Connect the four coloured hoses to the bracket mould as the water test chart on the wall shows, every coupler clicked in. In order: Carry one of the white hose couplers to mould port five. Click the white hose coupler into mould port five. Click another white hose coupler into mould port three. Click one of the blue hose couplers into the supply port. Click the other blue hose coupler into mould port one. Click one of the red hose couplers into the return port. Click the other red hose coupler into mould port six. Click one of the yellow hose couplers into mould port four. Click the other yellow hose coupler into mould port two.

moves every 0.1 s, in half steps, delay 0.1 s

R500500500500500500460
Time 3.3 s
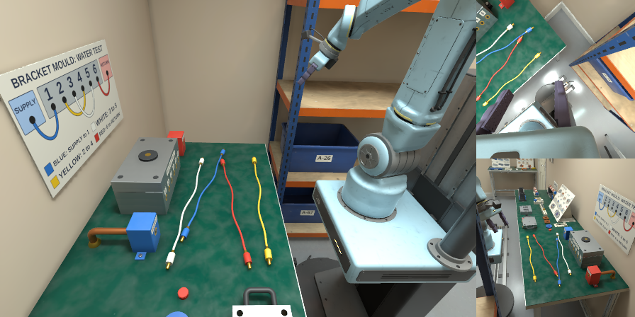C533 R556557472457585529547494588072e600482384

R490500502497492496460
R475502506497482492460
R451508512494466487466
R429512513493450479500
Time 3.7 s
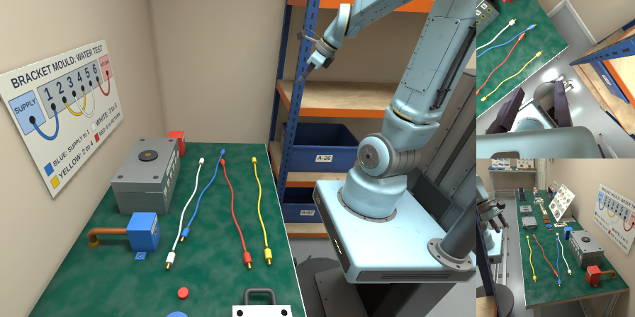C533 R552557473458588524538493592045e599482387

R415522512494442473500
R408530509496438472500
R408538505500438472500
R407546501502440473500
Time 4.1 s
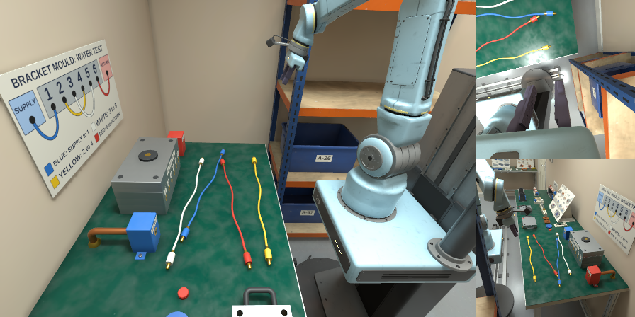C533 R534562475470595504494495600031e591483406

R408552496504442473500
R412558494508444474500
R409564488510444476500
R411566486513446480500
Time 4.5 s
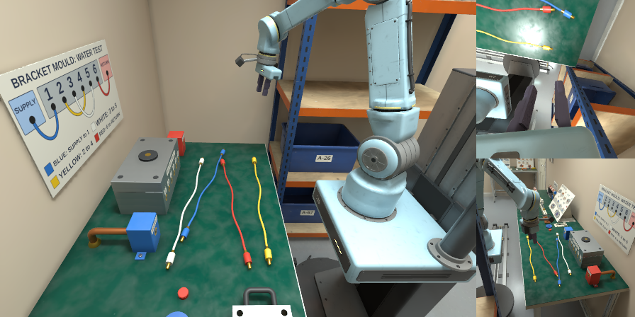C533 R514574474490599499451496587031e576489422

R416568483513450482500e425540538
R420572480516452483500
R418578479516452485500
R419580475518452487500
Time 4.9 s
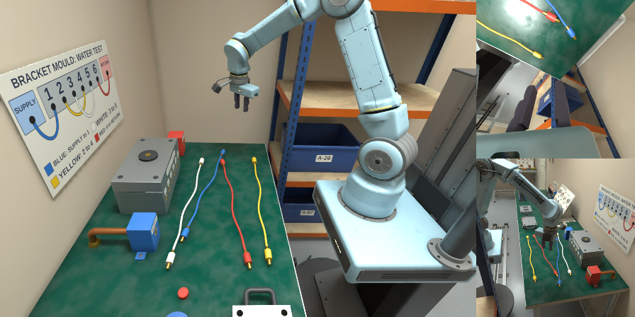C533 R496590470503600508422497562031e559497431

R423580474518456489500
R424584470518456489500
R426586469519458491500
R430586469517460495500
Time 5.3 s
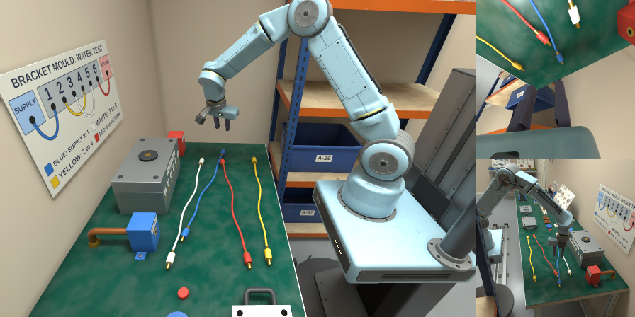C533 R479608464507597522405499532031e540509431

R432584466518462497500e430558479
R438582465518464497500
R449568470514472500500
R464548479510480500500
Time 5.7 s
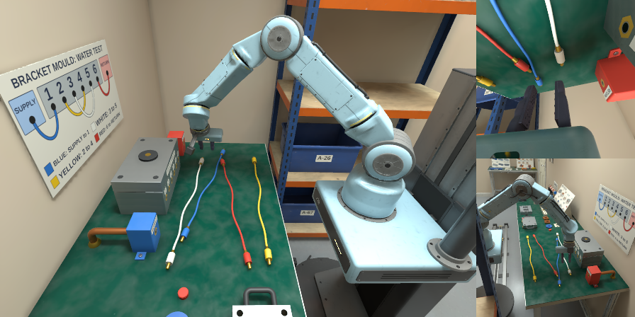C533 R464626456502593536400500504031e524521426

R480526491506488501500
R491510495
hold
hold
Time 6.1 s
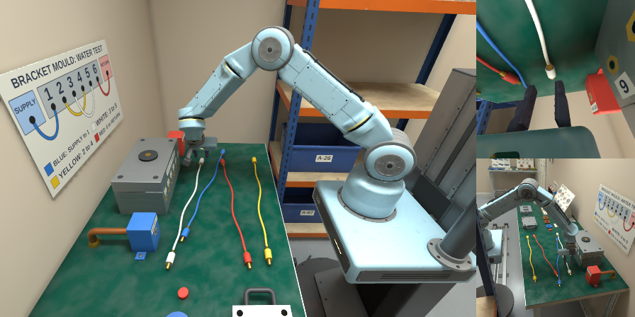C533 R460631454499592539400500497031e519527422

R500502502
R499514506500506500500
R496528513502510500500
R495540517502512500500
R495542519502510500500
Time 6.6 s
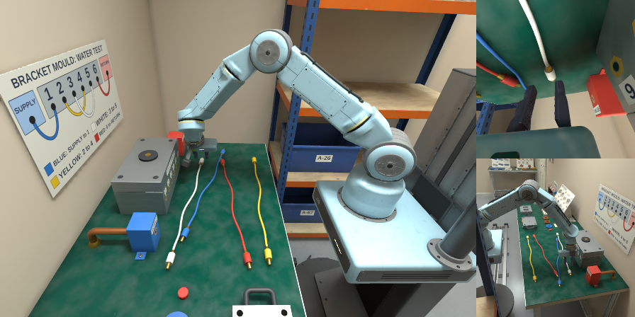C533 R460634456500592540400500501031e517529422

R499536516500506500500
R500528510500502500470
R505514505
R508504501
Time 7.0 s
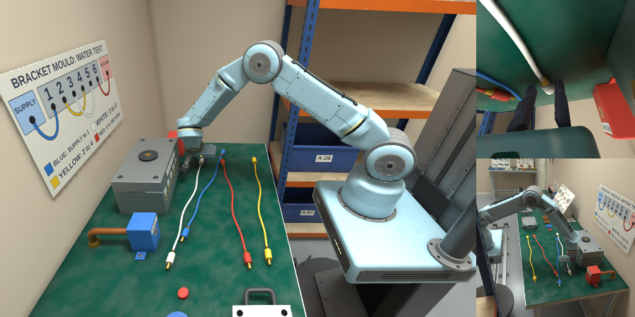C533 R460642459502592540400500506030e513536424

hold
hold
hold
R517488507500496500500
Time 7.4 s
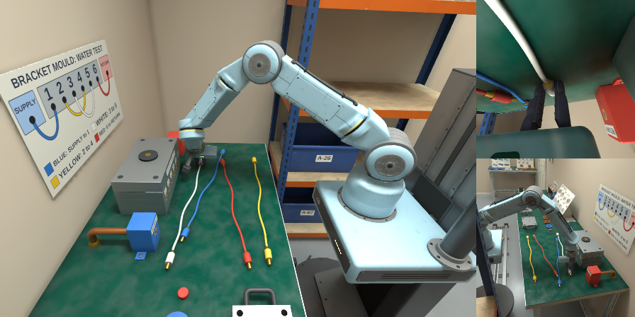C533 R461643459502592540400500506016e513535424

R537478516500490500500
R561474537500480500500
R576478557500468500500e553448538
R583482566500456500500
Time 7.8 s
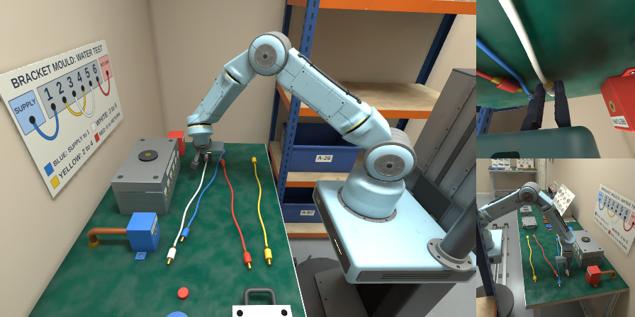C533 R468639463499591540400500497016e518529426

R583484564500450500500
R580484556500448500500
R577484550500448500500
R556484523500454498500
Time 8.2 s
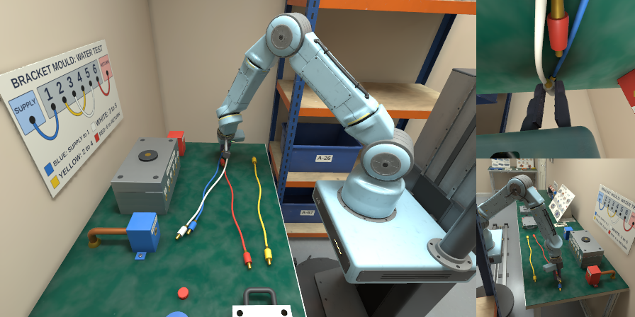C533 R486635477484591537407500462016e530519433

R527484492500460498500
R491486459500458500500e484486448
R461490433500450500500e474492441
R441492420500444500500e483496456
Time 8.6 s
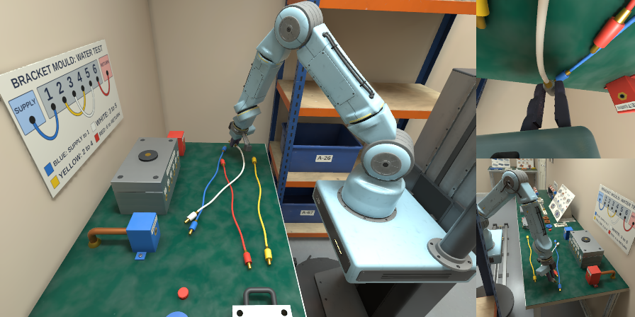C533 R493632476473592530425500434016e533514429

R439494423500444500500
R432496420500444500500
R430498418500446500500
R425498413500446500500
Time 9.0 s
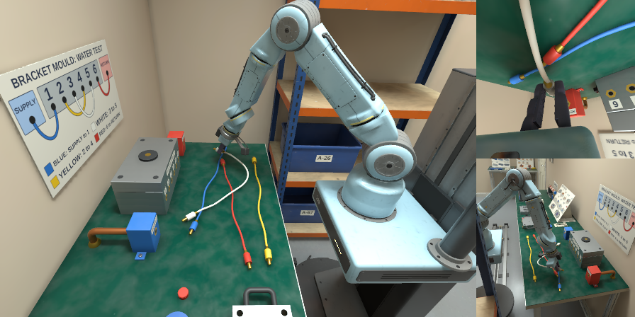C533 R479631459464592517459500409016e530514422

R424498415500450500500
R429500422500458500500
R437504435500470500500
R451506461498484502500
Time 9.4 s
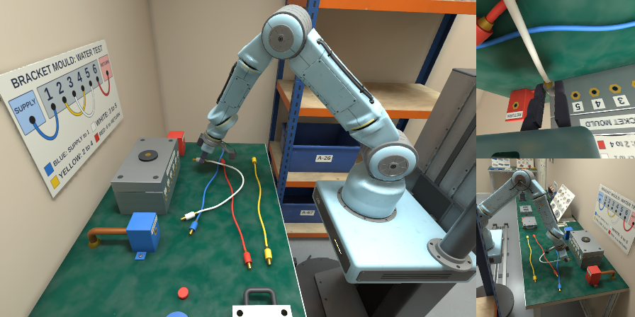C533 R463631441461592502495500400016e523517412

R462508480498492500500
R479506495500498500500
hold
hold
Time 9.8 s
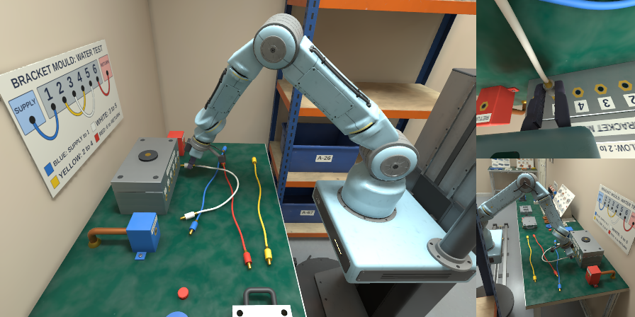C533 R455632435461592499503500400016e519521408

hold
hold
R496500499
R491500497
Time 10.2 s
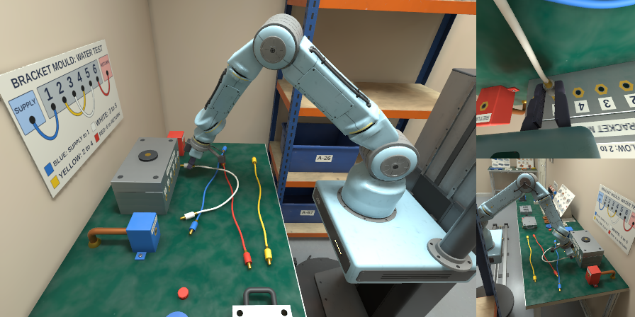C533 R455632435460592499503500400016e519521408

R489500498
R490500500
R488500500
R488500500
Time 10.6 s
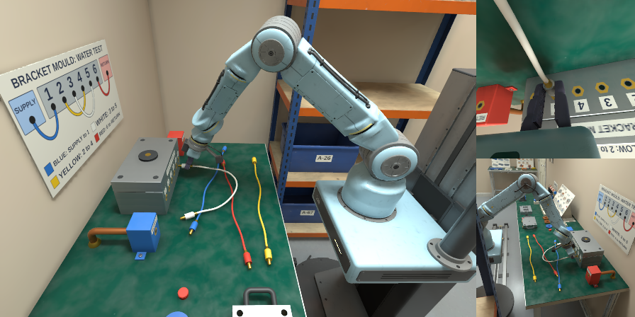C533 R453632435460592499503500400016e518522407

R490500500
R490500500
R488500500
R486500500
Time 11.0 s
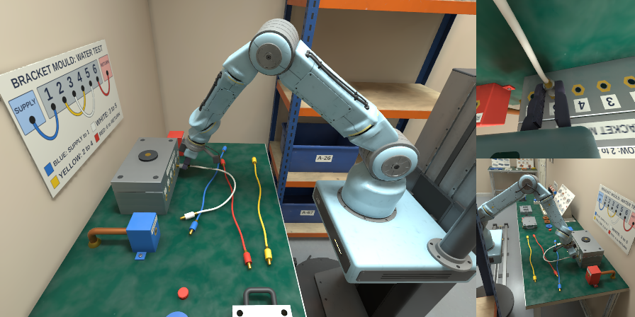C533 R451632435461592499503500400016e516524405

R484500499
R484500499
R484500499
R480500499
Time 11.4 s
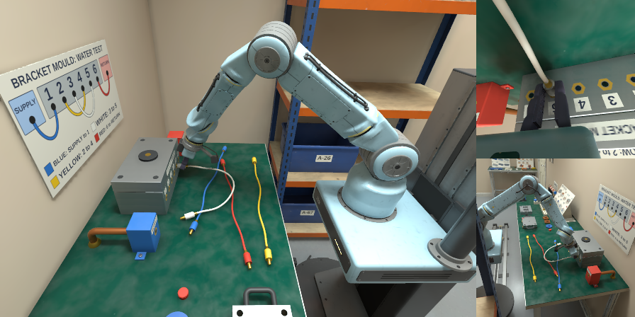C533 R449632435461592499502500400016e515525404

R478500500
R478500500
R476498500
R471498499
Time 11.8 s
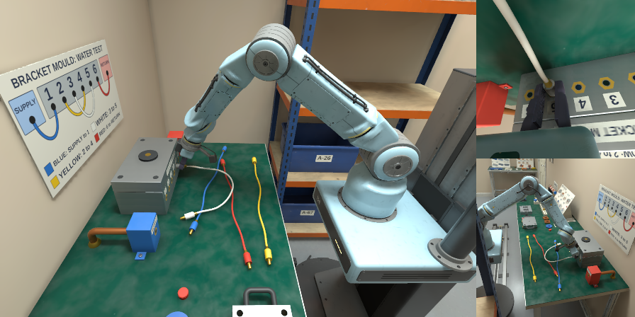C533 R448632435462592499503500400016e514526403

R498500500501500504500
hold
R498500500
hold
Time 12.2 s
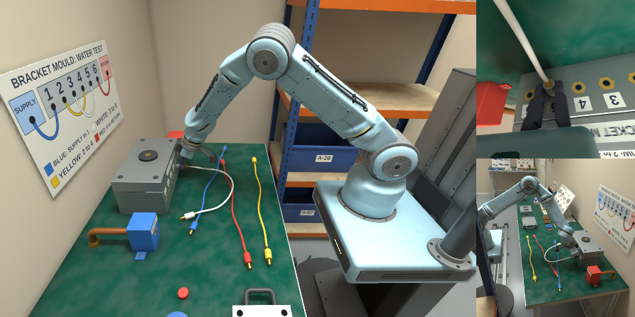C533 R448632435461592499503500400016e515526403

hold
hold
R502498500500500502500
R504498499
R506498499
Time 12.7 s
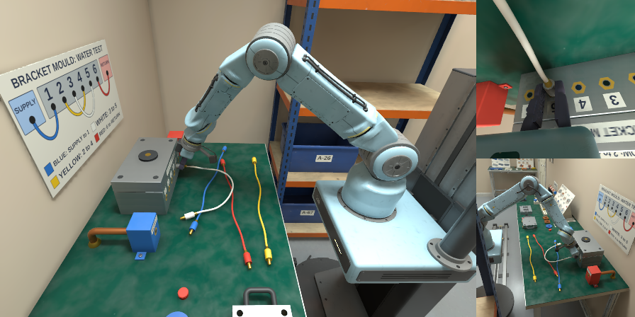C533 R448632435461592499503500400016e515526404

hold
hold
R504498497500500500511
R503498493
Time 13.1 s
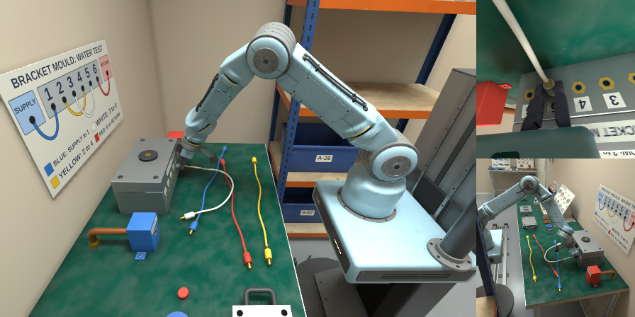C533 R448632435460592499503500400016e515525404

hold
hold
R500500500
hold
hold
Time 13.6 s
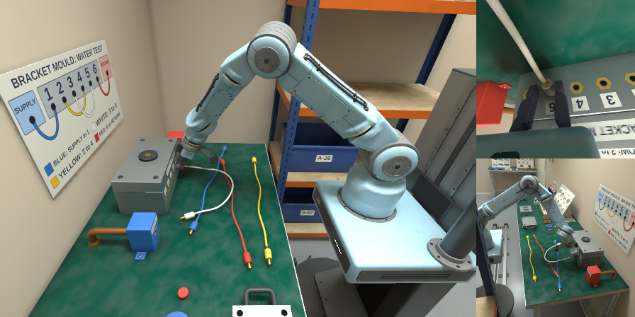C533 R448632434460592499503500400027e515525403

hold
R510484498
R521470493500498500500
R533466464500496500500
R538478433500494500507
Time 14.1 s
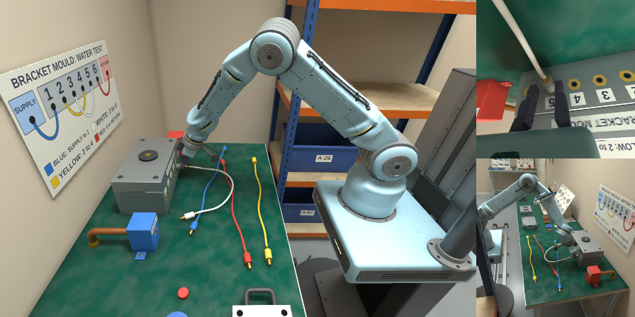C533 R450629433460592499503500400027e517522403

R541486402500490500500
R545494387500488500500e533462468
R543502378500486498500e530468475
R540508386500486498500e521478480
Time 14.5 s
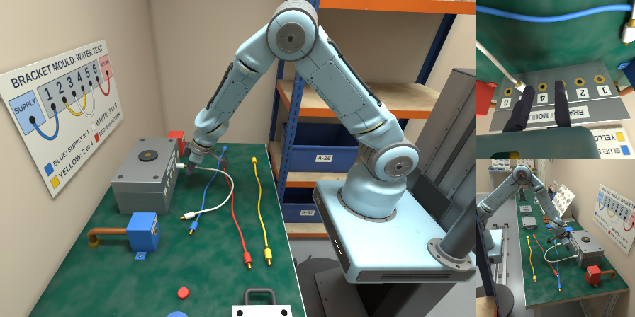C533 R459625414460592496510500400034e525513396

R529510414500488500500
R519510440500492500500
R514510459500496498500
R511510458500496498500
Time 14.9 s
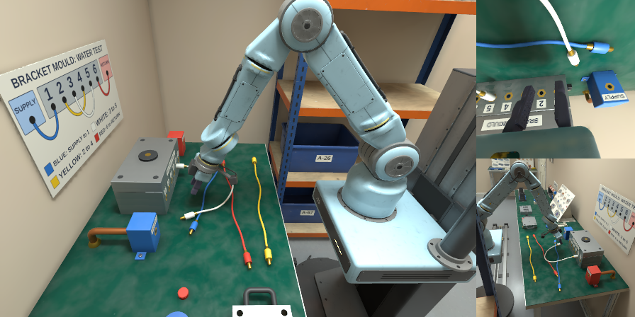C533 R466627395461592493518501402034e528510394

R511512458498496500500e497504480
R510520462498496500500e492510451
R508528462500496500500
R502520475
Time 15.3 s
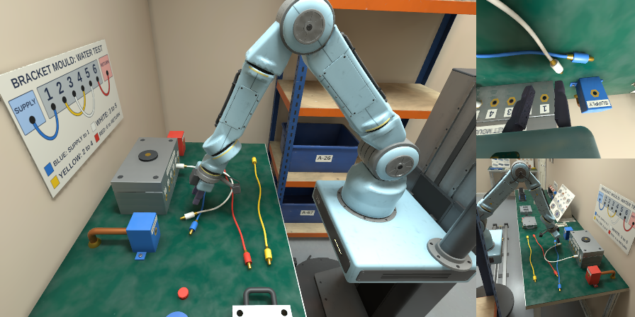C533 R468630387462592491521500402034e527511389

hold
hold
hold
R494514499500498500500
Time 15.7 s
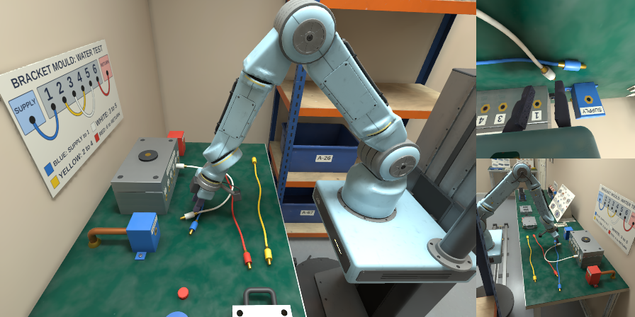C533 R469632384462592492521500402034e526512383

R486526498500496500500
R481538497500496500500
R482538499500496500500
R485534496
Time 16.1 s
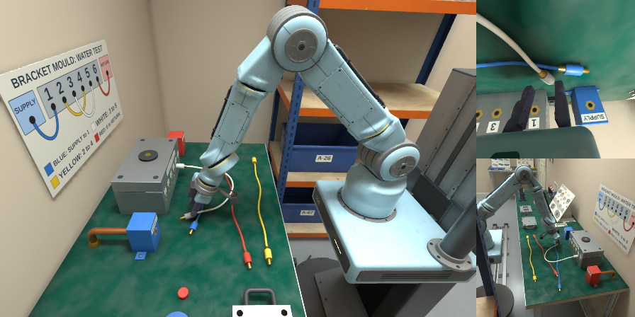C533 R466637383462592491524500403034e522517381

R489524498500500500492
R494512501
R495504507500500500467
R497500509
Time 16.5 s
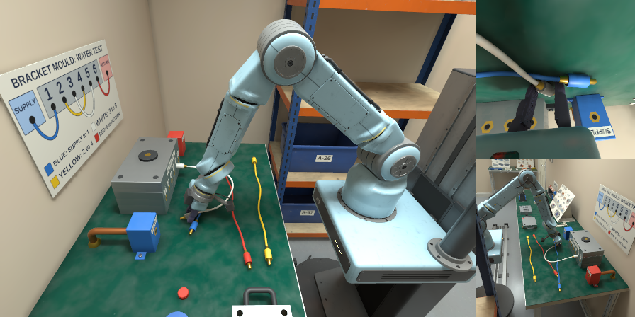C533 R464643383462592490525500403026e518522379

R499500508
hold
hold
hold
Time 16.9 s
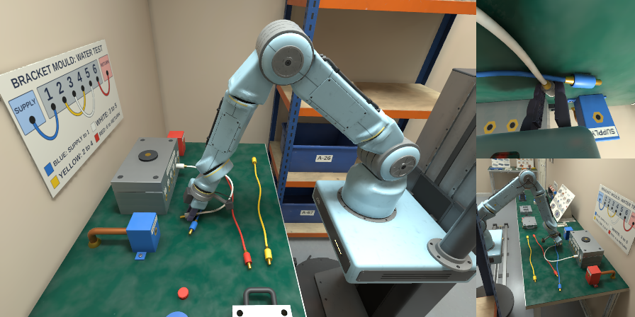C533 R463643384462592490525500403016e518522381

R501478506500502502500
R503458520500504502500
R508444551500510500500e532456560
R507446582498518500500e535456579
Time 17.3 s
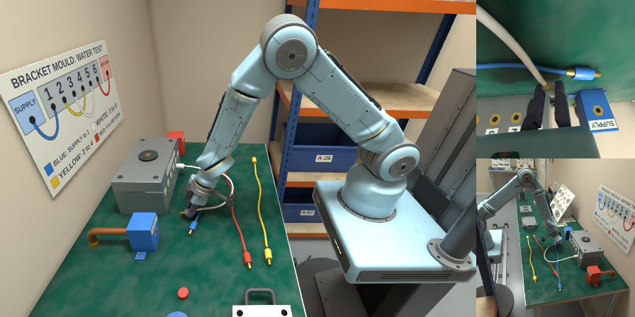C533 R464638386461592491523500403016e520518384

R496456588498520502500e524472573
R483470584500518502500e510490537
R471484573500516502500e496504503
R461498561500514502500e483520493
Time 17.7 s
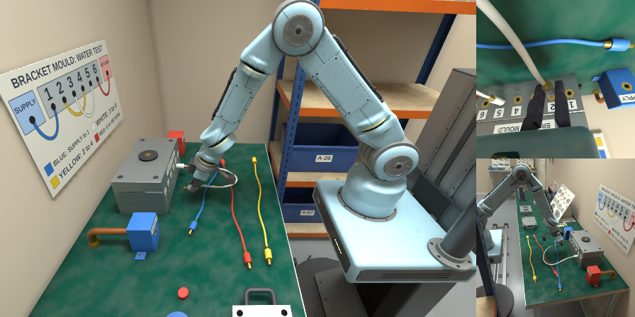C533 R463629404459591496510500401016e525512397

R455510550500510500500e471532497
R462524526e469534499
R473526508
R486518500
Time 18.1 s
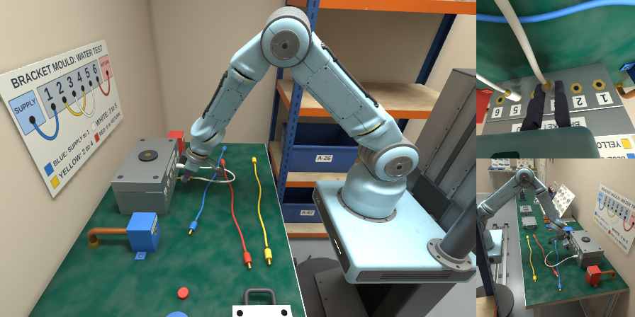C533 R454631414459591498503500400016e520518396

hold
hold
hold
R500500498500500502500
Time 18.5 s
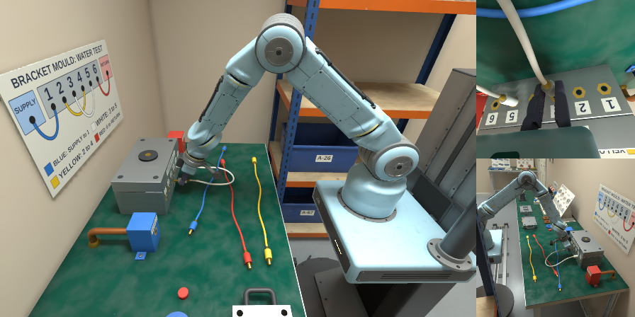C533 R453633414459591499503500400016e518520396

R496498499501502504500
R494498499499504506500
R492498499
R490498502500500502500
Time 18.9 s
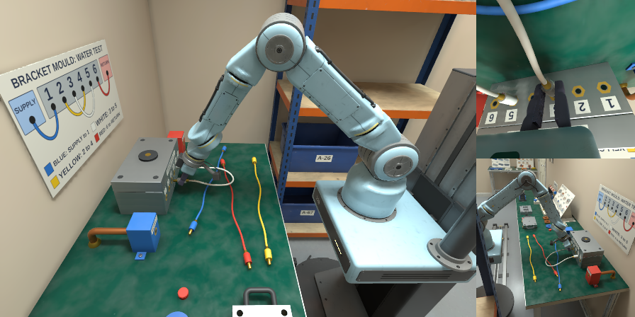C533 R452633414456590499502500400016e519520399

R488500498
R490502500
R488500500
R486500498
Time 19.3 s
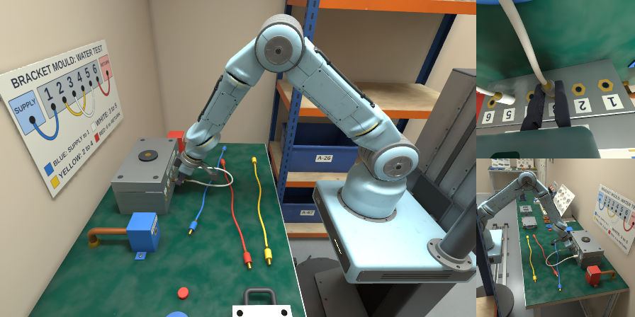C533 R450633414456590499501500400016e518521398

R484500499
R486500500
R482500499
R480500499500500502500
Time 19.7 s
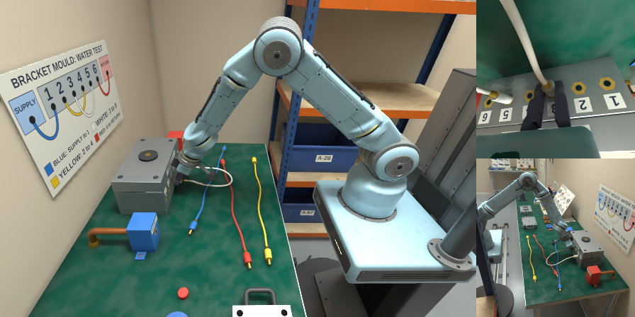C533 R448633414456590499501500400016e517522395

R476500500
R480500499
R474500500
R498502500500500500500
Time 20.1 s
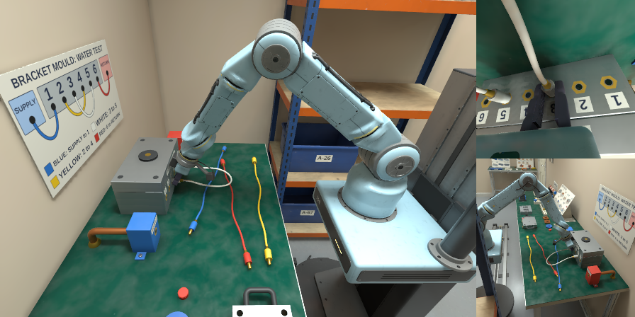C533 R447633414457590499501500400016e516523394

R498500500500500502500
hold
hold
hold
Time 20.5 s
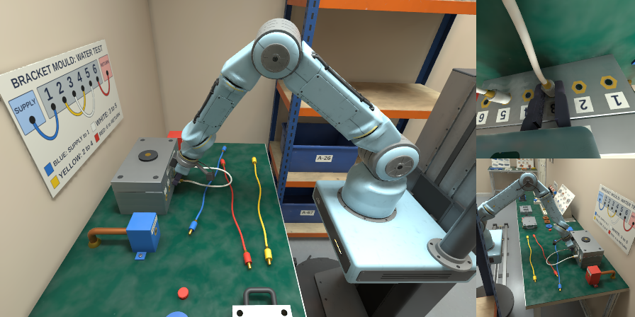C533 R447633414456590499501500400016e516523394

hold
R502500500500500502500
R504500499
R506498499
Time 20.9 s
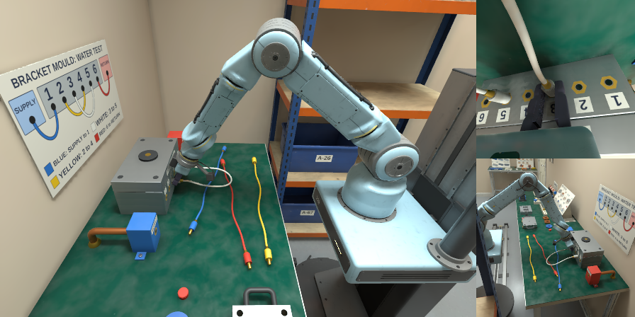C533 R447633414456590499501500400016e516522395

hold
hold
R504498497500500500511
R503498493
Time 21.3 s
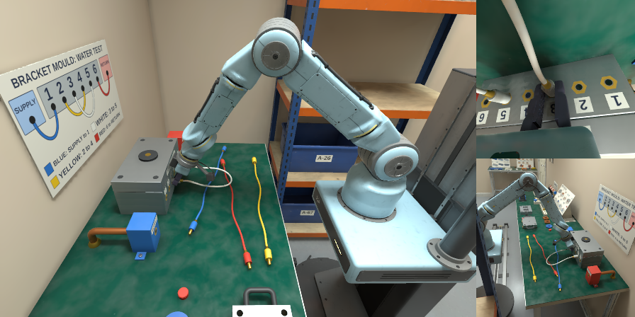C533 R447633414455589499501500400016e517522396

R501498494
hold
hold
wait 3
R512484500500498500500
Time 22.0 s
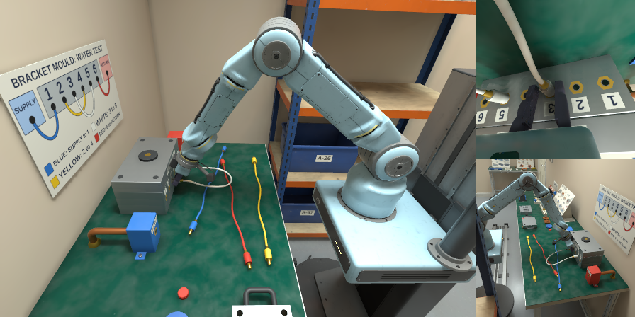C533 R447633413455589499501500400027e517522395

R526466496500492500500
R541460479500474498500
R548470460499454496503
R549482450502442498500
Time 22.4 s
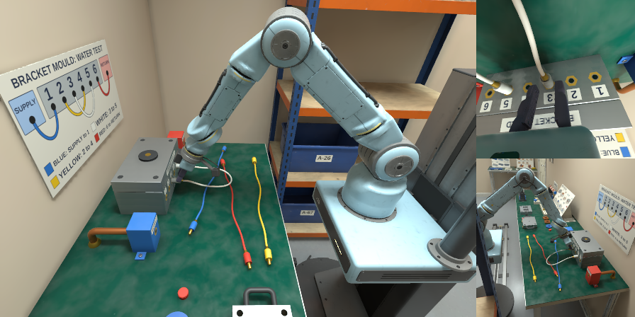C533 R452627411456590496510500400027e522516396

R542496447502436498500
R536506446501436496500
R534510446501434496500
R534512446502434498500e497504507
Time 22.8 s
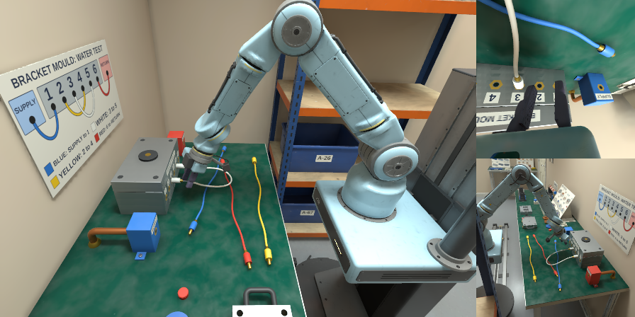C533 R462626400464591478553500415030e526512398

R532516446502436498500
R530518447502440498500
R529520443502444498500
R525522453502460498500
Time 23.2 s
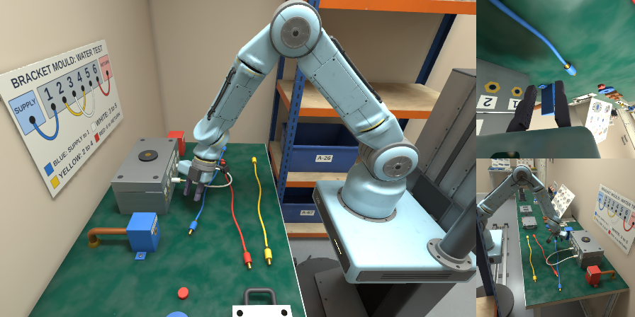C533 R469629388480592466586500450030e524513397

R517520467500474500500
R510512484500488500500
R503504495
R500500498500500500500
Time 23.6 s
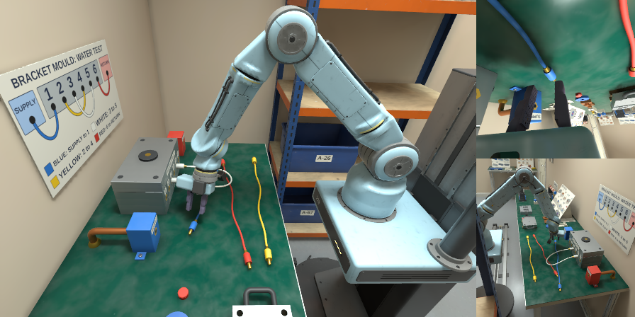C533 R473632381488592463595500470030e522516395

hold
R498502500
R497512496500494500500
R494524489500490500500
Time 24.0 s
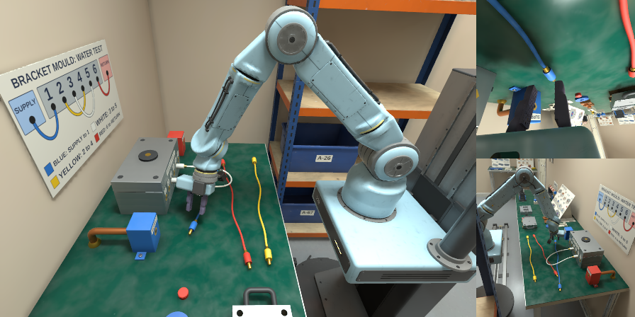C533 R473633380488592463595500470030e522516395

R492534485500488500500
R493540483500488500500
R494536485
R496526488500498500470
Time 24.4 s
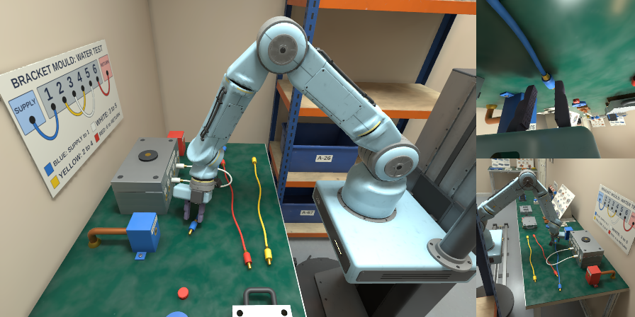C533 R471639377491592462598500478030e517521394

R493512495
R492504499
R494500501
hold
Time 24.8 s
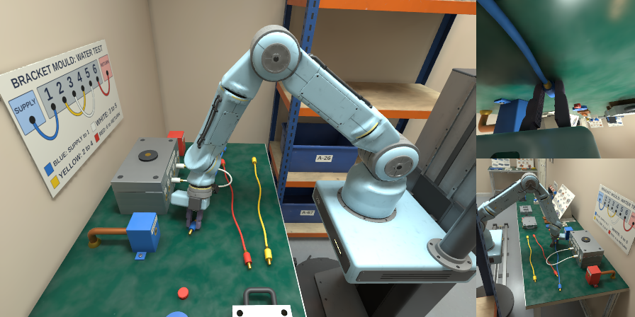C533 R470643376492592462598500479017e515525393

hold
hold
R499484494500506500500
R497470484500514500500
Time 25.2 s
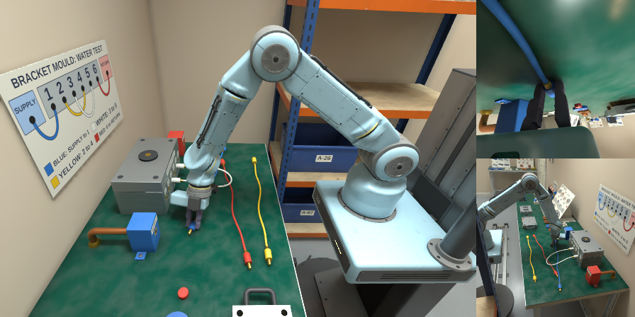C533 R469643376492592462598500479016e515525393

R496468464500528500500
R496476448500544500500e521474468
R492480440500556500500e523476464
R493484444500560500500
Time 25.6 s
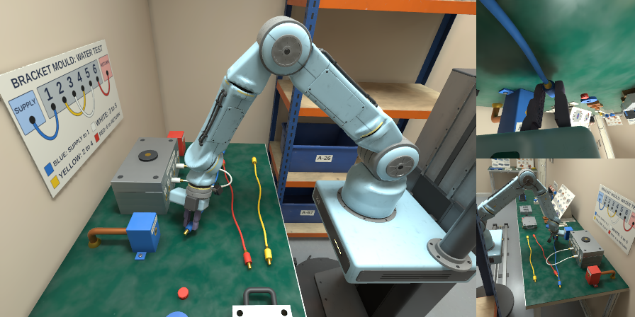C533 R468637369484592464591500459016e519519388

R491486447500562500500
R492488451500560500500
R490488453500558502500
R487488458500556500500
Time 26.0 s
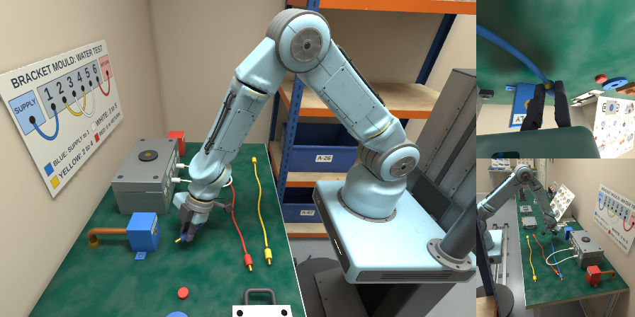C533 R467634358470592475564499423016e523516378

R482488477500554500500
R474488500500552500500
R469492531500550500500
R467498550500546500500
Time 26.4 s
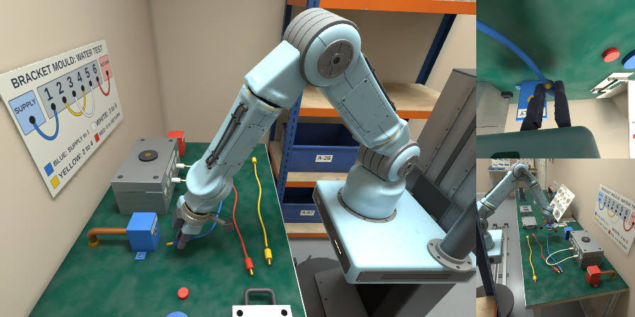C533 R463631353462592489528500404016e529517359

R468508542500534500500
R469512523500518500500
R481510505502506500500
hold
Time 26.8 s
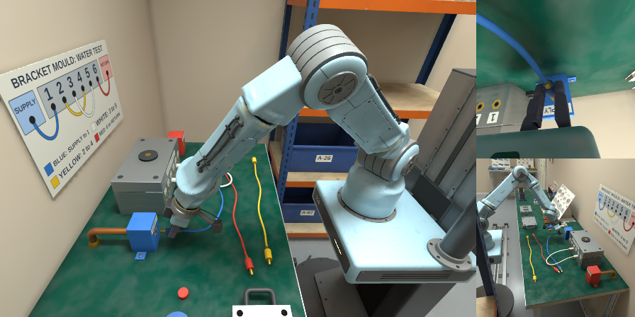C533 R456632360461592498503500400016e528523351

hold
hold
hold
R498500500
R498498500
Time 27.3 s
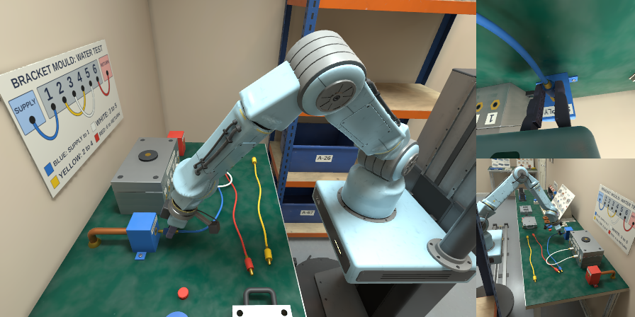C533 R455633361461592499503500400016e528524350

R494498499
R491498497
R490502500
R490502500
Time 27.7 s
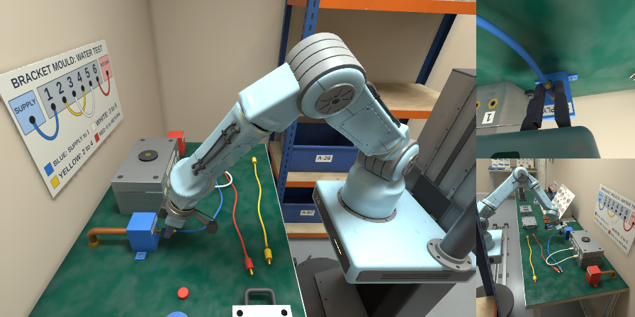C533 R454633360461592499503500400016e528525349

R488500500
R488498500
R484498501
R484500499
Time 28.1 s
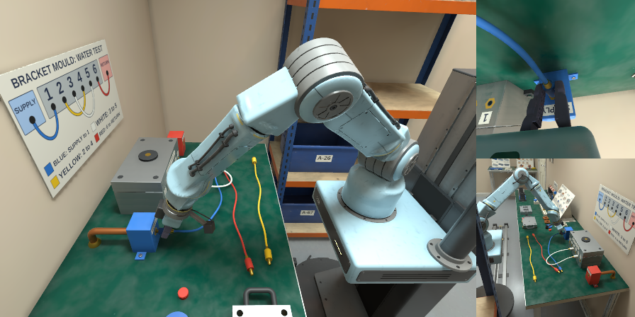C533 R452633361461592499503500400016e527526348

R484498499
R480498499
R478500500
R478500500
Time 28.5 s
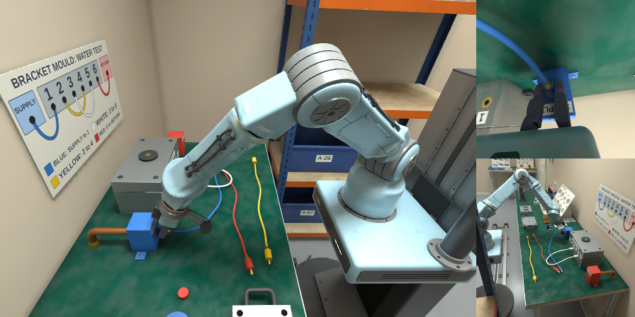C533 R450633360462593499503500400016e526528347

R500500500500500500500
R498500500500500502500
hold
hold
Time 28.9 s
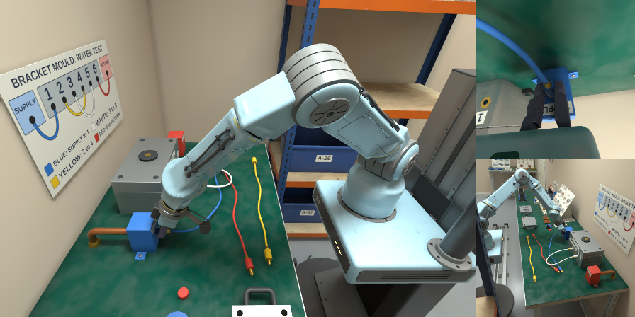C533 R450633360462592499503500400016e526528347

hold
hold
R502498500498500502500
R506498501
hold
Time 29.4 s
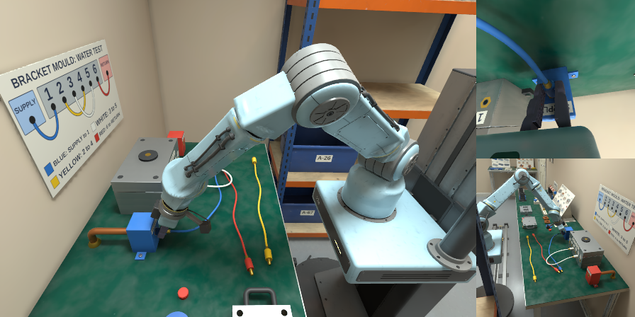C533 R450633360461592499503500400016e526528347

hold
R506498497500500500511
R503498493
hold
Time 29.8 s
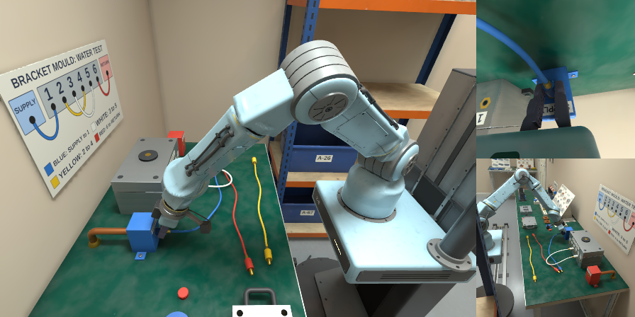C533 R450633360461592498503500400019e526527348

hold
hold
hold
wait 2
R511482502500502502500
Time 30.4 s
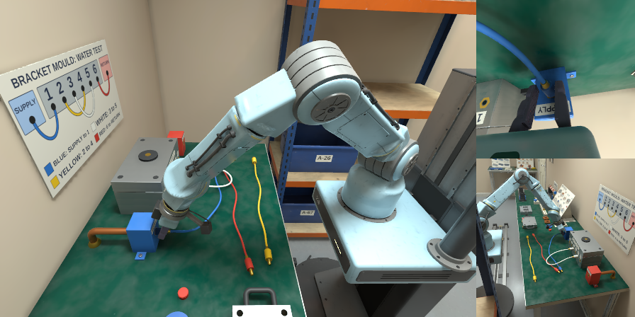C533 R450633360461592499503500400028e526527348

R524464510501504504500
R533458541501514508500
R534468574500526510495
R526480577499528508500
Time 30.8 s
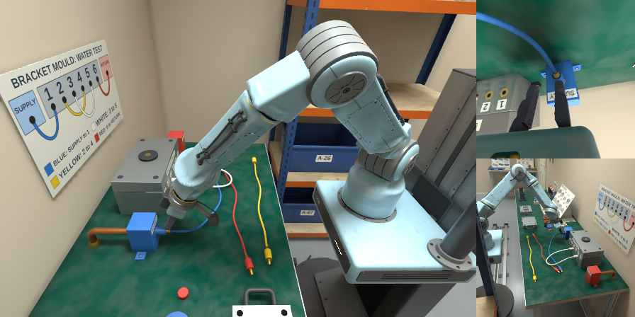C533 R455626366457590502495500400028e531521349

R517492558501522506500
R512500547503520506500e495482547
R512500551503522504500e491480570
R513498557501526504500e488478587
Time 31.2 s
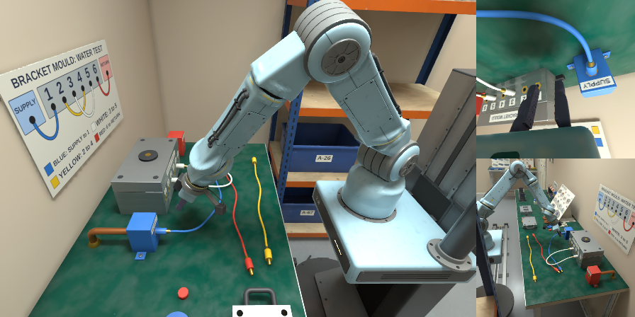C533 R459624379453588511478500402023e531514360

R515498581501538508500e489482583
R523502604503550508500
R523506608503556506500
R523508608500558500500
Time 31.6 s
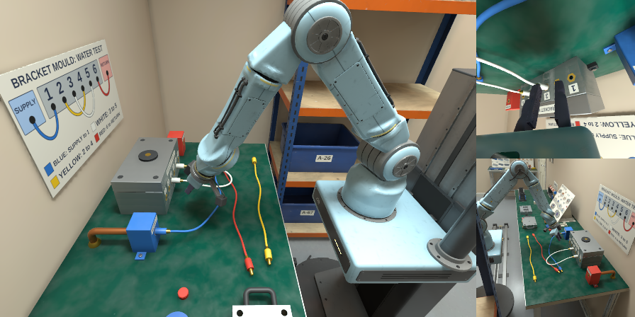C533 R463624397455585526450500414023e529510376

R523510606497556496500e484508551
R525512603495554495500
R525514607491554493500
R523514608489552494500
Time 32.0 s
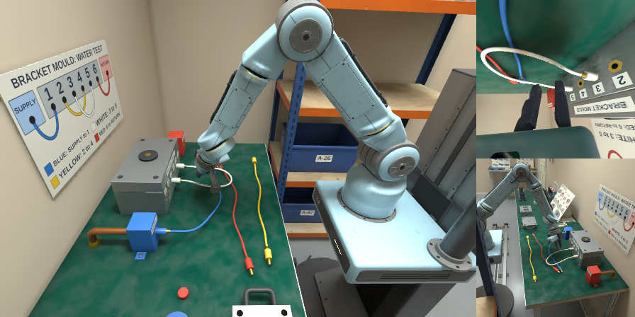C533 R468626420471587540418500442023e526512386

R523516608489546494500
R520518600489538494500
R514516577491524497500
R509512553496514499500
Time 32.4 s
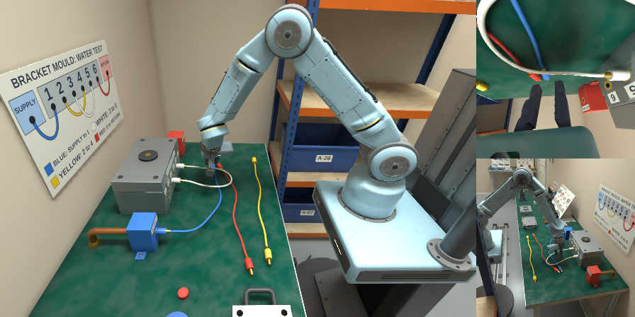C533 R473630442488591539404500471023e524515406

R503506522498506498500
R501502506
hold
R500500500
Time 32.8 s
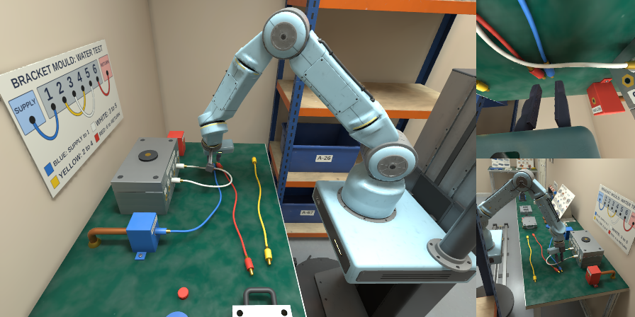C533 R474631447490592538403500475023e524517412

R500504500
R500514500
R502528498500502500500e484516499
R501538494e479524493
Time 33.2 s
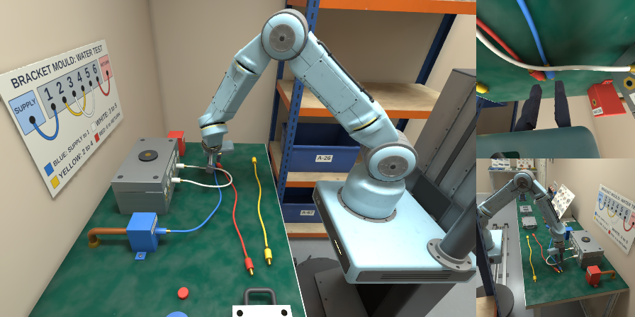C533 R474633447490592538403500475023e523518412

R503540491500502500500e475526486
R503534491e477524485
R500524498e485516492
R499516506e490514502
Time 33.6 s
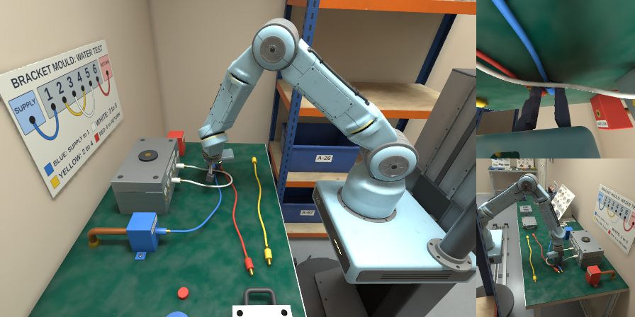C533 R474641445491592538403500476023e518523410

R496510513e495510509
R495504519e498506514
R495502519500502502478e501504516
R500500514
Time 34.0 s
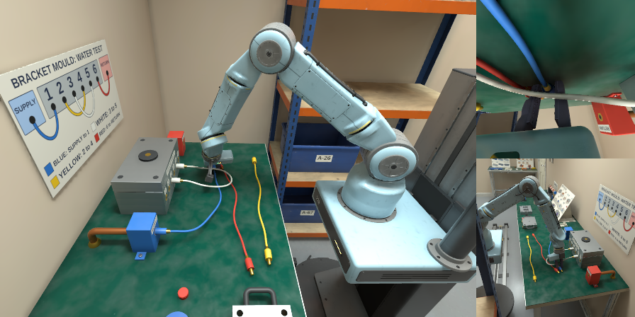C533 R473643448491592538403500477023e517525412

R504500510500500500500
hold
hold
hold
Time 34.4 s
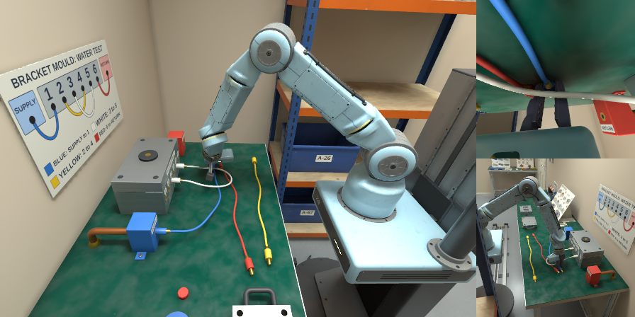C533 R474643450491592538403500477016e517525413

R509484503500498500500
R523466504500494500500
R553458502500484500500
R575462498500474500500
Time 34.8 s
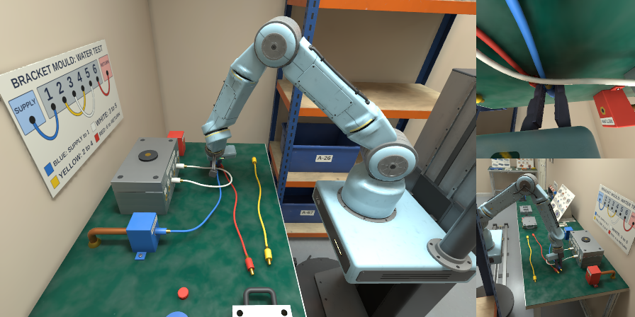C533 R477638450489592538404499473016e520522413

R563474490500474500500e526462457
R542488483500480500500e509482452
R529496479500484498500e493496434
R529496479500486498500e483510409
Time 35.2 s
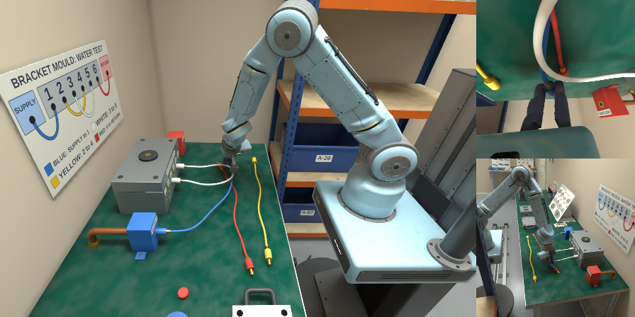C533 R489634448483592535410499457016e525514405

R527494479502484500500e483516404
R530494473500482498500e490516411
R535492452500468500500e497514405
R537496427500454500500e504514400
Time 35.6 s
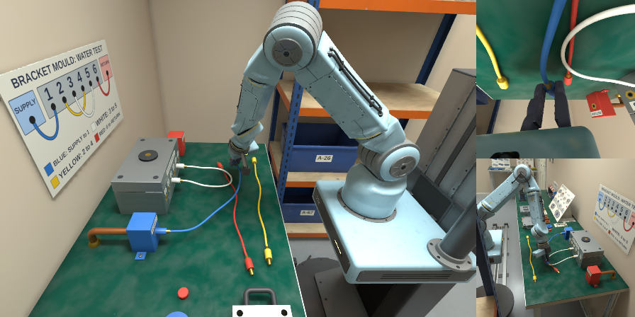C533 R495632442479592532416500445016e522516386

R523496415502446502500e511512407
R506498410500444500500e516508422
R486500413500444498500e517504443
R469500418500444500500e517502457
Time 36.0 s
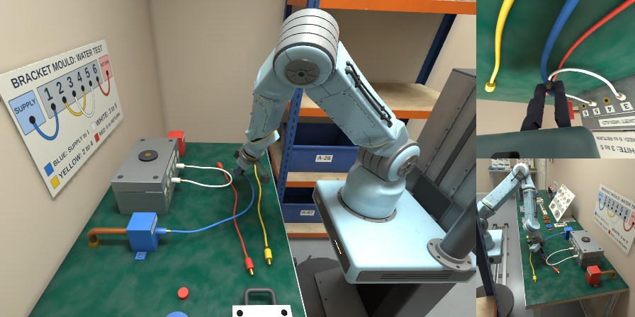C533 R499631424467592522445500417016e524518366

R449498421498442500500e515500469
R438496427498446500500
R422496429500448500500
R415496435500456500500e497506492
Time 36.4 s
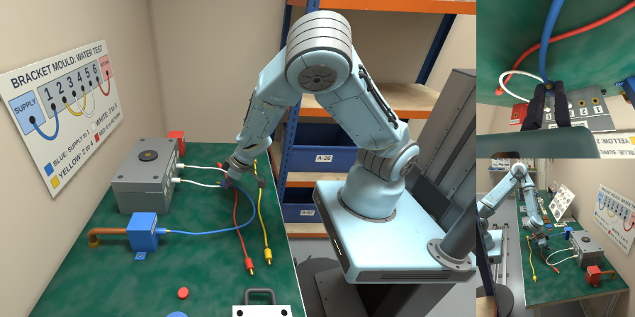C533 R487631407462592507483500401016e528518359

R403496441500470500500e491514491
R398498447500484500500e485522492
R407504462e479528495
R424508480e475532498
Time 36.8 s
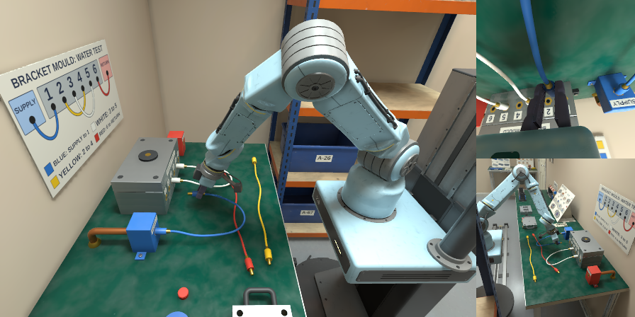C533 R467631395461592499503500400016e526521357

R442510491
R459508496
R480504499
hold
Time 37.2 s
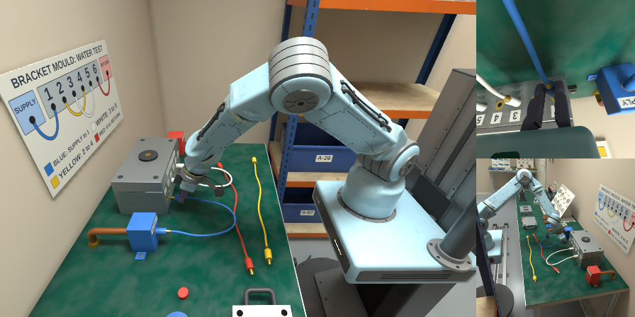C533 R456633393461592499503500400016e521527357

hold
hold
R498500500
R494498501
R492496501
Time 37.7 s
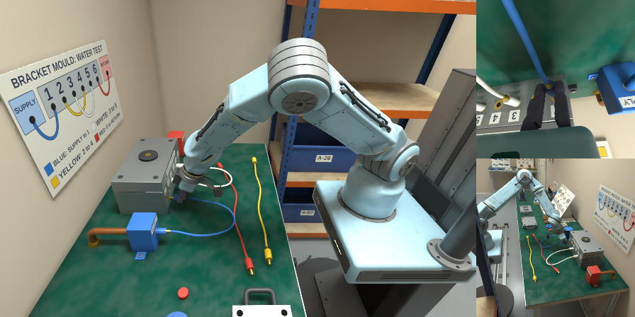C533 R455633393461592499502500400016e521528357

R490498500
R490500500
R488500500
R488500500
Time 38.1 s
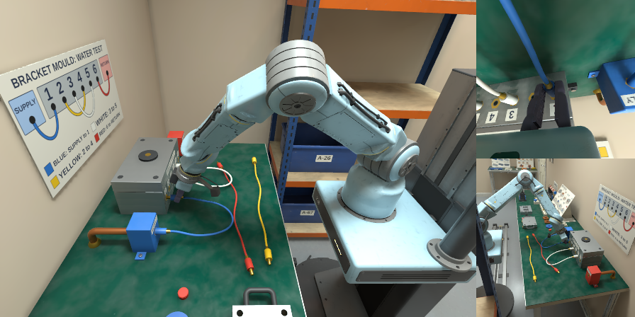C533 R453632393461592499502500400016e520528357

R488498500500500502500
R486498500
R484498501
R484498501
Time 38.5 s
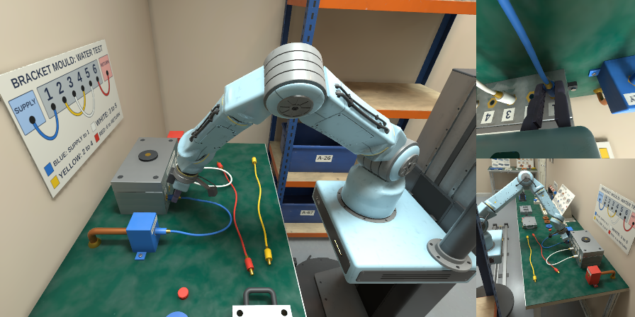C533 R451632393462592499503500400016e519529358

R482498499
R478498500
R476498500
R478498500
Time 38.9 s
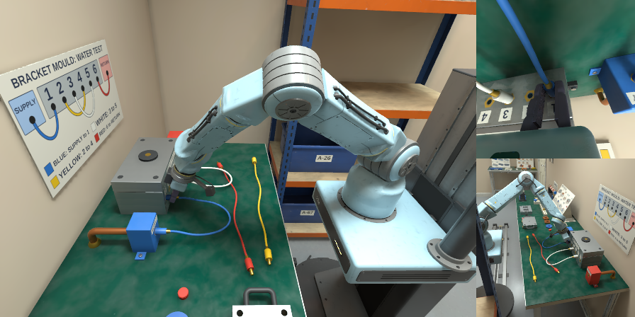C533 R450633393462593499503500400016e518530358

R472498500
R498500500500500502500
hold
hold
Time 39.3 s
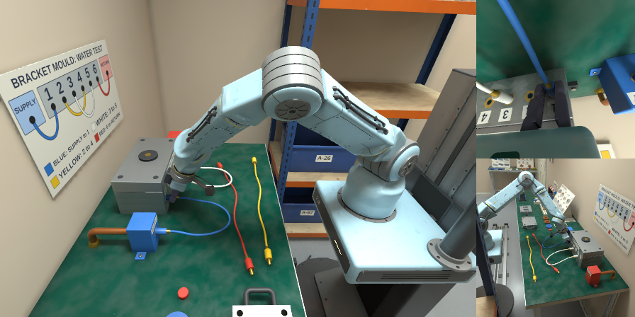C533 R450633393463593499502500400016e518531358

hold
hold
hold
R502498500501500504500
R506498499
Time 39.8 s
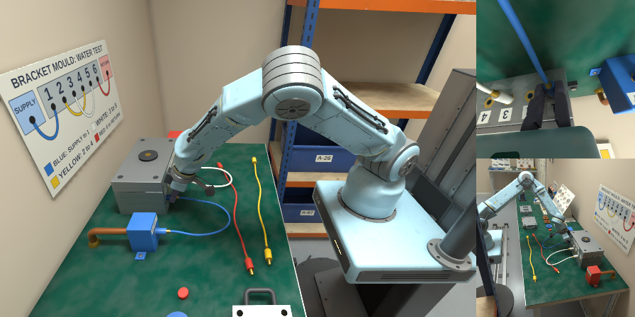C533 R450633393462593499503500400016e518530358

hold
hold
R504496497500500500511
R503496493
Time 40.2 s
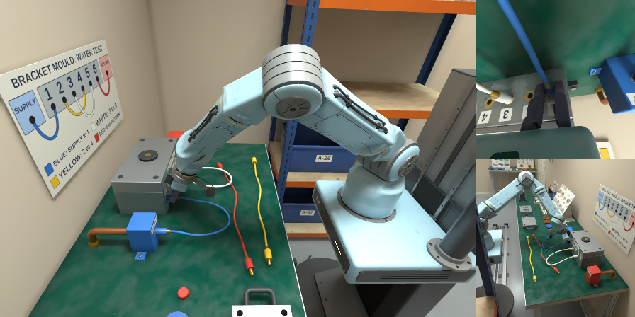C533 R450633393461592499502500400016e519530358

hold
hold
hold
hold
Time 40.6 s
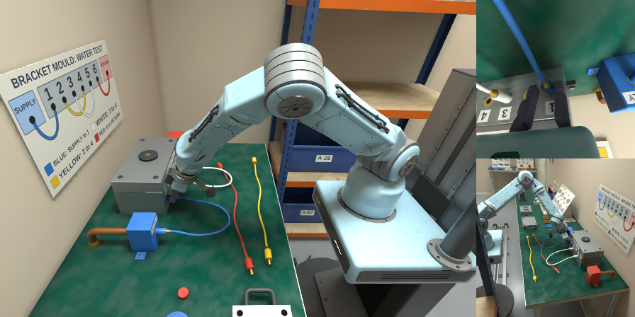C533 R450632392461592499502500400027e519529357

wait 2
R508486501
R519472505
R530470526498510500500
R538478551498522500503
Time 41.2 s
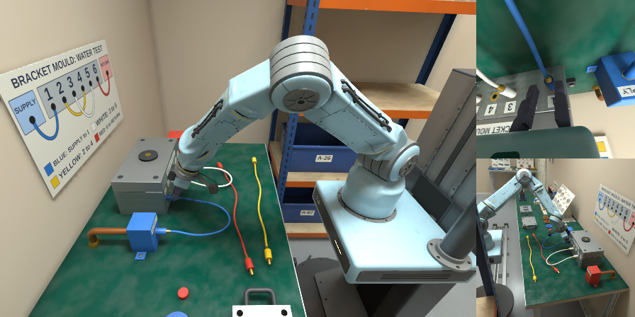C533 R453628393460592500502500400027e521527358

R546484572500536500500
R550490583500546498500
R546496584500550498500e498496511
R544500586500554500500e493504507
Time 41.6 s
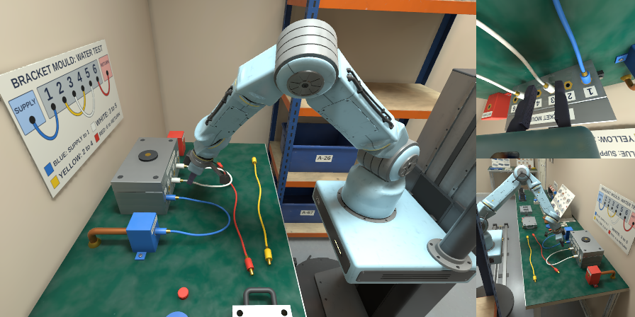C533 R463625409462592510473500404030e524521361

R543502580500556500500
R543504580500554500500
R541508580500552500500
R544512584502552500500
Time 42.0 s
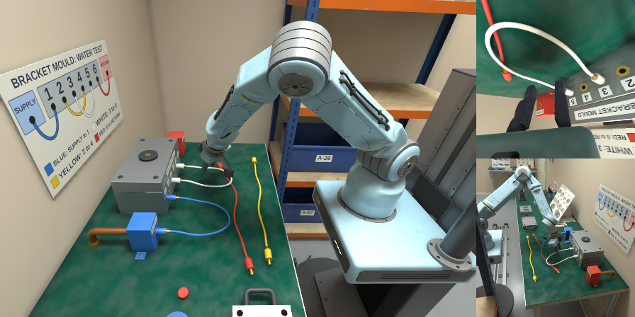C533 R472626426469592524437499422030e522522364

R542518584502548500500
R537520577500540500500
R528526560500530498500
R514524534500516500500
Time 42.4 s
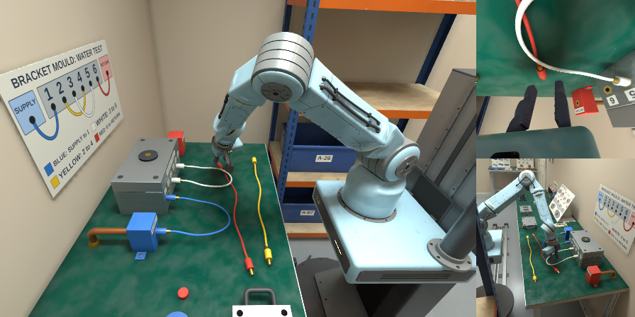C533 R481630444479592533415500447030e516527370

R504516514500508500500e487518506
R501504504e495510497
R500500500
hold
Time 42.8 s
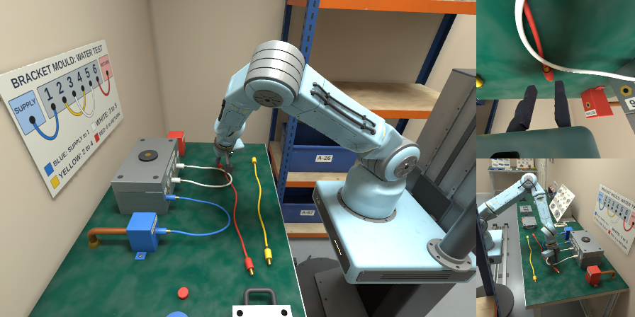C533 R482633447481592534412500452030e513531372

R500502500
R497514505500502500500
R494526511500506500500
R492534515500508500500
R492538515500508500500
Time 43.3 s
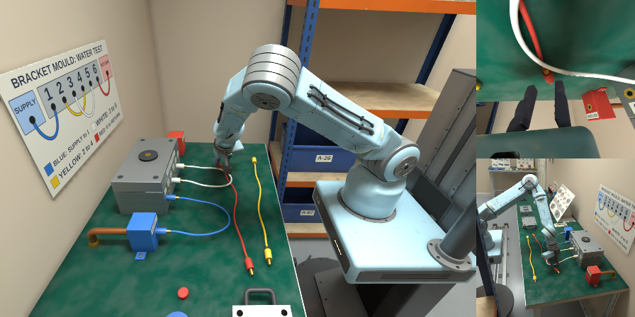C533 R481635448482592535411500454030e512533373

R494534513
R496524511500500500470
R501512506
R507504505
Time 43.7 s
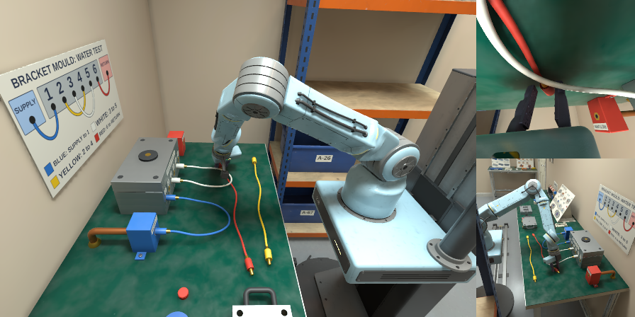C533 R480642451483592535410500457028e508539377

hold
R502500502
hold
hold
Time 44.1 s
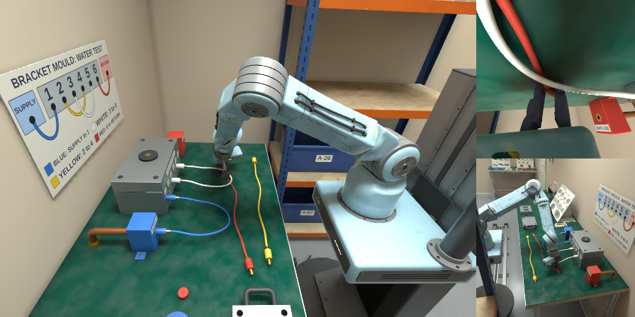C533 R481643452483592535410500456016e508539378

R509482505500496500500
R517464516500488500500e513474504
R517456540500470500500e508478523
R508462560500454500500e504480552
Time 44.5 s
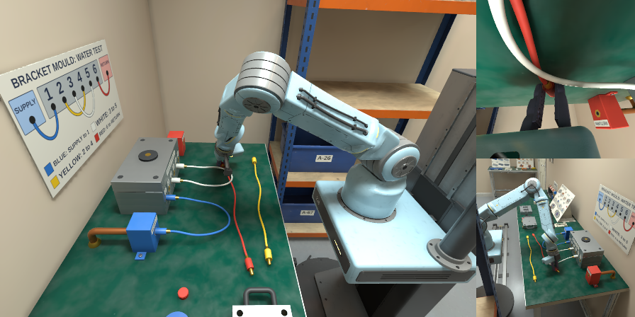C533 R482639453481592534412500453016e509536378

R487468569500442500500e500488573
R463478563500438500500
R447486551502438500500
R438490544500436500500
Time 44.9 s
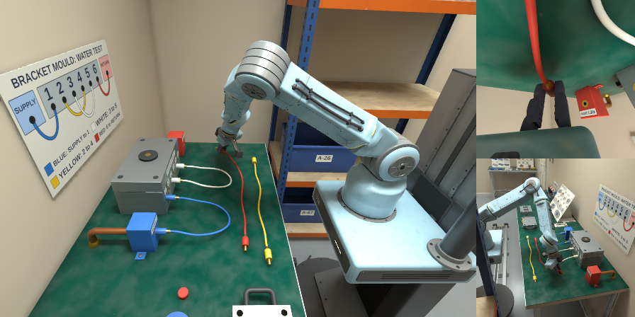C533 R480632466470592524437500422016e509534391

R431492537500436500500
R426496534500438500500e490532562
R424500528500446500500e487542557
R427504524500456502500
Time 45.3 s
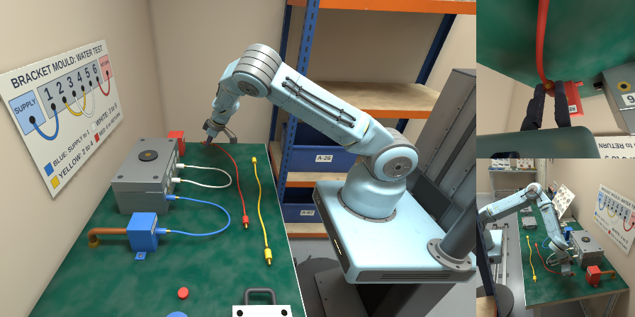C533 R465631475462592508480500402016e507538406

R440506516500472502500
R459510507500488500500
R476508500
hold
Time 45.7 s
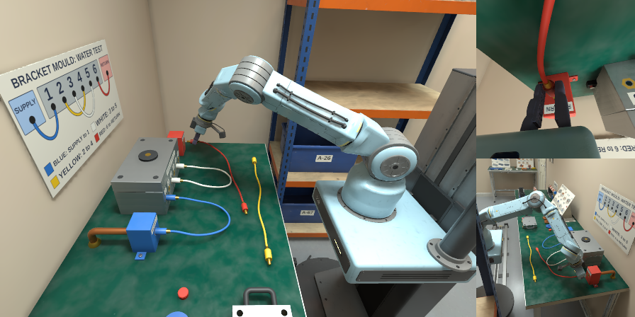C533 R453632478461592499502500400016e506546415

hold
hold
R498500498
R495500497
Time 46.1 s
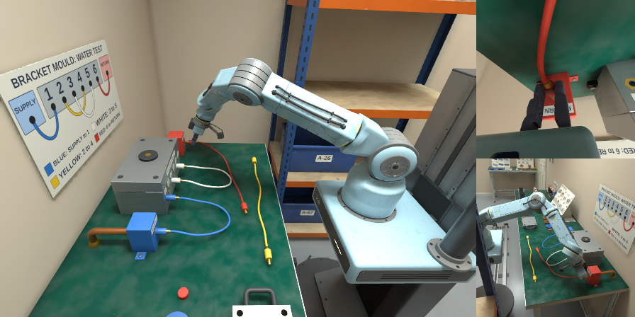C533 R452633478461592499502500400016e505547415

R493500497
R491500497
R490500500
R488500500
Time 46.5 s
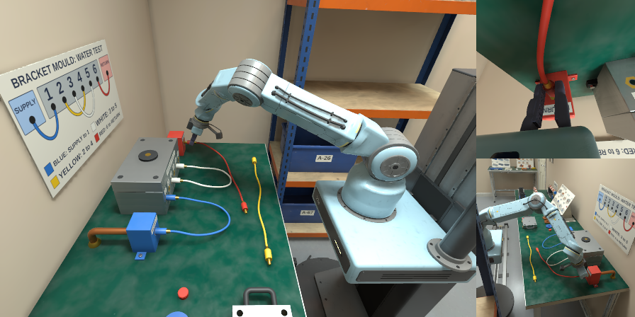C533 R450633478461592499502500400016e505547414

R488500500
R486498498
R484498499
R484500499
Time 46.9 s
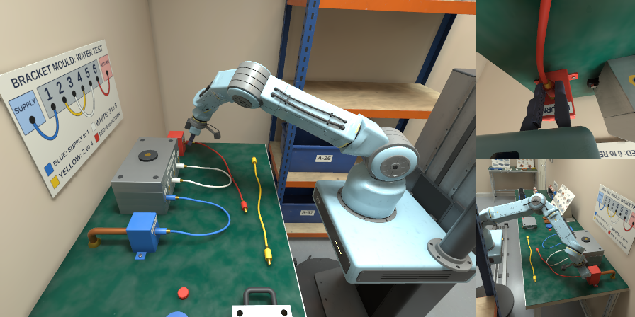C533 R448633478462592499502500400016e505549415

R484498499
R479498497
R477500498
R475500498
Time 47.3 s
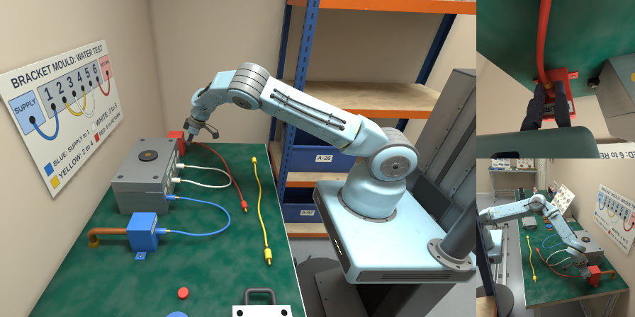C533 R447633478463593499502500400016e504550415

R475498498
R498502500500500500500
R498500498501500504500
hold
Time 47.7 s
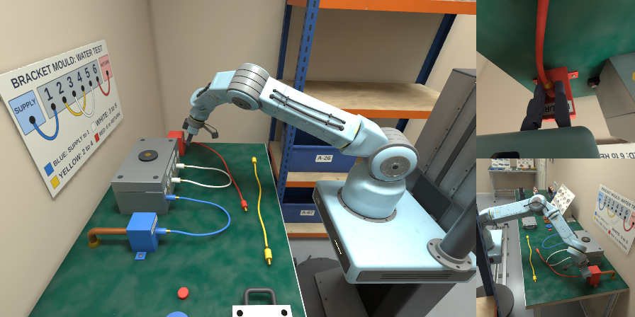C533 R447633478463593499502500400016e504550415

hold
R498500498500498500500
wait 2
R500498498500500502500
R504498497
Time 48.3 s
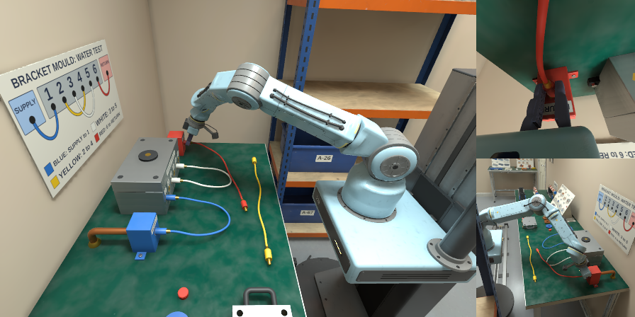C533 R447633478462592499502500400016e504550415

hold
R506498497
hold
hold
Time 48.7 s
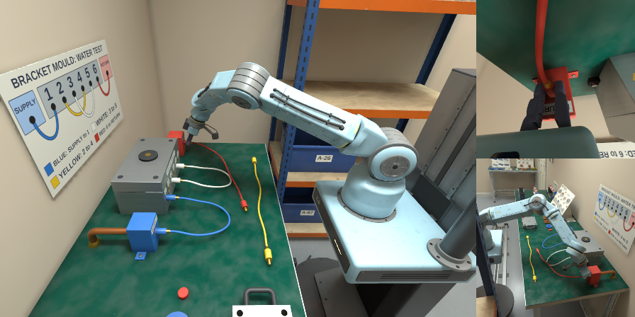C533 R447633478461592500502500400016e504549415

R503498495498498500511
R503498491
hold
hold
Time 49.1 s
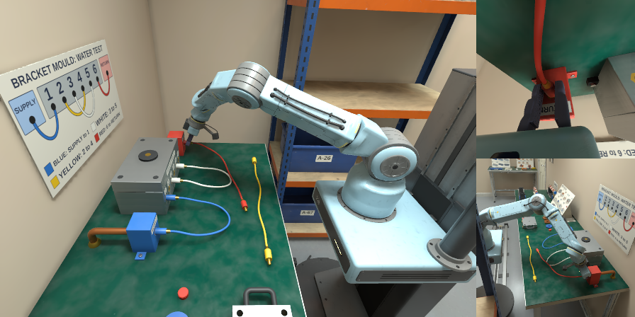C533 R447633477461592499502500400024e505549415

hold
hold
hold
hold
R510484500
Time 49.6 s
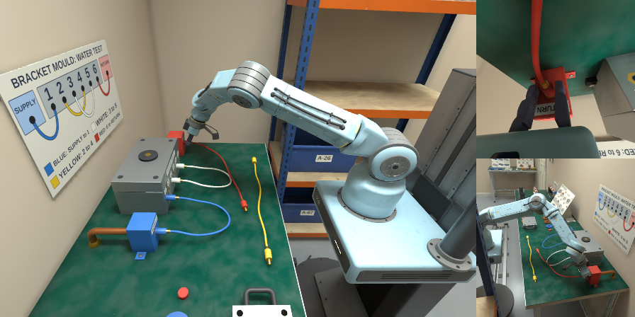C533 R447633477461592499503500400028e505549415

R523468494500496500500
R542462473502484500500
R557468450502470500503
R564480433500458498500
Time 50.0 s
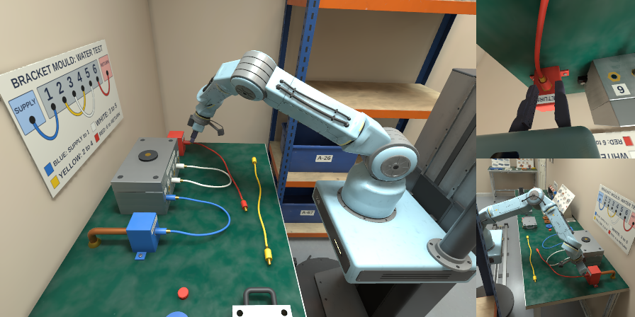C533 R453627473461592496511501401028e507542412

R563490427500452498500
R561498423500446498500
R557502426500444498500e514470475
R555504428500442498500e510478476
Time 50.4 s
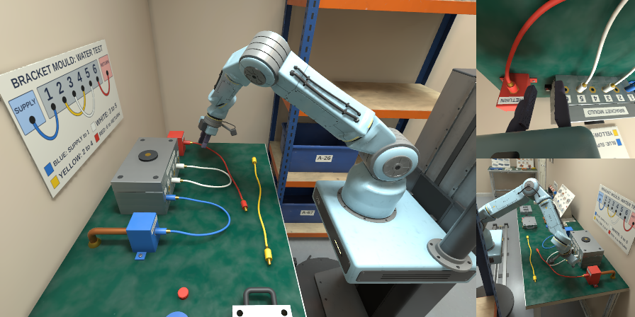C533 R467624458465592483545501411031e512531406

R553504429500440500500e510480476
R550506433500442500500e509484478
R552508433500440498500e508486474
R550508433500442498500e505490471
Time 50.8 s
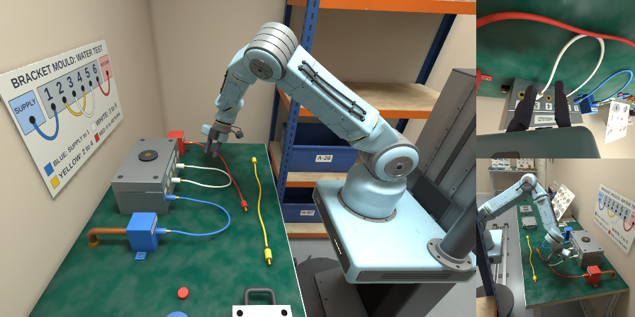C533 R478625443476592470579501439031e514526400

R548510436500444498500
R552510435500442498500
R554510433500442500500
R554512431500446500500
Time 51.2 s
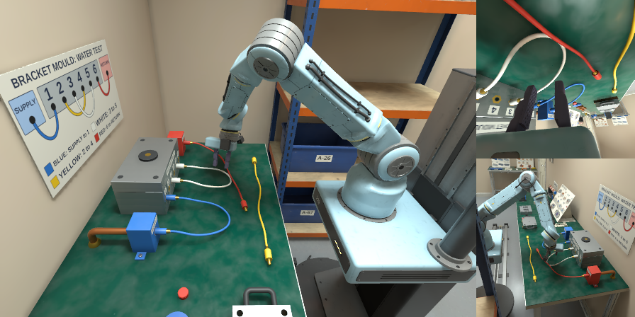C533 R489627428491593463598500478031e516523393

R555514426500448498500
R555514426500452498500e509496444
R553516429500458500500e511496442
R542516445500470500500
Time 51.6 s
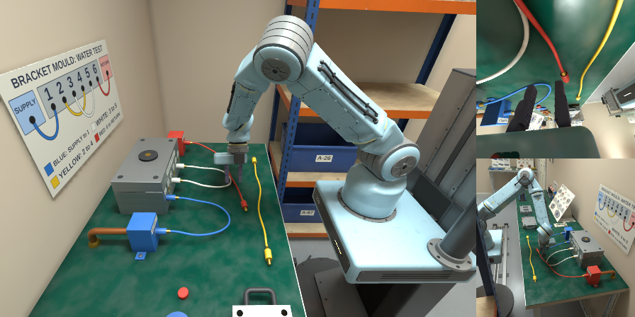C533 R501630412506593463599500516031e518522382

R527512463500482500500
R513506482
hold
hold
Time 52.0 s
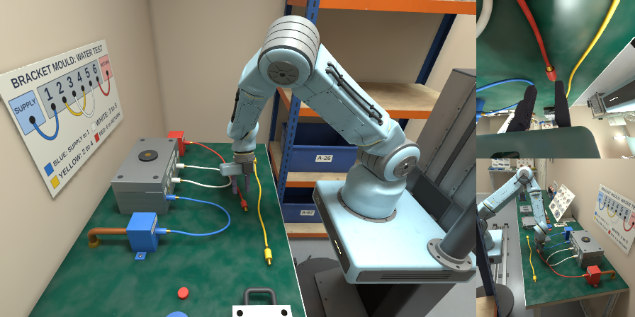C533 R506632406510593464596500527031e519521376

hold
R503514493500504500500
R506528489500506500500
R510536484500508498500
R510538484500508500500
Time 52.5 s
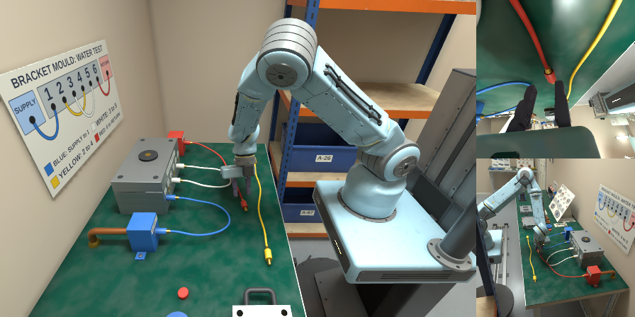C533 R507635404509593463597500525031e518523376

R506534485
R502526489500502500470
R497514492
R491504497
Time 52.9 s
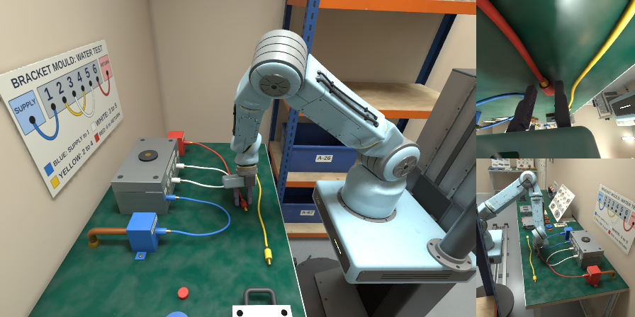C533 R508642401508593463598500521028e515527375

hold
R498500500
hold
hold
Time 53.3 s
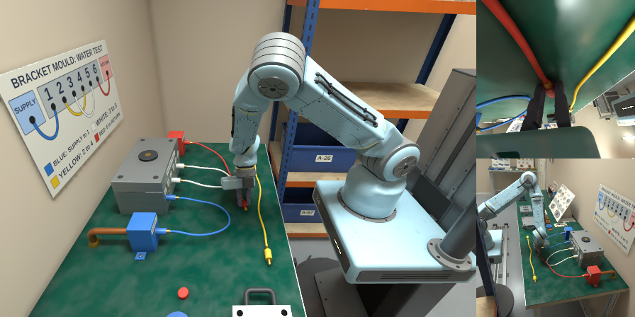C533 R507643401508592463598500521016e514528375

R503482508500504500500
R505464517500512500500
R493456544500530500500e516470526
R474460565500546500500
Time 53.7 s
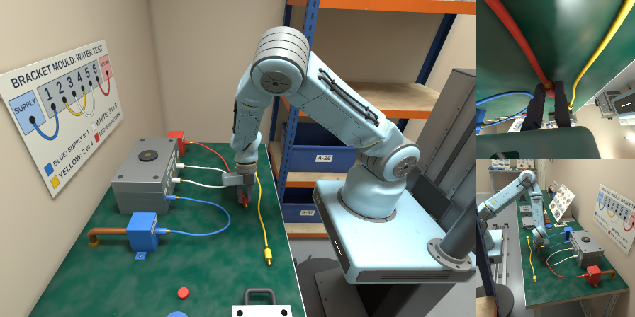C533 R508639403506593463599500517016e517525376

R459466573500556500500
R452474568500560500500
R445482560500562500500
R442486554500562500500
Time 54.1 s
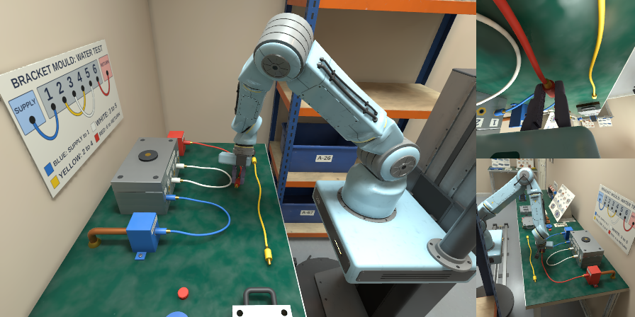C533 R500632417492593463597500478016e518521386

R439488550500564502500e497502517
R441490546500564502500e495506507
R438490544500564500500
R436492543502562500500
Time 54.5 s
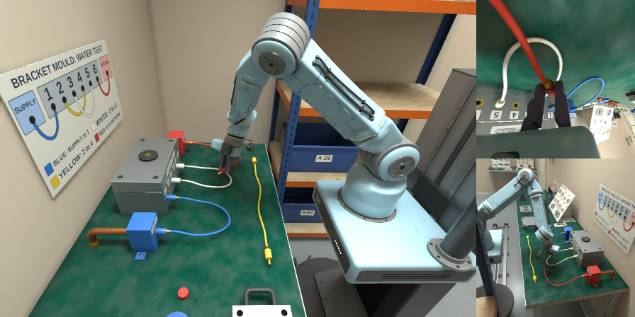C533 R487629428476592471576500435016e517521391

R434494541502562500500
R427494540500562500500
R424496543500560502500
R420500543500556502500
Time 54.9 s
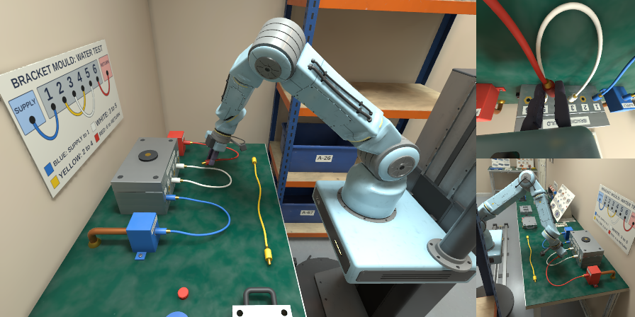C533 R473628437466593485538499408016e516524391

R423506537500546500500e470544493
R433514527502534500500
R454524514502518500500
R470528505
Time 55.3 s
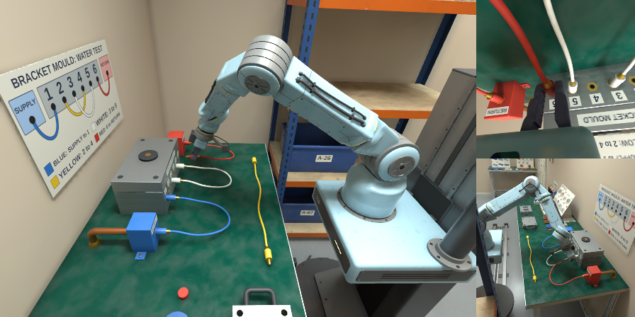C533 R457629445462593498505500400016e510532390

R486518500
hold
hold
hold
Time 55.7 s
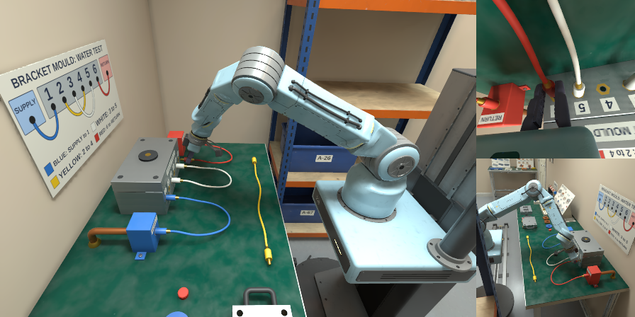C533 R453633446462593499503500400016e508536391

hold
R498500500
R494502501
R492502501
R490500502
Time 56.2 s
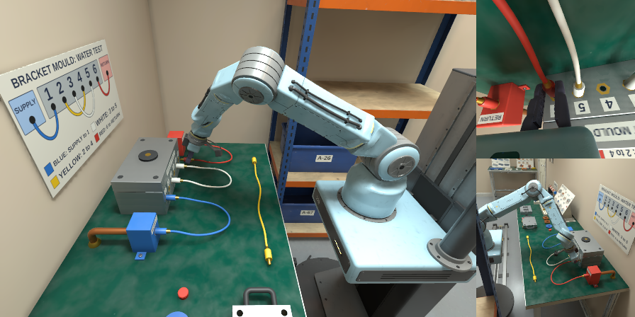C533 R452633446462593499503500400016e507537391

R488500500
R488500500
R488500500
R486500500
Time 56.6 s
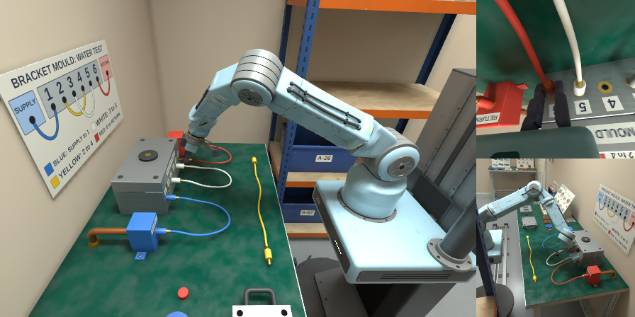C533 R450633446463593499503500400016e507538391

R486500500
R486500500
R484500501
R480500501
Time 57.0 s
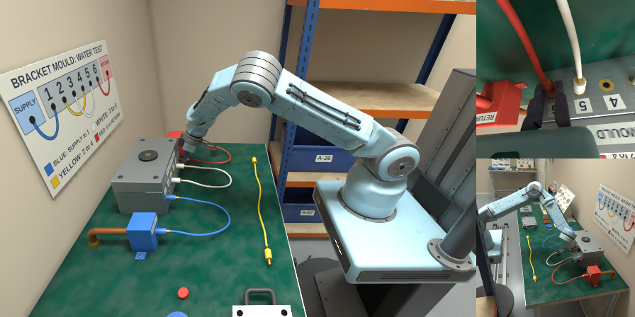C533 R448633446463593499503500400016e506539391

R478500502
R478500502
R476500500
R498502500500500500500
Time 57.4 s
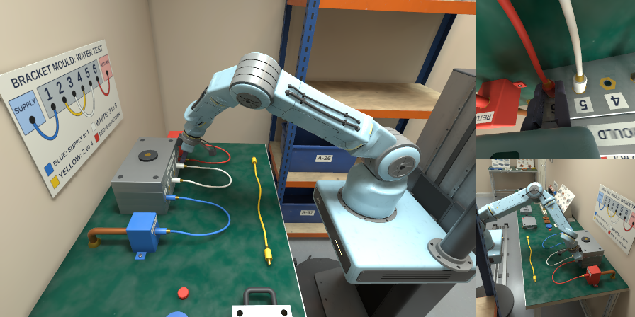C533 R447633445464593499503500400016e506540392

R498502500500500502500
hold
hold
hold
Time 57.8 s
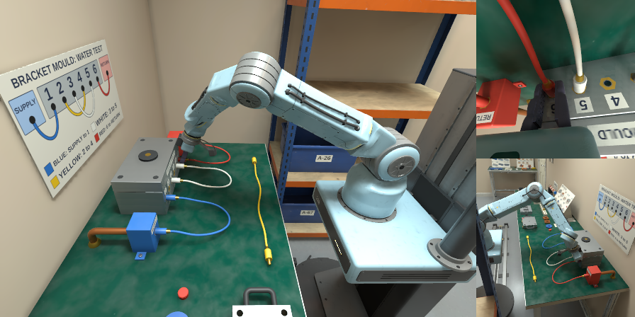C533 R447633445463593499503500400016e506539392

hold
R500500502500500502500
R504500501
hold
hold
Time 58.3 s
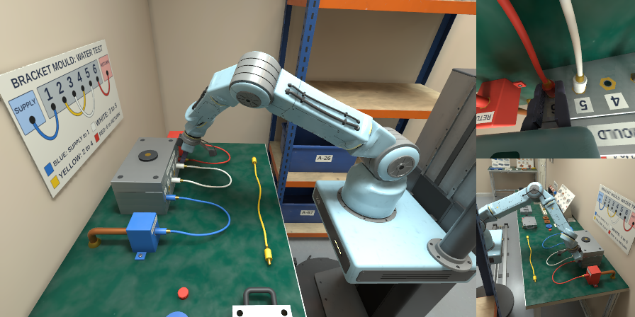C533 R447633445462593499503500400016e506539392

R504500497500500500511
R503500495
hold
hold
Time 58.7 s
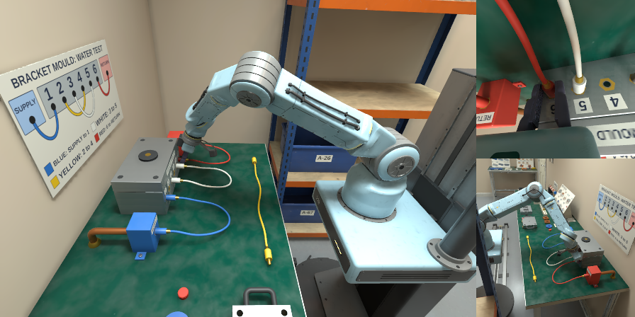C533 R447633445462593499503500400025e506539392

hold
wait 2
R512482500500502500500
R527466502500506500500
R552460506500520500500
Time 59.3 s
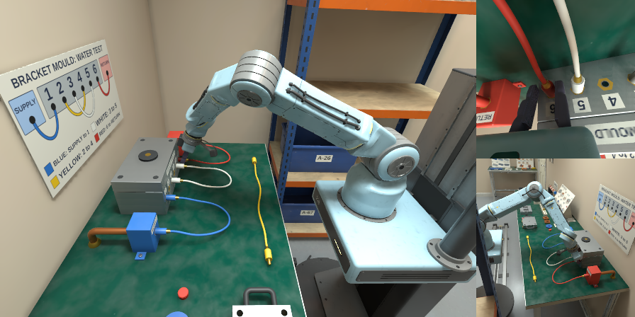C533 R448632445462593499502500400027e507537391

R573468513500538500503
R583480515500550500500
R582492517500558500500
R576502516500560500500e513486468
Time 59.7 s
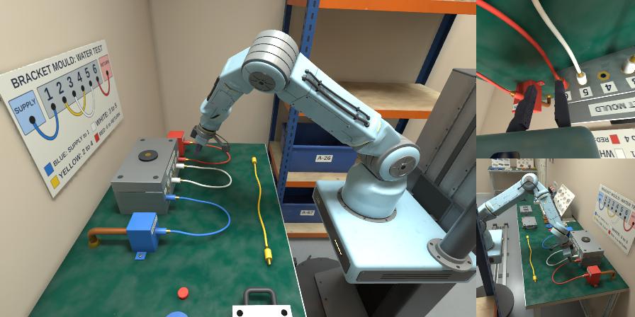C533 R462625447463592508477500403030e513527386

R575504514500560500500e509494468
R573508515500560498500e506496473
R572508517500562498500e504500477
R570510517500562500500e501504480
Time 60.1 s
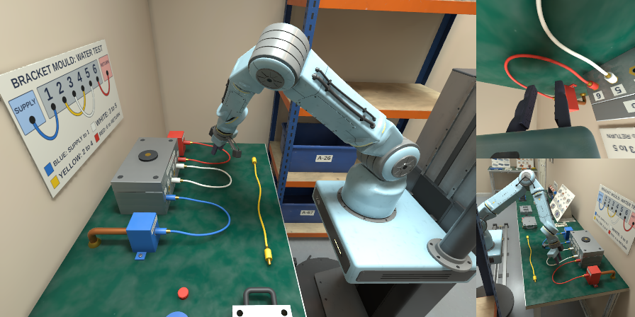C533 R479625451470592524437500422030e516524380

R574512517500562500500
R575514514500560500500
R578516516500560500500
R582518517500556498500
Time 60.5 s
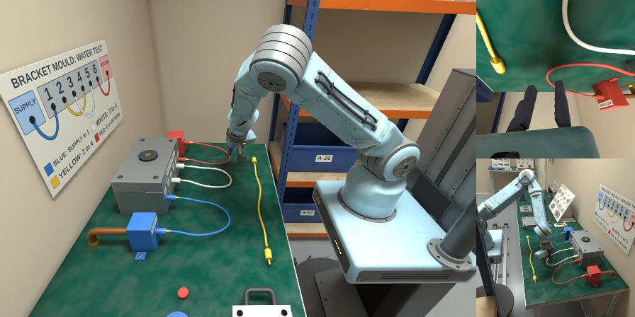C533 R494627454483592535409499458030e516525377

R579520516500548498500e488516504
R565520512500536500500e487516508
R544516509500522500500
R521510507
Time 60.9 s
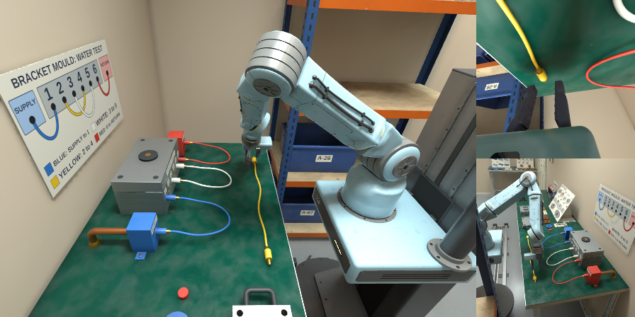C533 R511631457497592538400499493030e514528378

hold
R502500500
R500500498500500500500
R500502500
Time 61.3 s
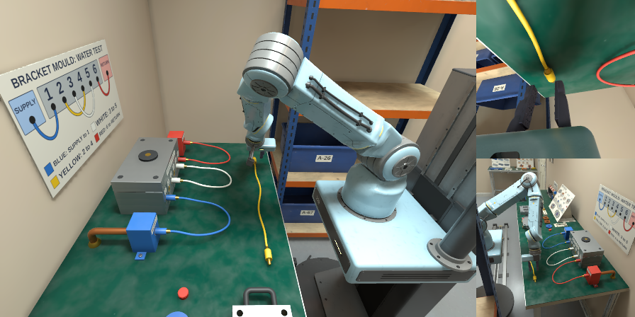C533 R514633458498592538400500497030e513528380

R499512508
R501522516
R499532518
R499536520
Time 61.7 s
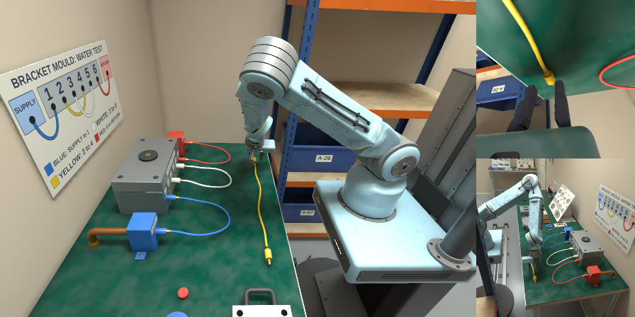C533 R514636460498592538400500497030e512530382

R499532516
R502524512500500500470
R505512505
R509504503
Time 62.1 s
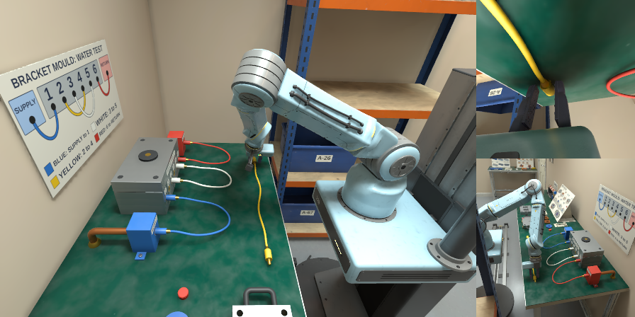C533 R514642463499592538400500497023e508537386

hold
hold
hold
R493482497500496500500e506488489
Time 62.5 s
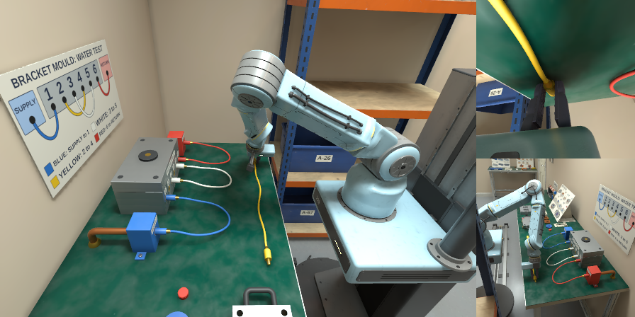C533 R515642463498592538400500497016e507537386

R483464495500490500500
R459456486500476500500
R435458476500462500500
R424462470500452500500e521476464
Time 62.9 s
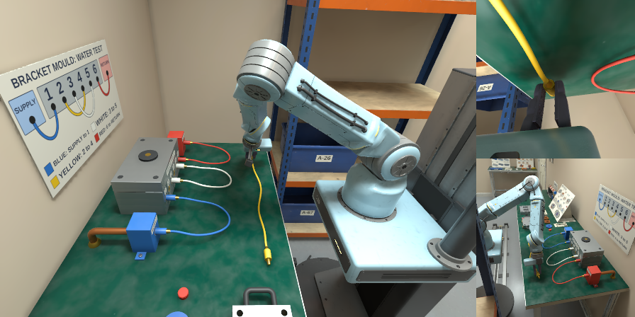C533 R508635461493592538401500484016e510532384

R426468465500448500500
R425474463500444500500
R431478460500442500500
R434484458500442500500e510490484
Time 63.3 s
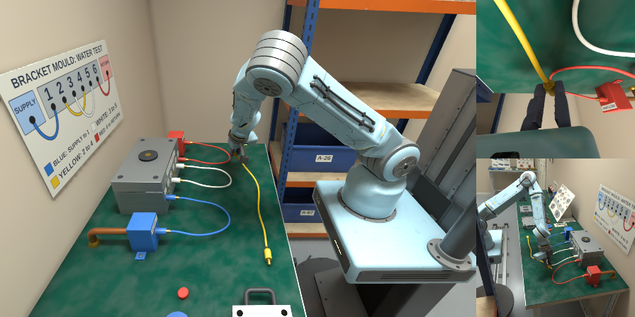C533 R492628454480593532415500447016e514527378

R436484456500442502500e508494485
R439486451500442502500
R441488449500442500500
R441492447500444500500
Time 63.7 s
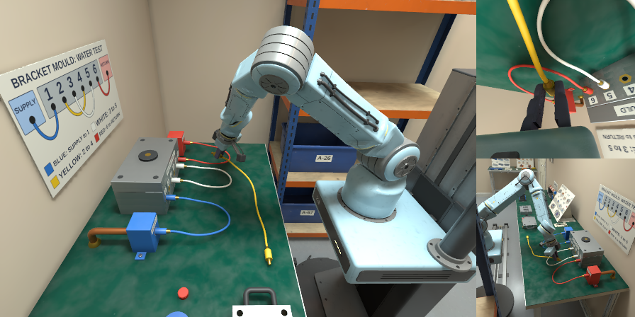C533 R479625443468592521446500416016e516525374

R440494443500444500500e499502492
R437500437500446500500e494510489
R435508437500450500500e491516491
R437520449500460500500e483526497
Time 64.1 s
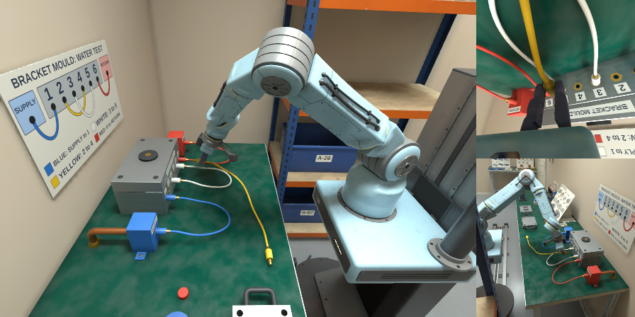C533 R465625431463593506485500401016e516525373

R446528466500472500500e478534502
R461532484498486500500e478534503
R475528496e483526505
R488516500500500502500
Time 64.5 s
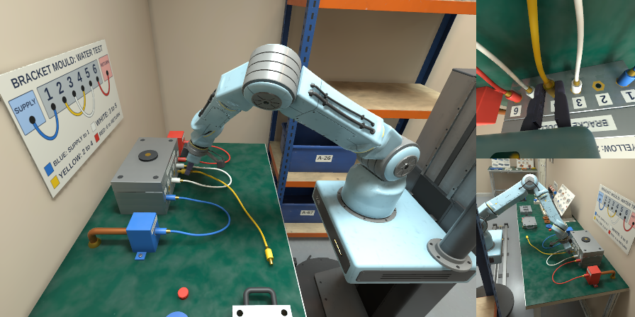C533 R455631424462593498503500400016e512532372

hold
hold
hold
hold
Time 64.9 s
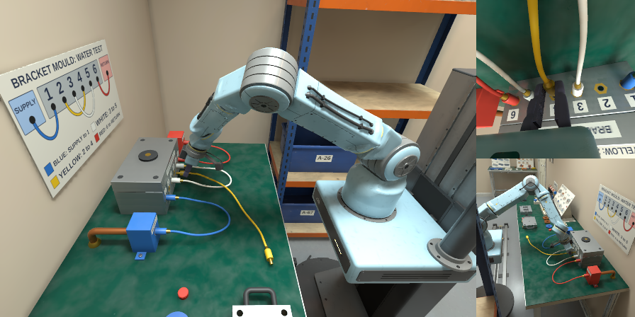C533 R454632424462592499503500400016e511534373

R498498502
R496498503
R492498503
R490500502
R488500500
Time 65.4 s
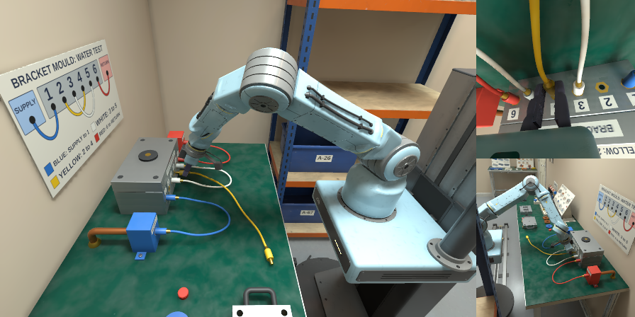C533 R453632425462592499503500400016e511534373

R488500500
R488498500
R488498500
R484498501
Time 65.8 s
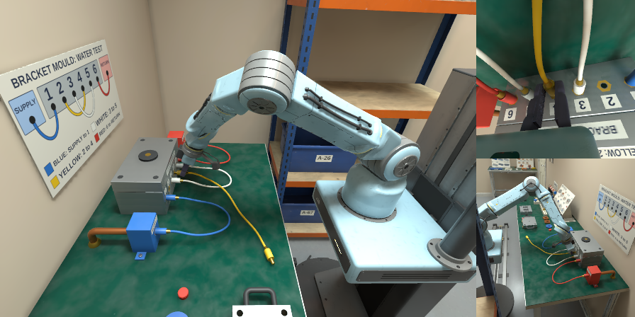C533 R451632425463593499503500400016e510535373

R484498501
R484498501
R480498499
R478498500
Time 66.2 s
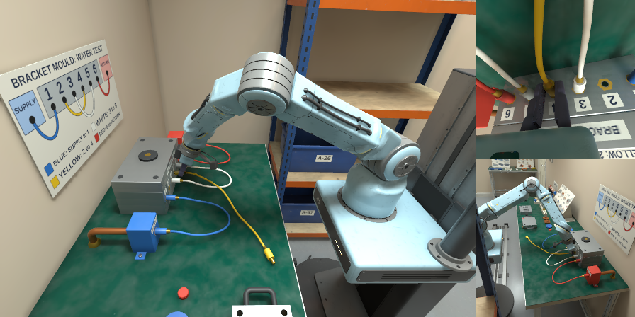C533 R450632425463593499503500400016e510536374

R476498500
R476498500
R498502500500500500500
R498500500501500504500
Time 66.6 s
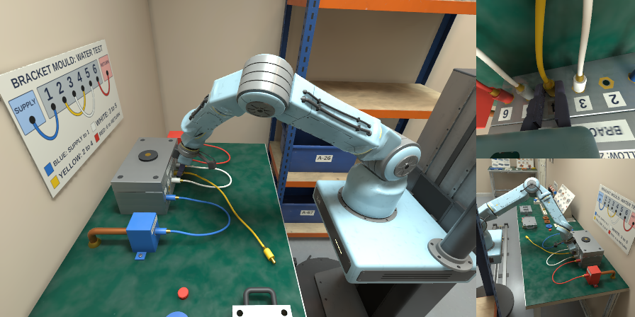C533 R449632425464593499502499400016e509537374

hold
hold
hold
hold
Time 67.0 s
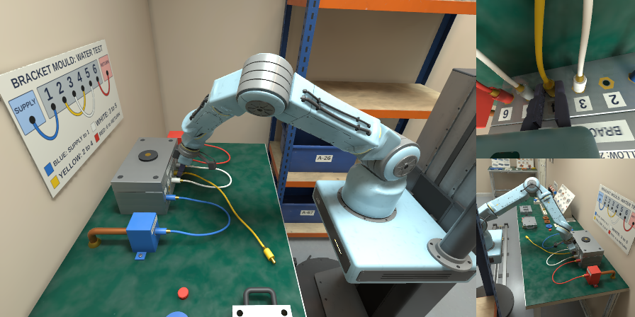C533 R449632425463593499502500400016e509536374

R502496500500500502500
R504496501
R506496501
hold
hold
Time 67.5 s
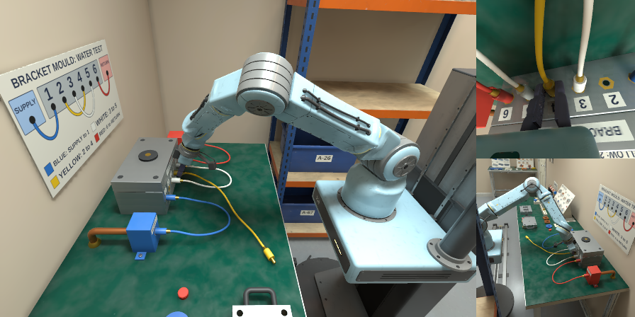C533 R449632425462593499502500400016e510536374

R504496497500500500511
R501496494
hold
hold
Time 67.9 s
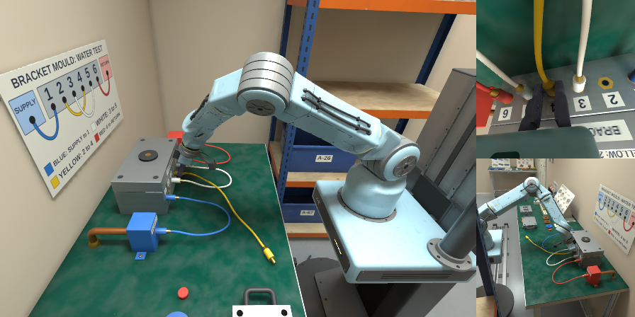C533 R449632424462593499502500400023e510536374

hold
hold
hold
R510486498
R523472494500496500500
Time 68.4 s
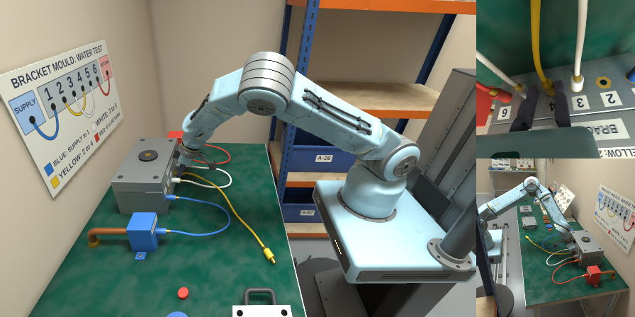C533 R449632424462593499502500400027e510536373

R545472475500484500500
R561484454500472500503
R571492440500458500500e535458478
R574498433500448500500e531466479
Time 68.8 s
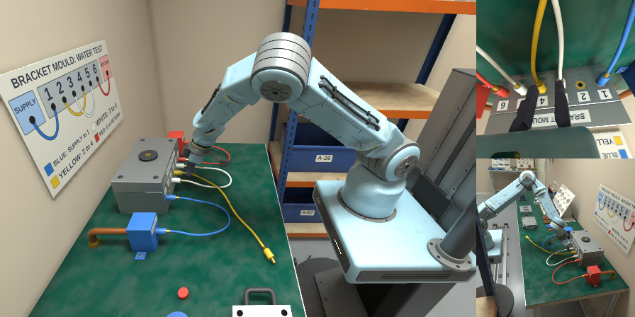C533 R459627417462592493517500401030e516527371

R574504433500442500500
R569502436500440500500
R565504439500438498500
R563504441500438498500e518488483
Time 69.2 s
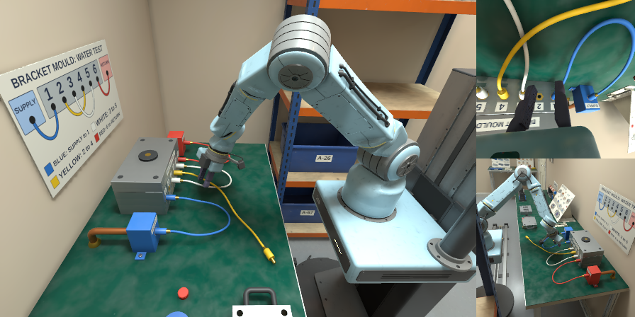C533 R475627403468592479557501418030e522520367

R564506443500438498500
R564506443500438500500
R564506443500438500500
R564506443500438498500e516496471
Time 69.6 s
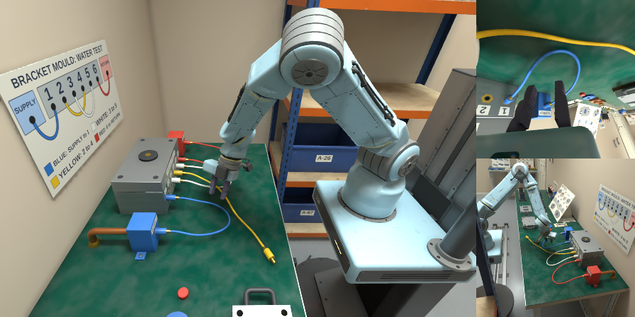C533 R489628390481593467588501452030e526518364

R564506443500438498500e517498465
R564506445500440500500e521498464
R567508441500440500500
R571508438500442500500
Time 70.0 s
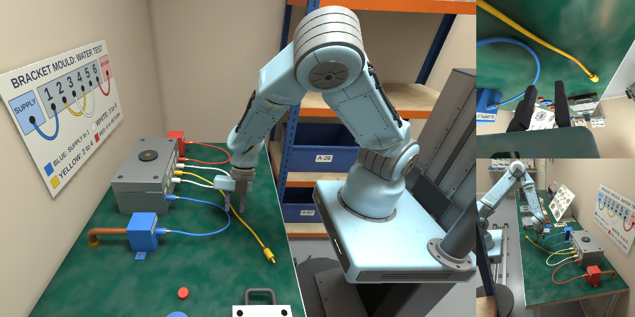C533 R503629378499593462600500497030e530517356

R573510438500448500500
R573512438500452498500
R557512450500466498500e530502457
R537510468500480500500
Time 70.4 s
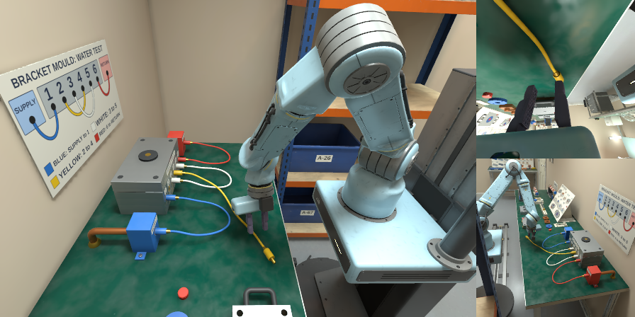C533 R518631365513593465594500534030e537516347

R520506483
hold
R500500500
hold
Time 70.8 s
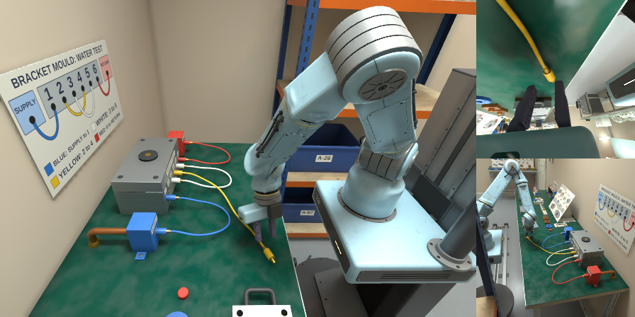C533 R522632361515593466592500540030e540516343

R500502498
R501512494500496500500
R504526487500494500500
R505536483500494500500
R505538483500496500500
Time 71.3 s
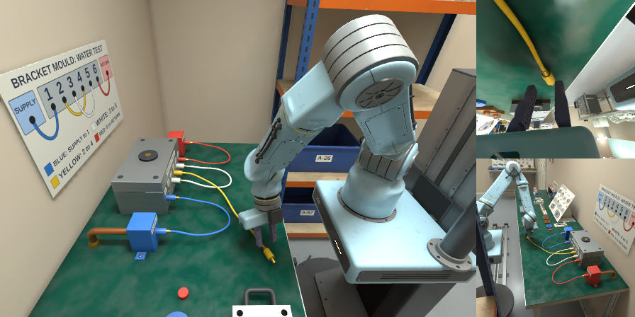C533 R522636359516593466591500542030e539518342

R504532487500498500500
R504524489500498500470
R499514492
R493504495
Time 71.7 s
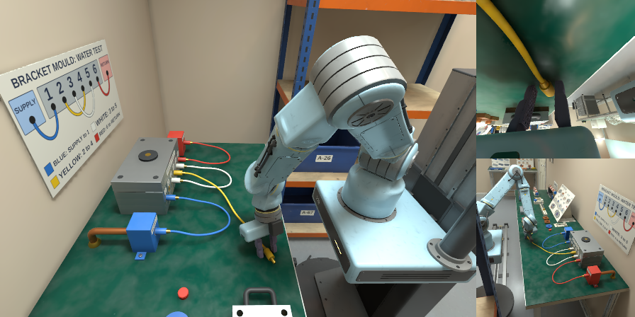C533 R523643357517593466590500544028e536524338

hold
hold
R500500500
hold
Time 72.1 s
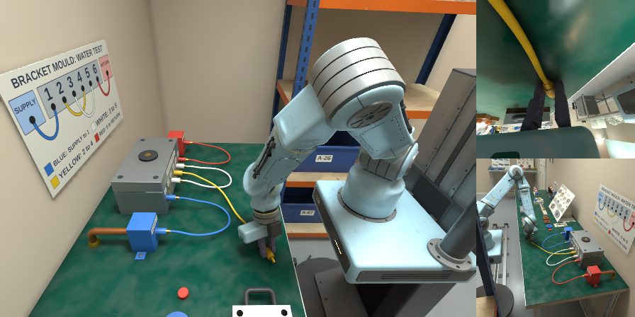C533 R522643356517593466590500544016e535525338

hold
R495482505500506500500
R484464515500514500500e513472516
R463460534500528500500
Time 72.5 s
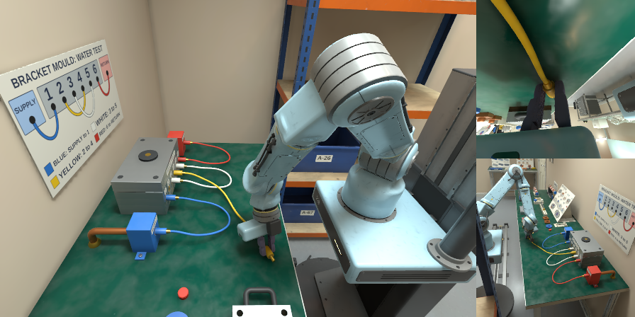C533 R521640357515593466591500541016e536523339

R443466550500544500500
R434472557500556500500
R436476555500560500500
R435482551500562500500e484492537
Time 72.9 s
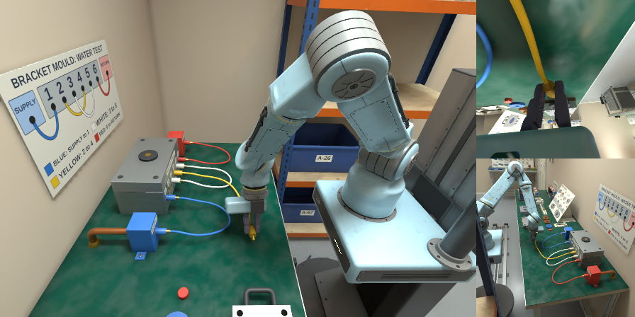C533 R510633367503593463600500508016e534518348

R439486548500562500500e486498529
R441488546500562500500e488498524
R441490546500562500500
R440490544500564502500
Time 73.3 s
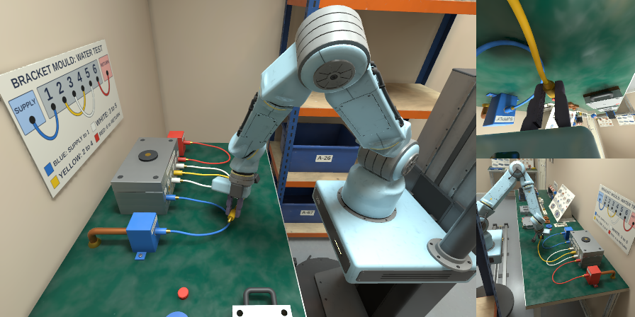C533 R496630378486593465593499462016e531517356

R440492542502564502500
R438492544502564500500
R436494545500564500500e488510504
R437494547500562500500e486514500
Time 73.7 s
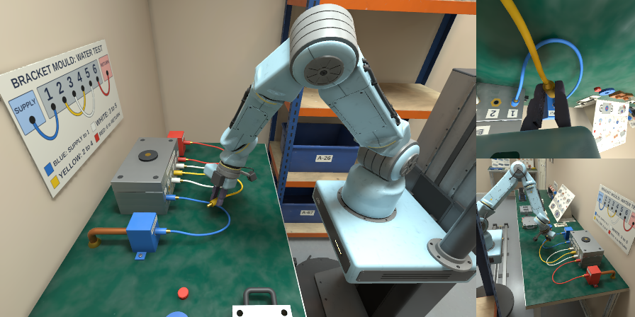C533 R483629388472593476564500423016e529516360

R432494545500562500500e484516503
R425496549500562500500e478522503
R423500549500558502500
R426508544502548502500
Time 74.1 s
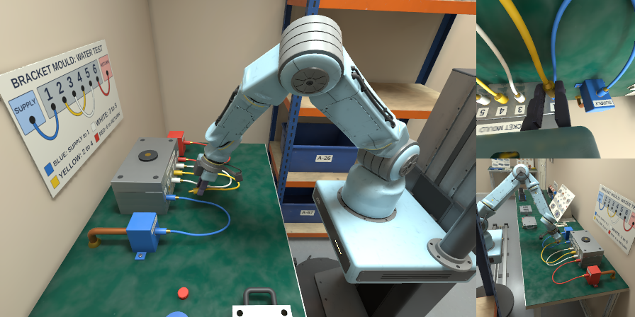C533 R468628398464593491524499403016e525520360

R434516533500534500500
R450524518500518500500
R471526507
R488516500
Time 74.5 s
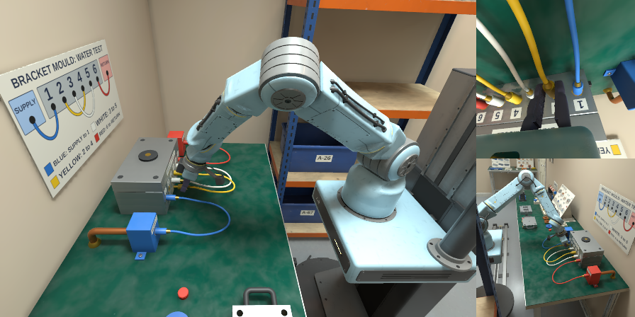C533 R455632404463593499503500400016e518528362

hold
hold
R500500498
hold
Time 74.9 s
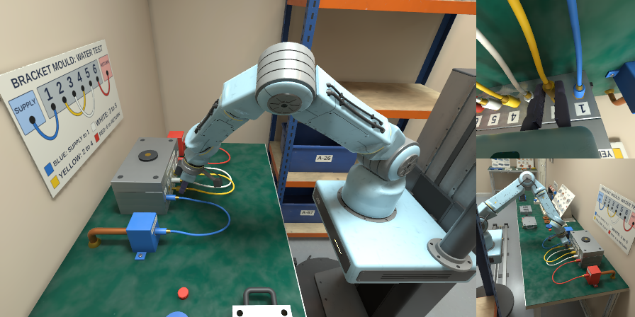C533 R454633404462593499503500400016e517530362

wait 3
R498500500
R494498501
R492498501
R490498502
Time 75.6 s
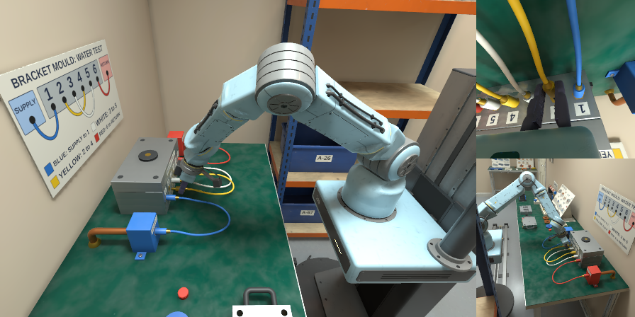C533 R454633404462593499503500400016e517530362

R490500500
R490500500
R490500500
R488500500
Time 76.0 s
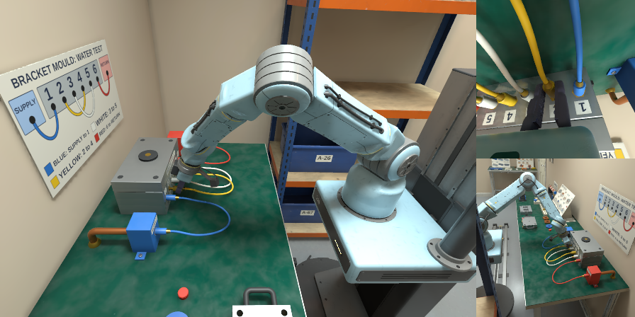C533 R452633404463593499503500400016e516531363

R486500500
R484500501
R486500500
R482500499
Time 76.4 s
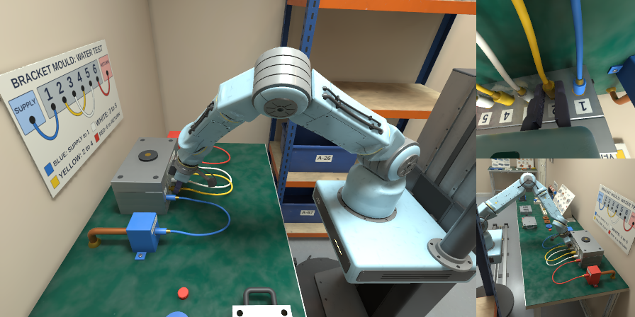C533 R450633404463593499503500400016e515532363

R478500500
R476500500
R498500500500500500500
R498500500500500502500
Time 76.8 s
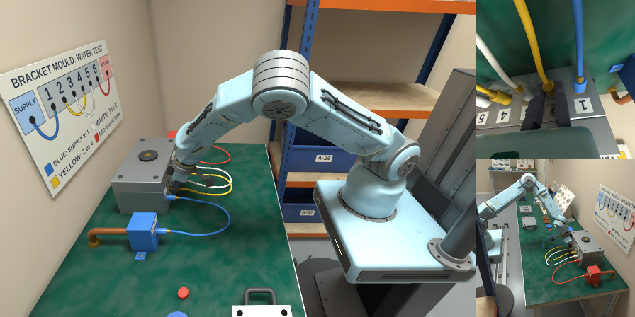C533 R449633403464593499503500400016e515533363

hold
hold
hold
hold
R502500500
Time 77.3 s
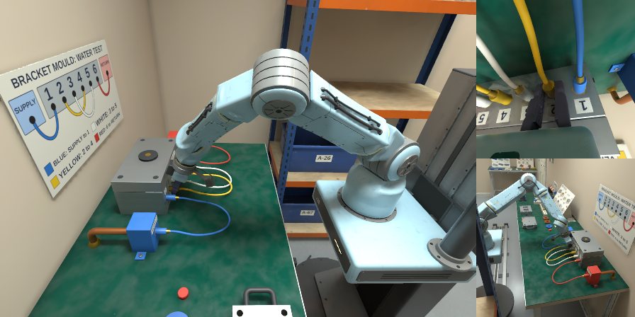C533 R449633403463593499503500400016e515533363

R506500501
hold
hold
R506500497500502500511
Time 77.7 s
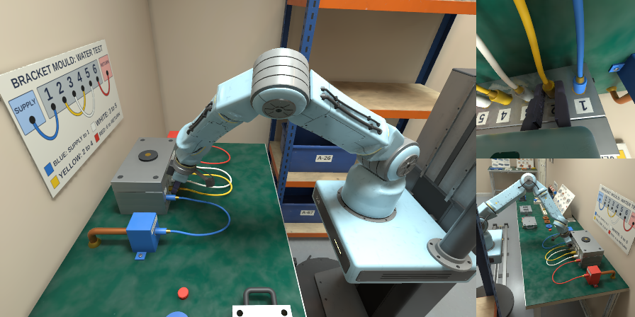C533 R449633403462593499503500400016e515532363

R503500493
hold
R500500498
hold
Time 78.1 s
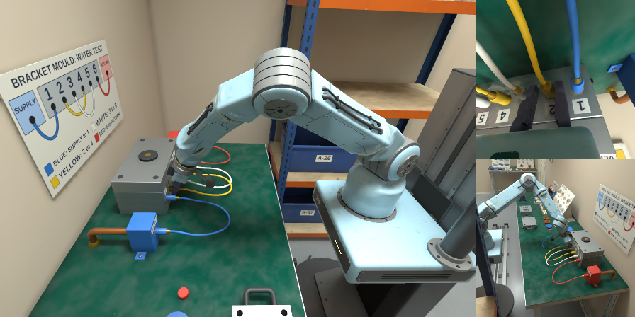C533 R449633403462593499502500400027e515532362

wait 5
R500500502
hold
hold
hold
R510484500
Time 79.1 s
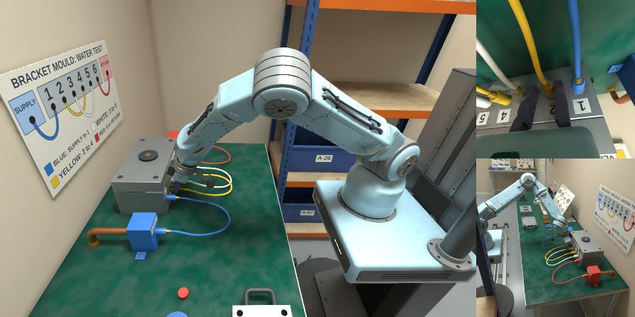C533 R449633403462593499502500400027e515532362

R522464500
R543446503500498498500
R562434508500500498540
R577428512499500496540
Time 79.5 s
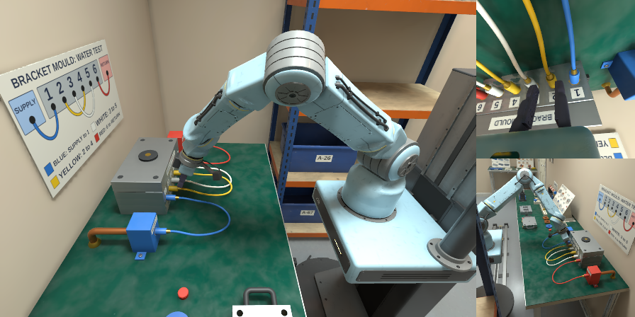C533 R456624403463593499503500400027e520525362

R583426515499500496540
R581434513499500496533e567436499
R575440512499500496500
R556454509
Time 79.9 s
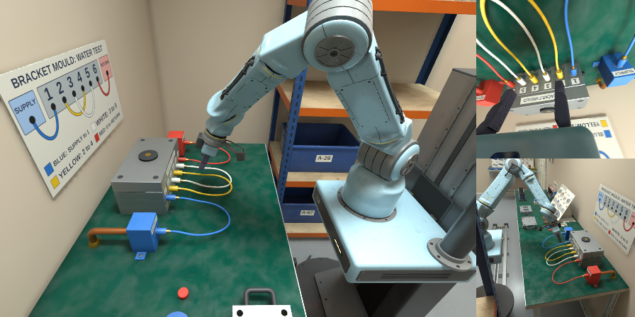C533 R473609406465594499502500400067e534510363

R538470508
R517486503
hold
R500500500
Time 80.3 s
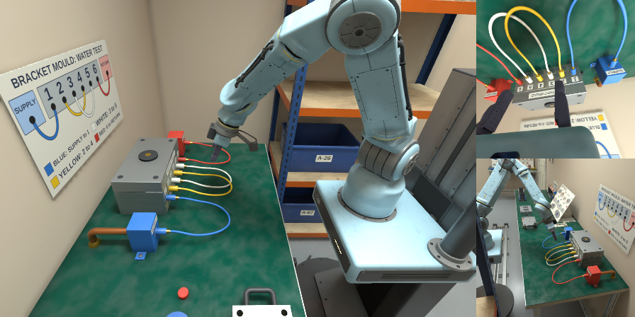C533 R480603407465594499502499400072e542503364

hold
hold
hold
hold
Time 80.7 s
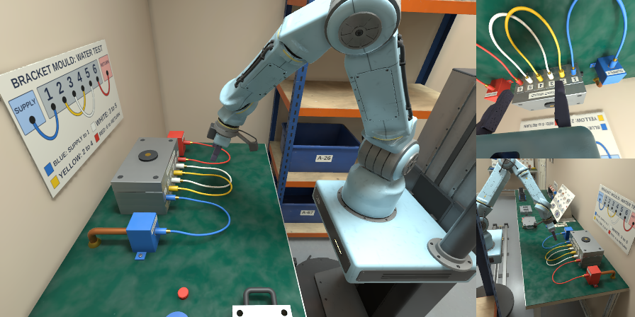C533 R480603407466594499502499400072e542503364

hold
hold
hold
hold
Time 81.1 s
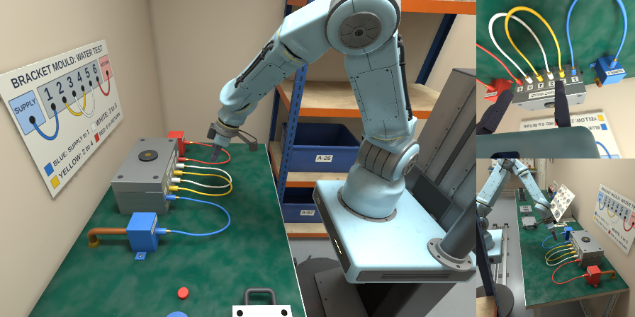C533 R480603407466594499502499400072e542503364

done
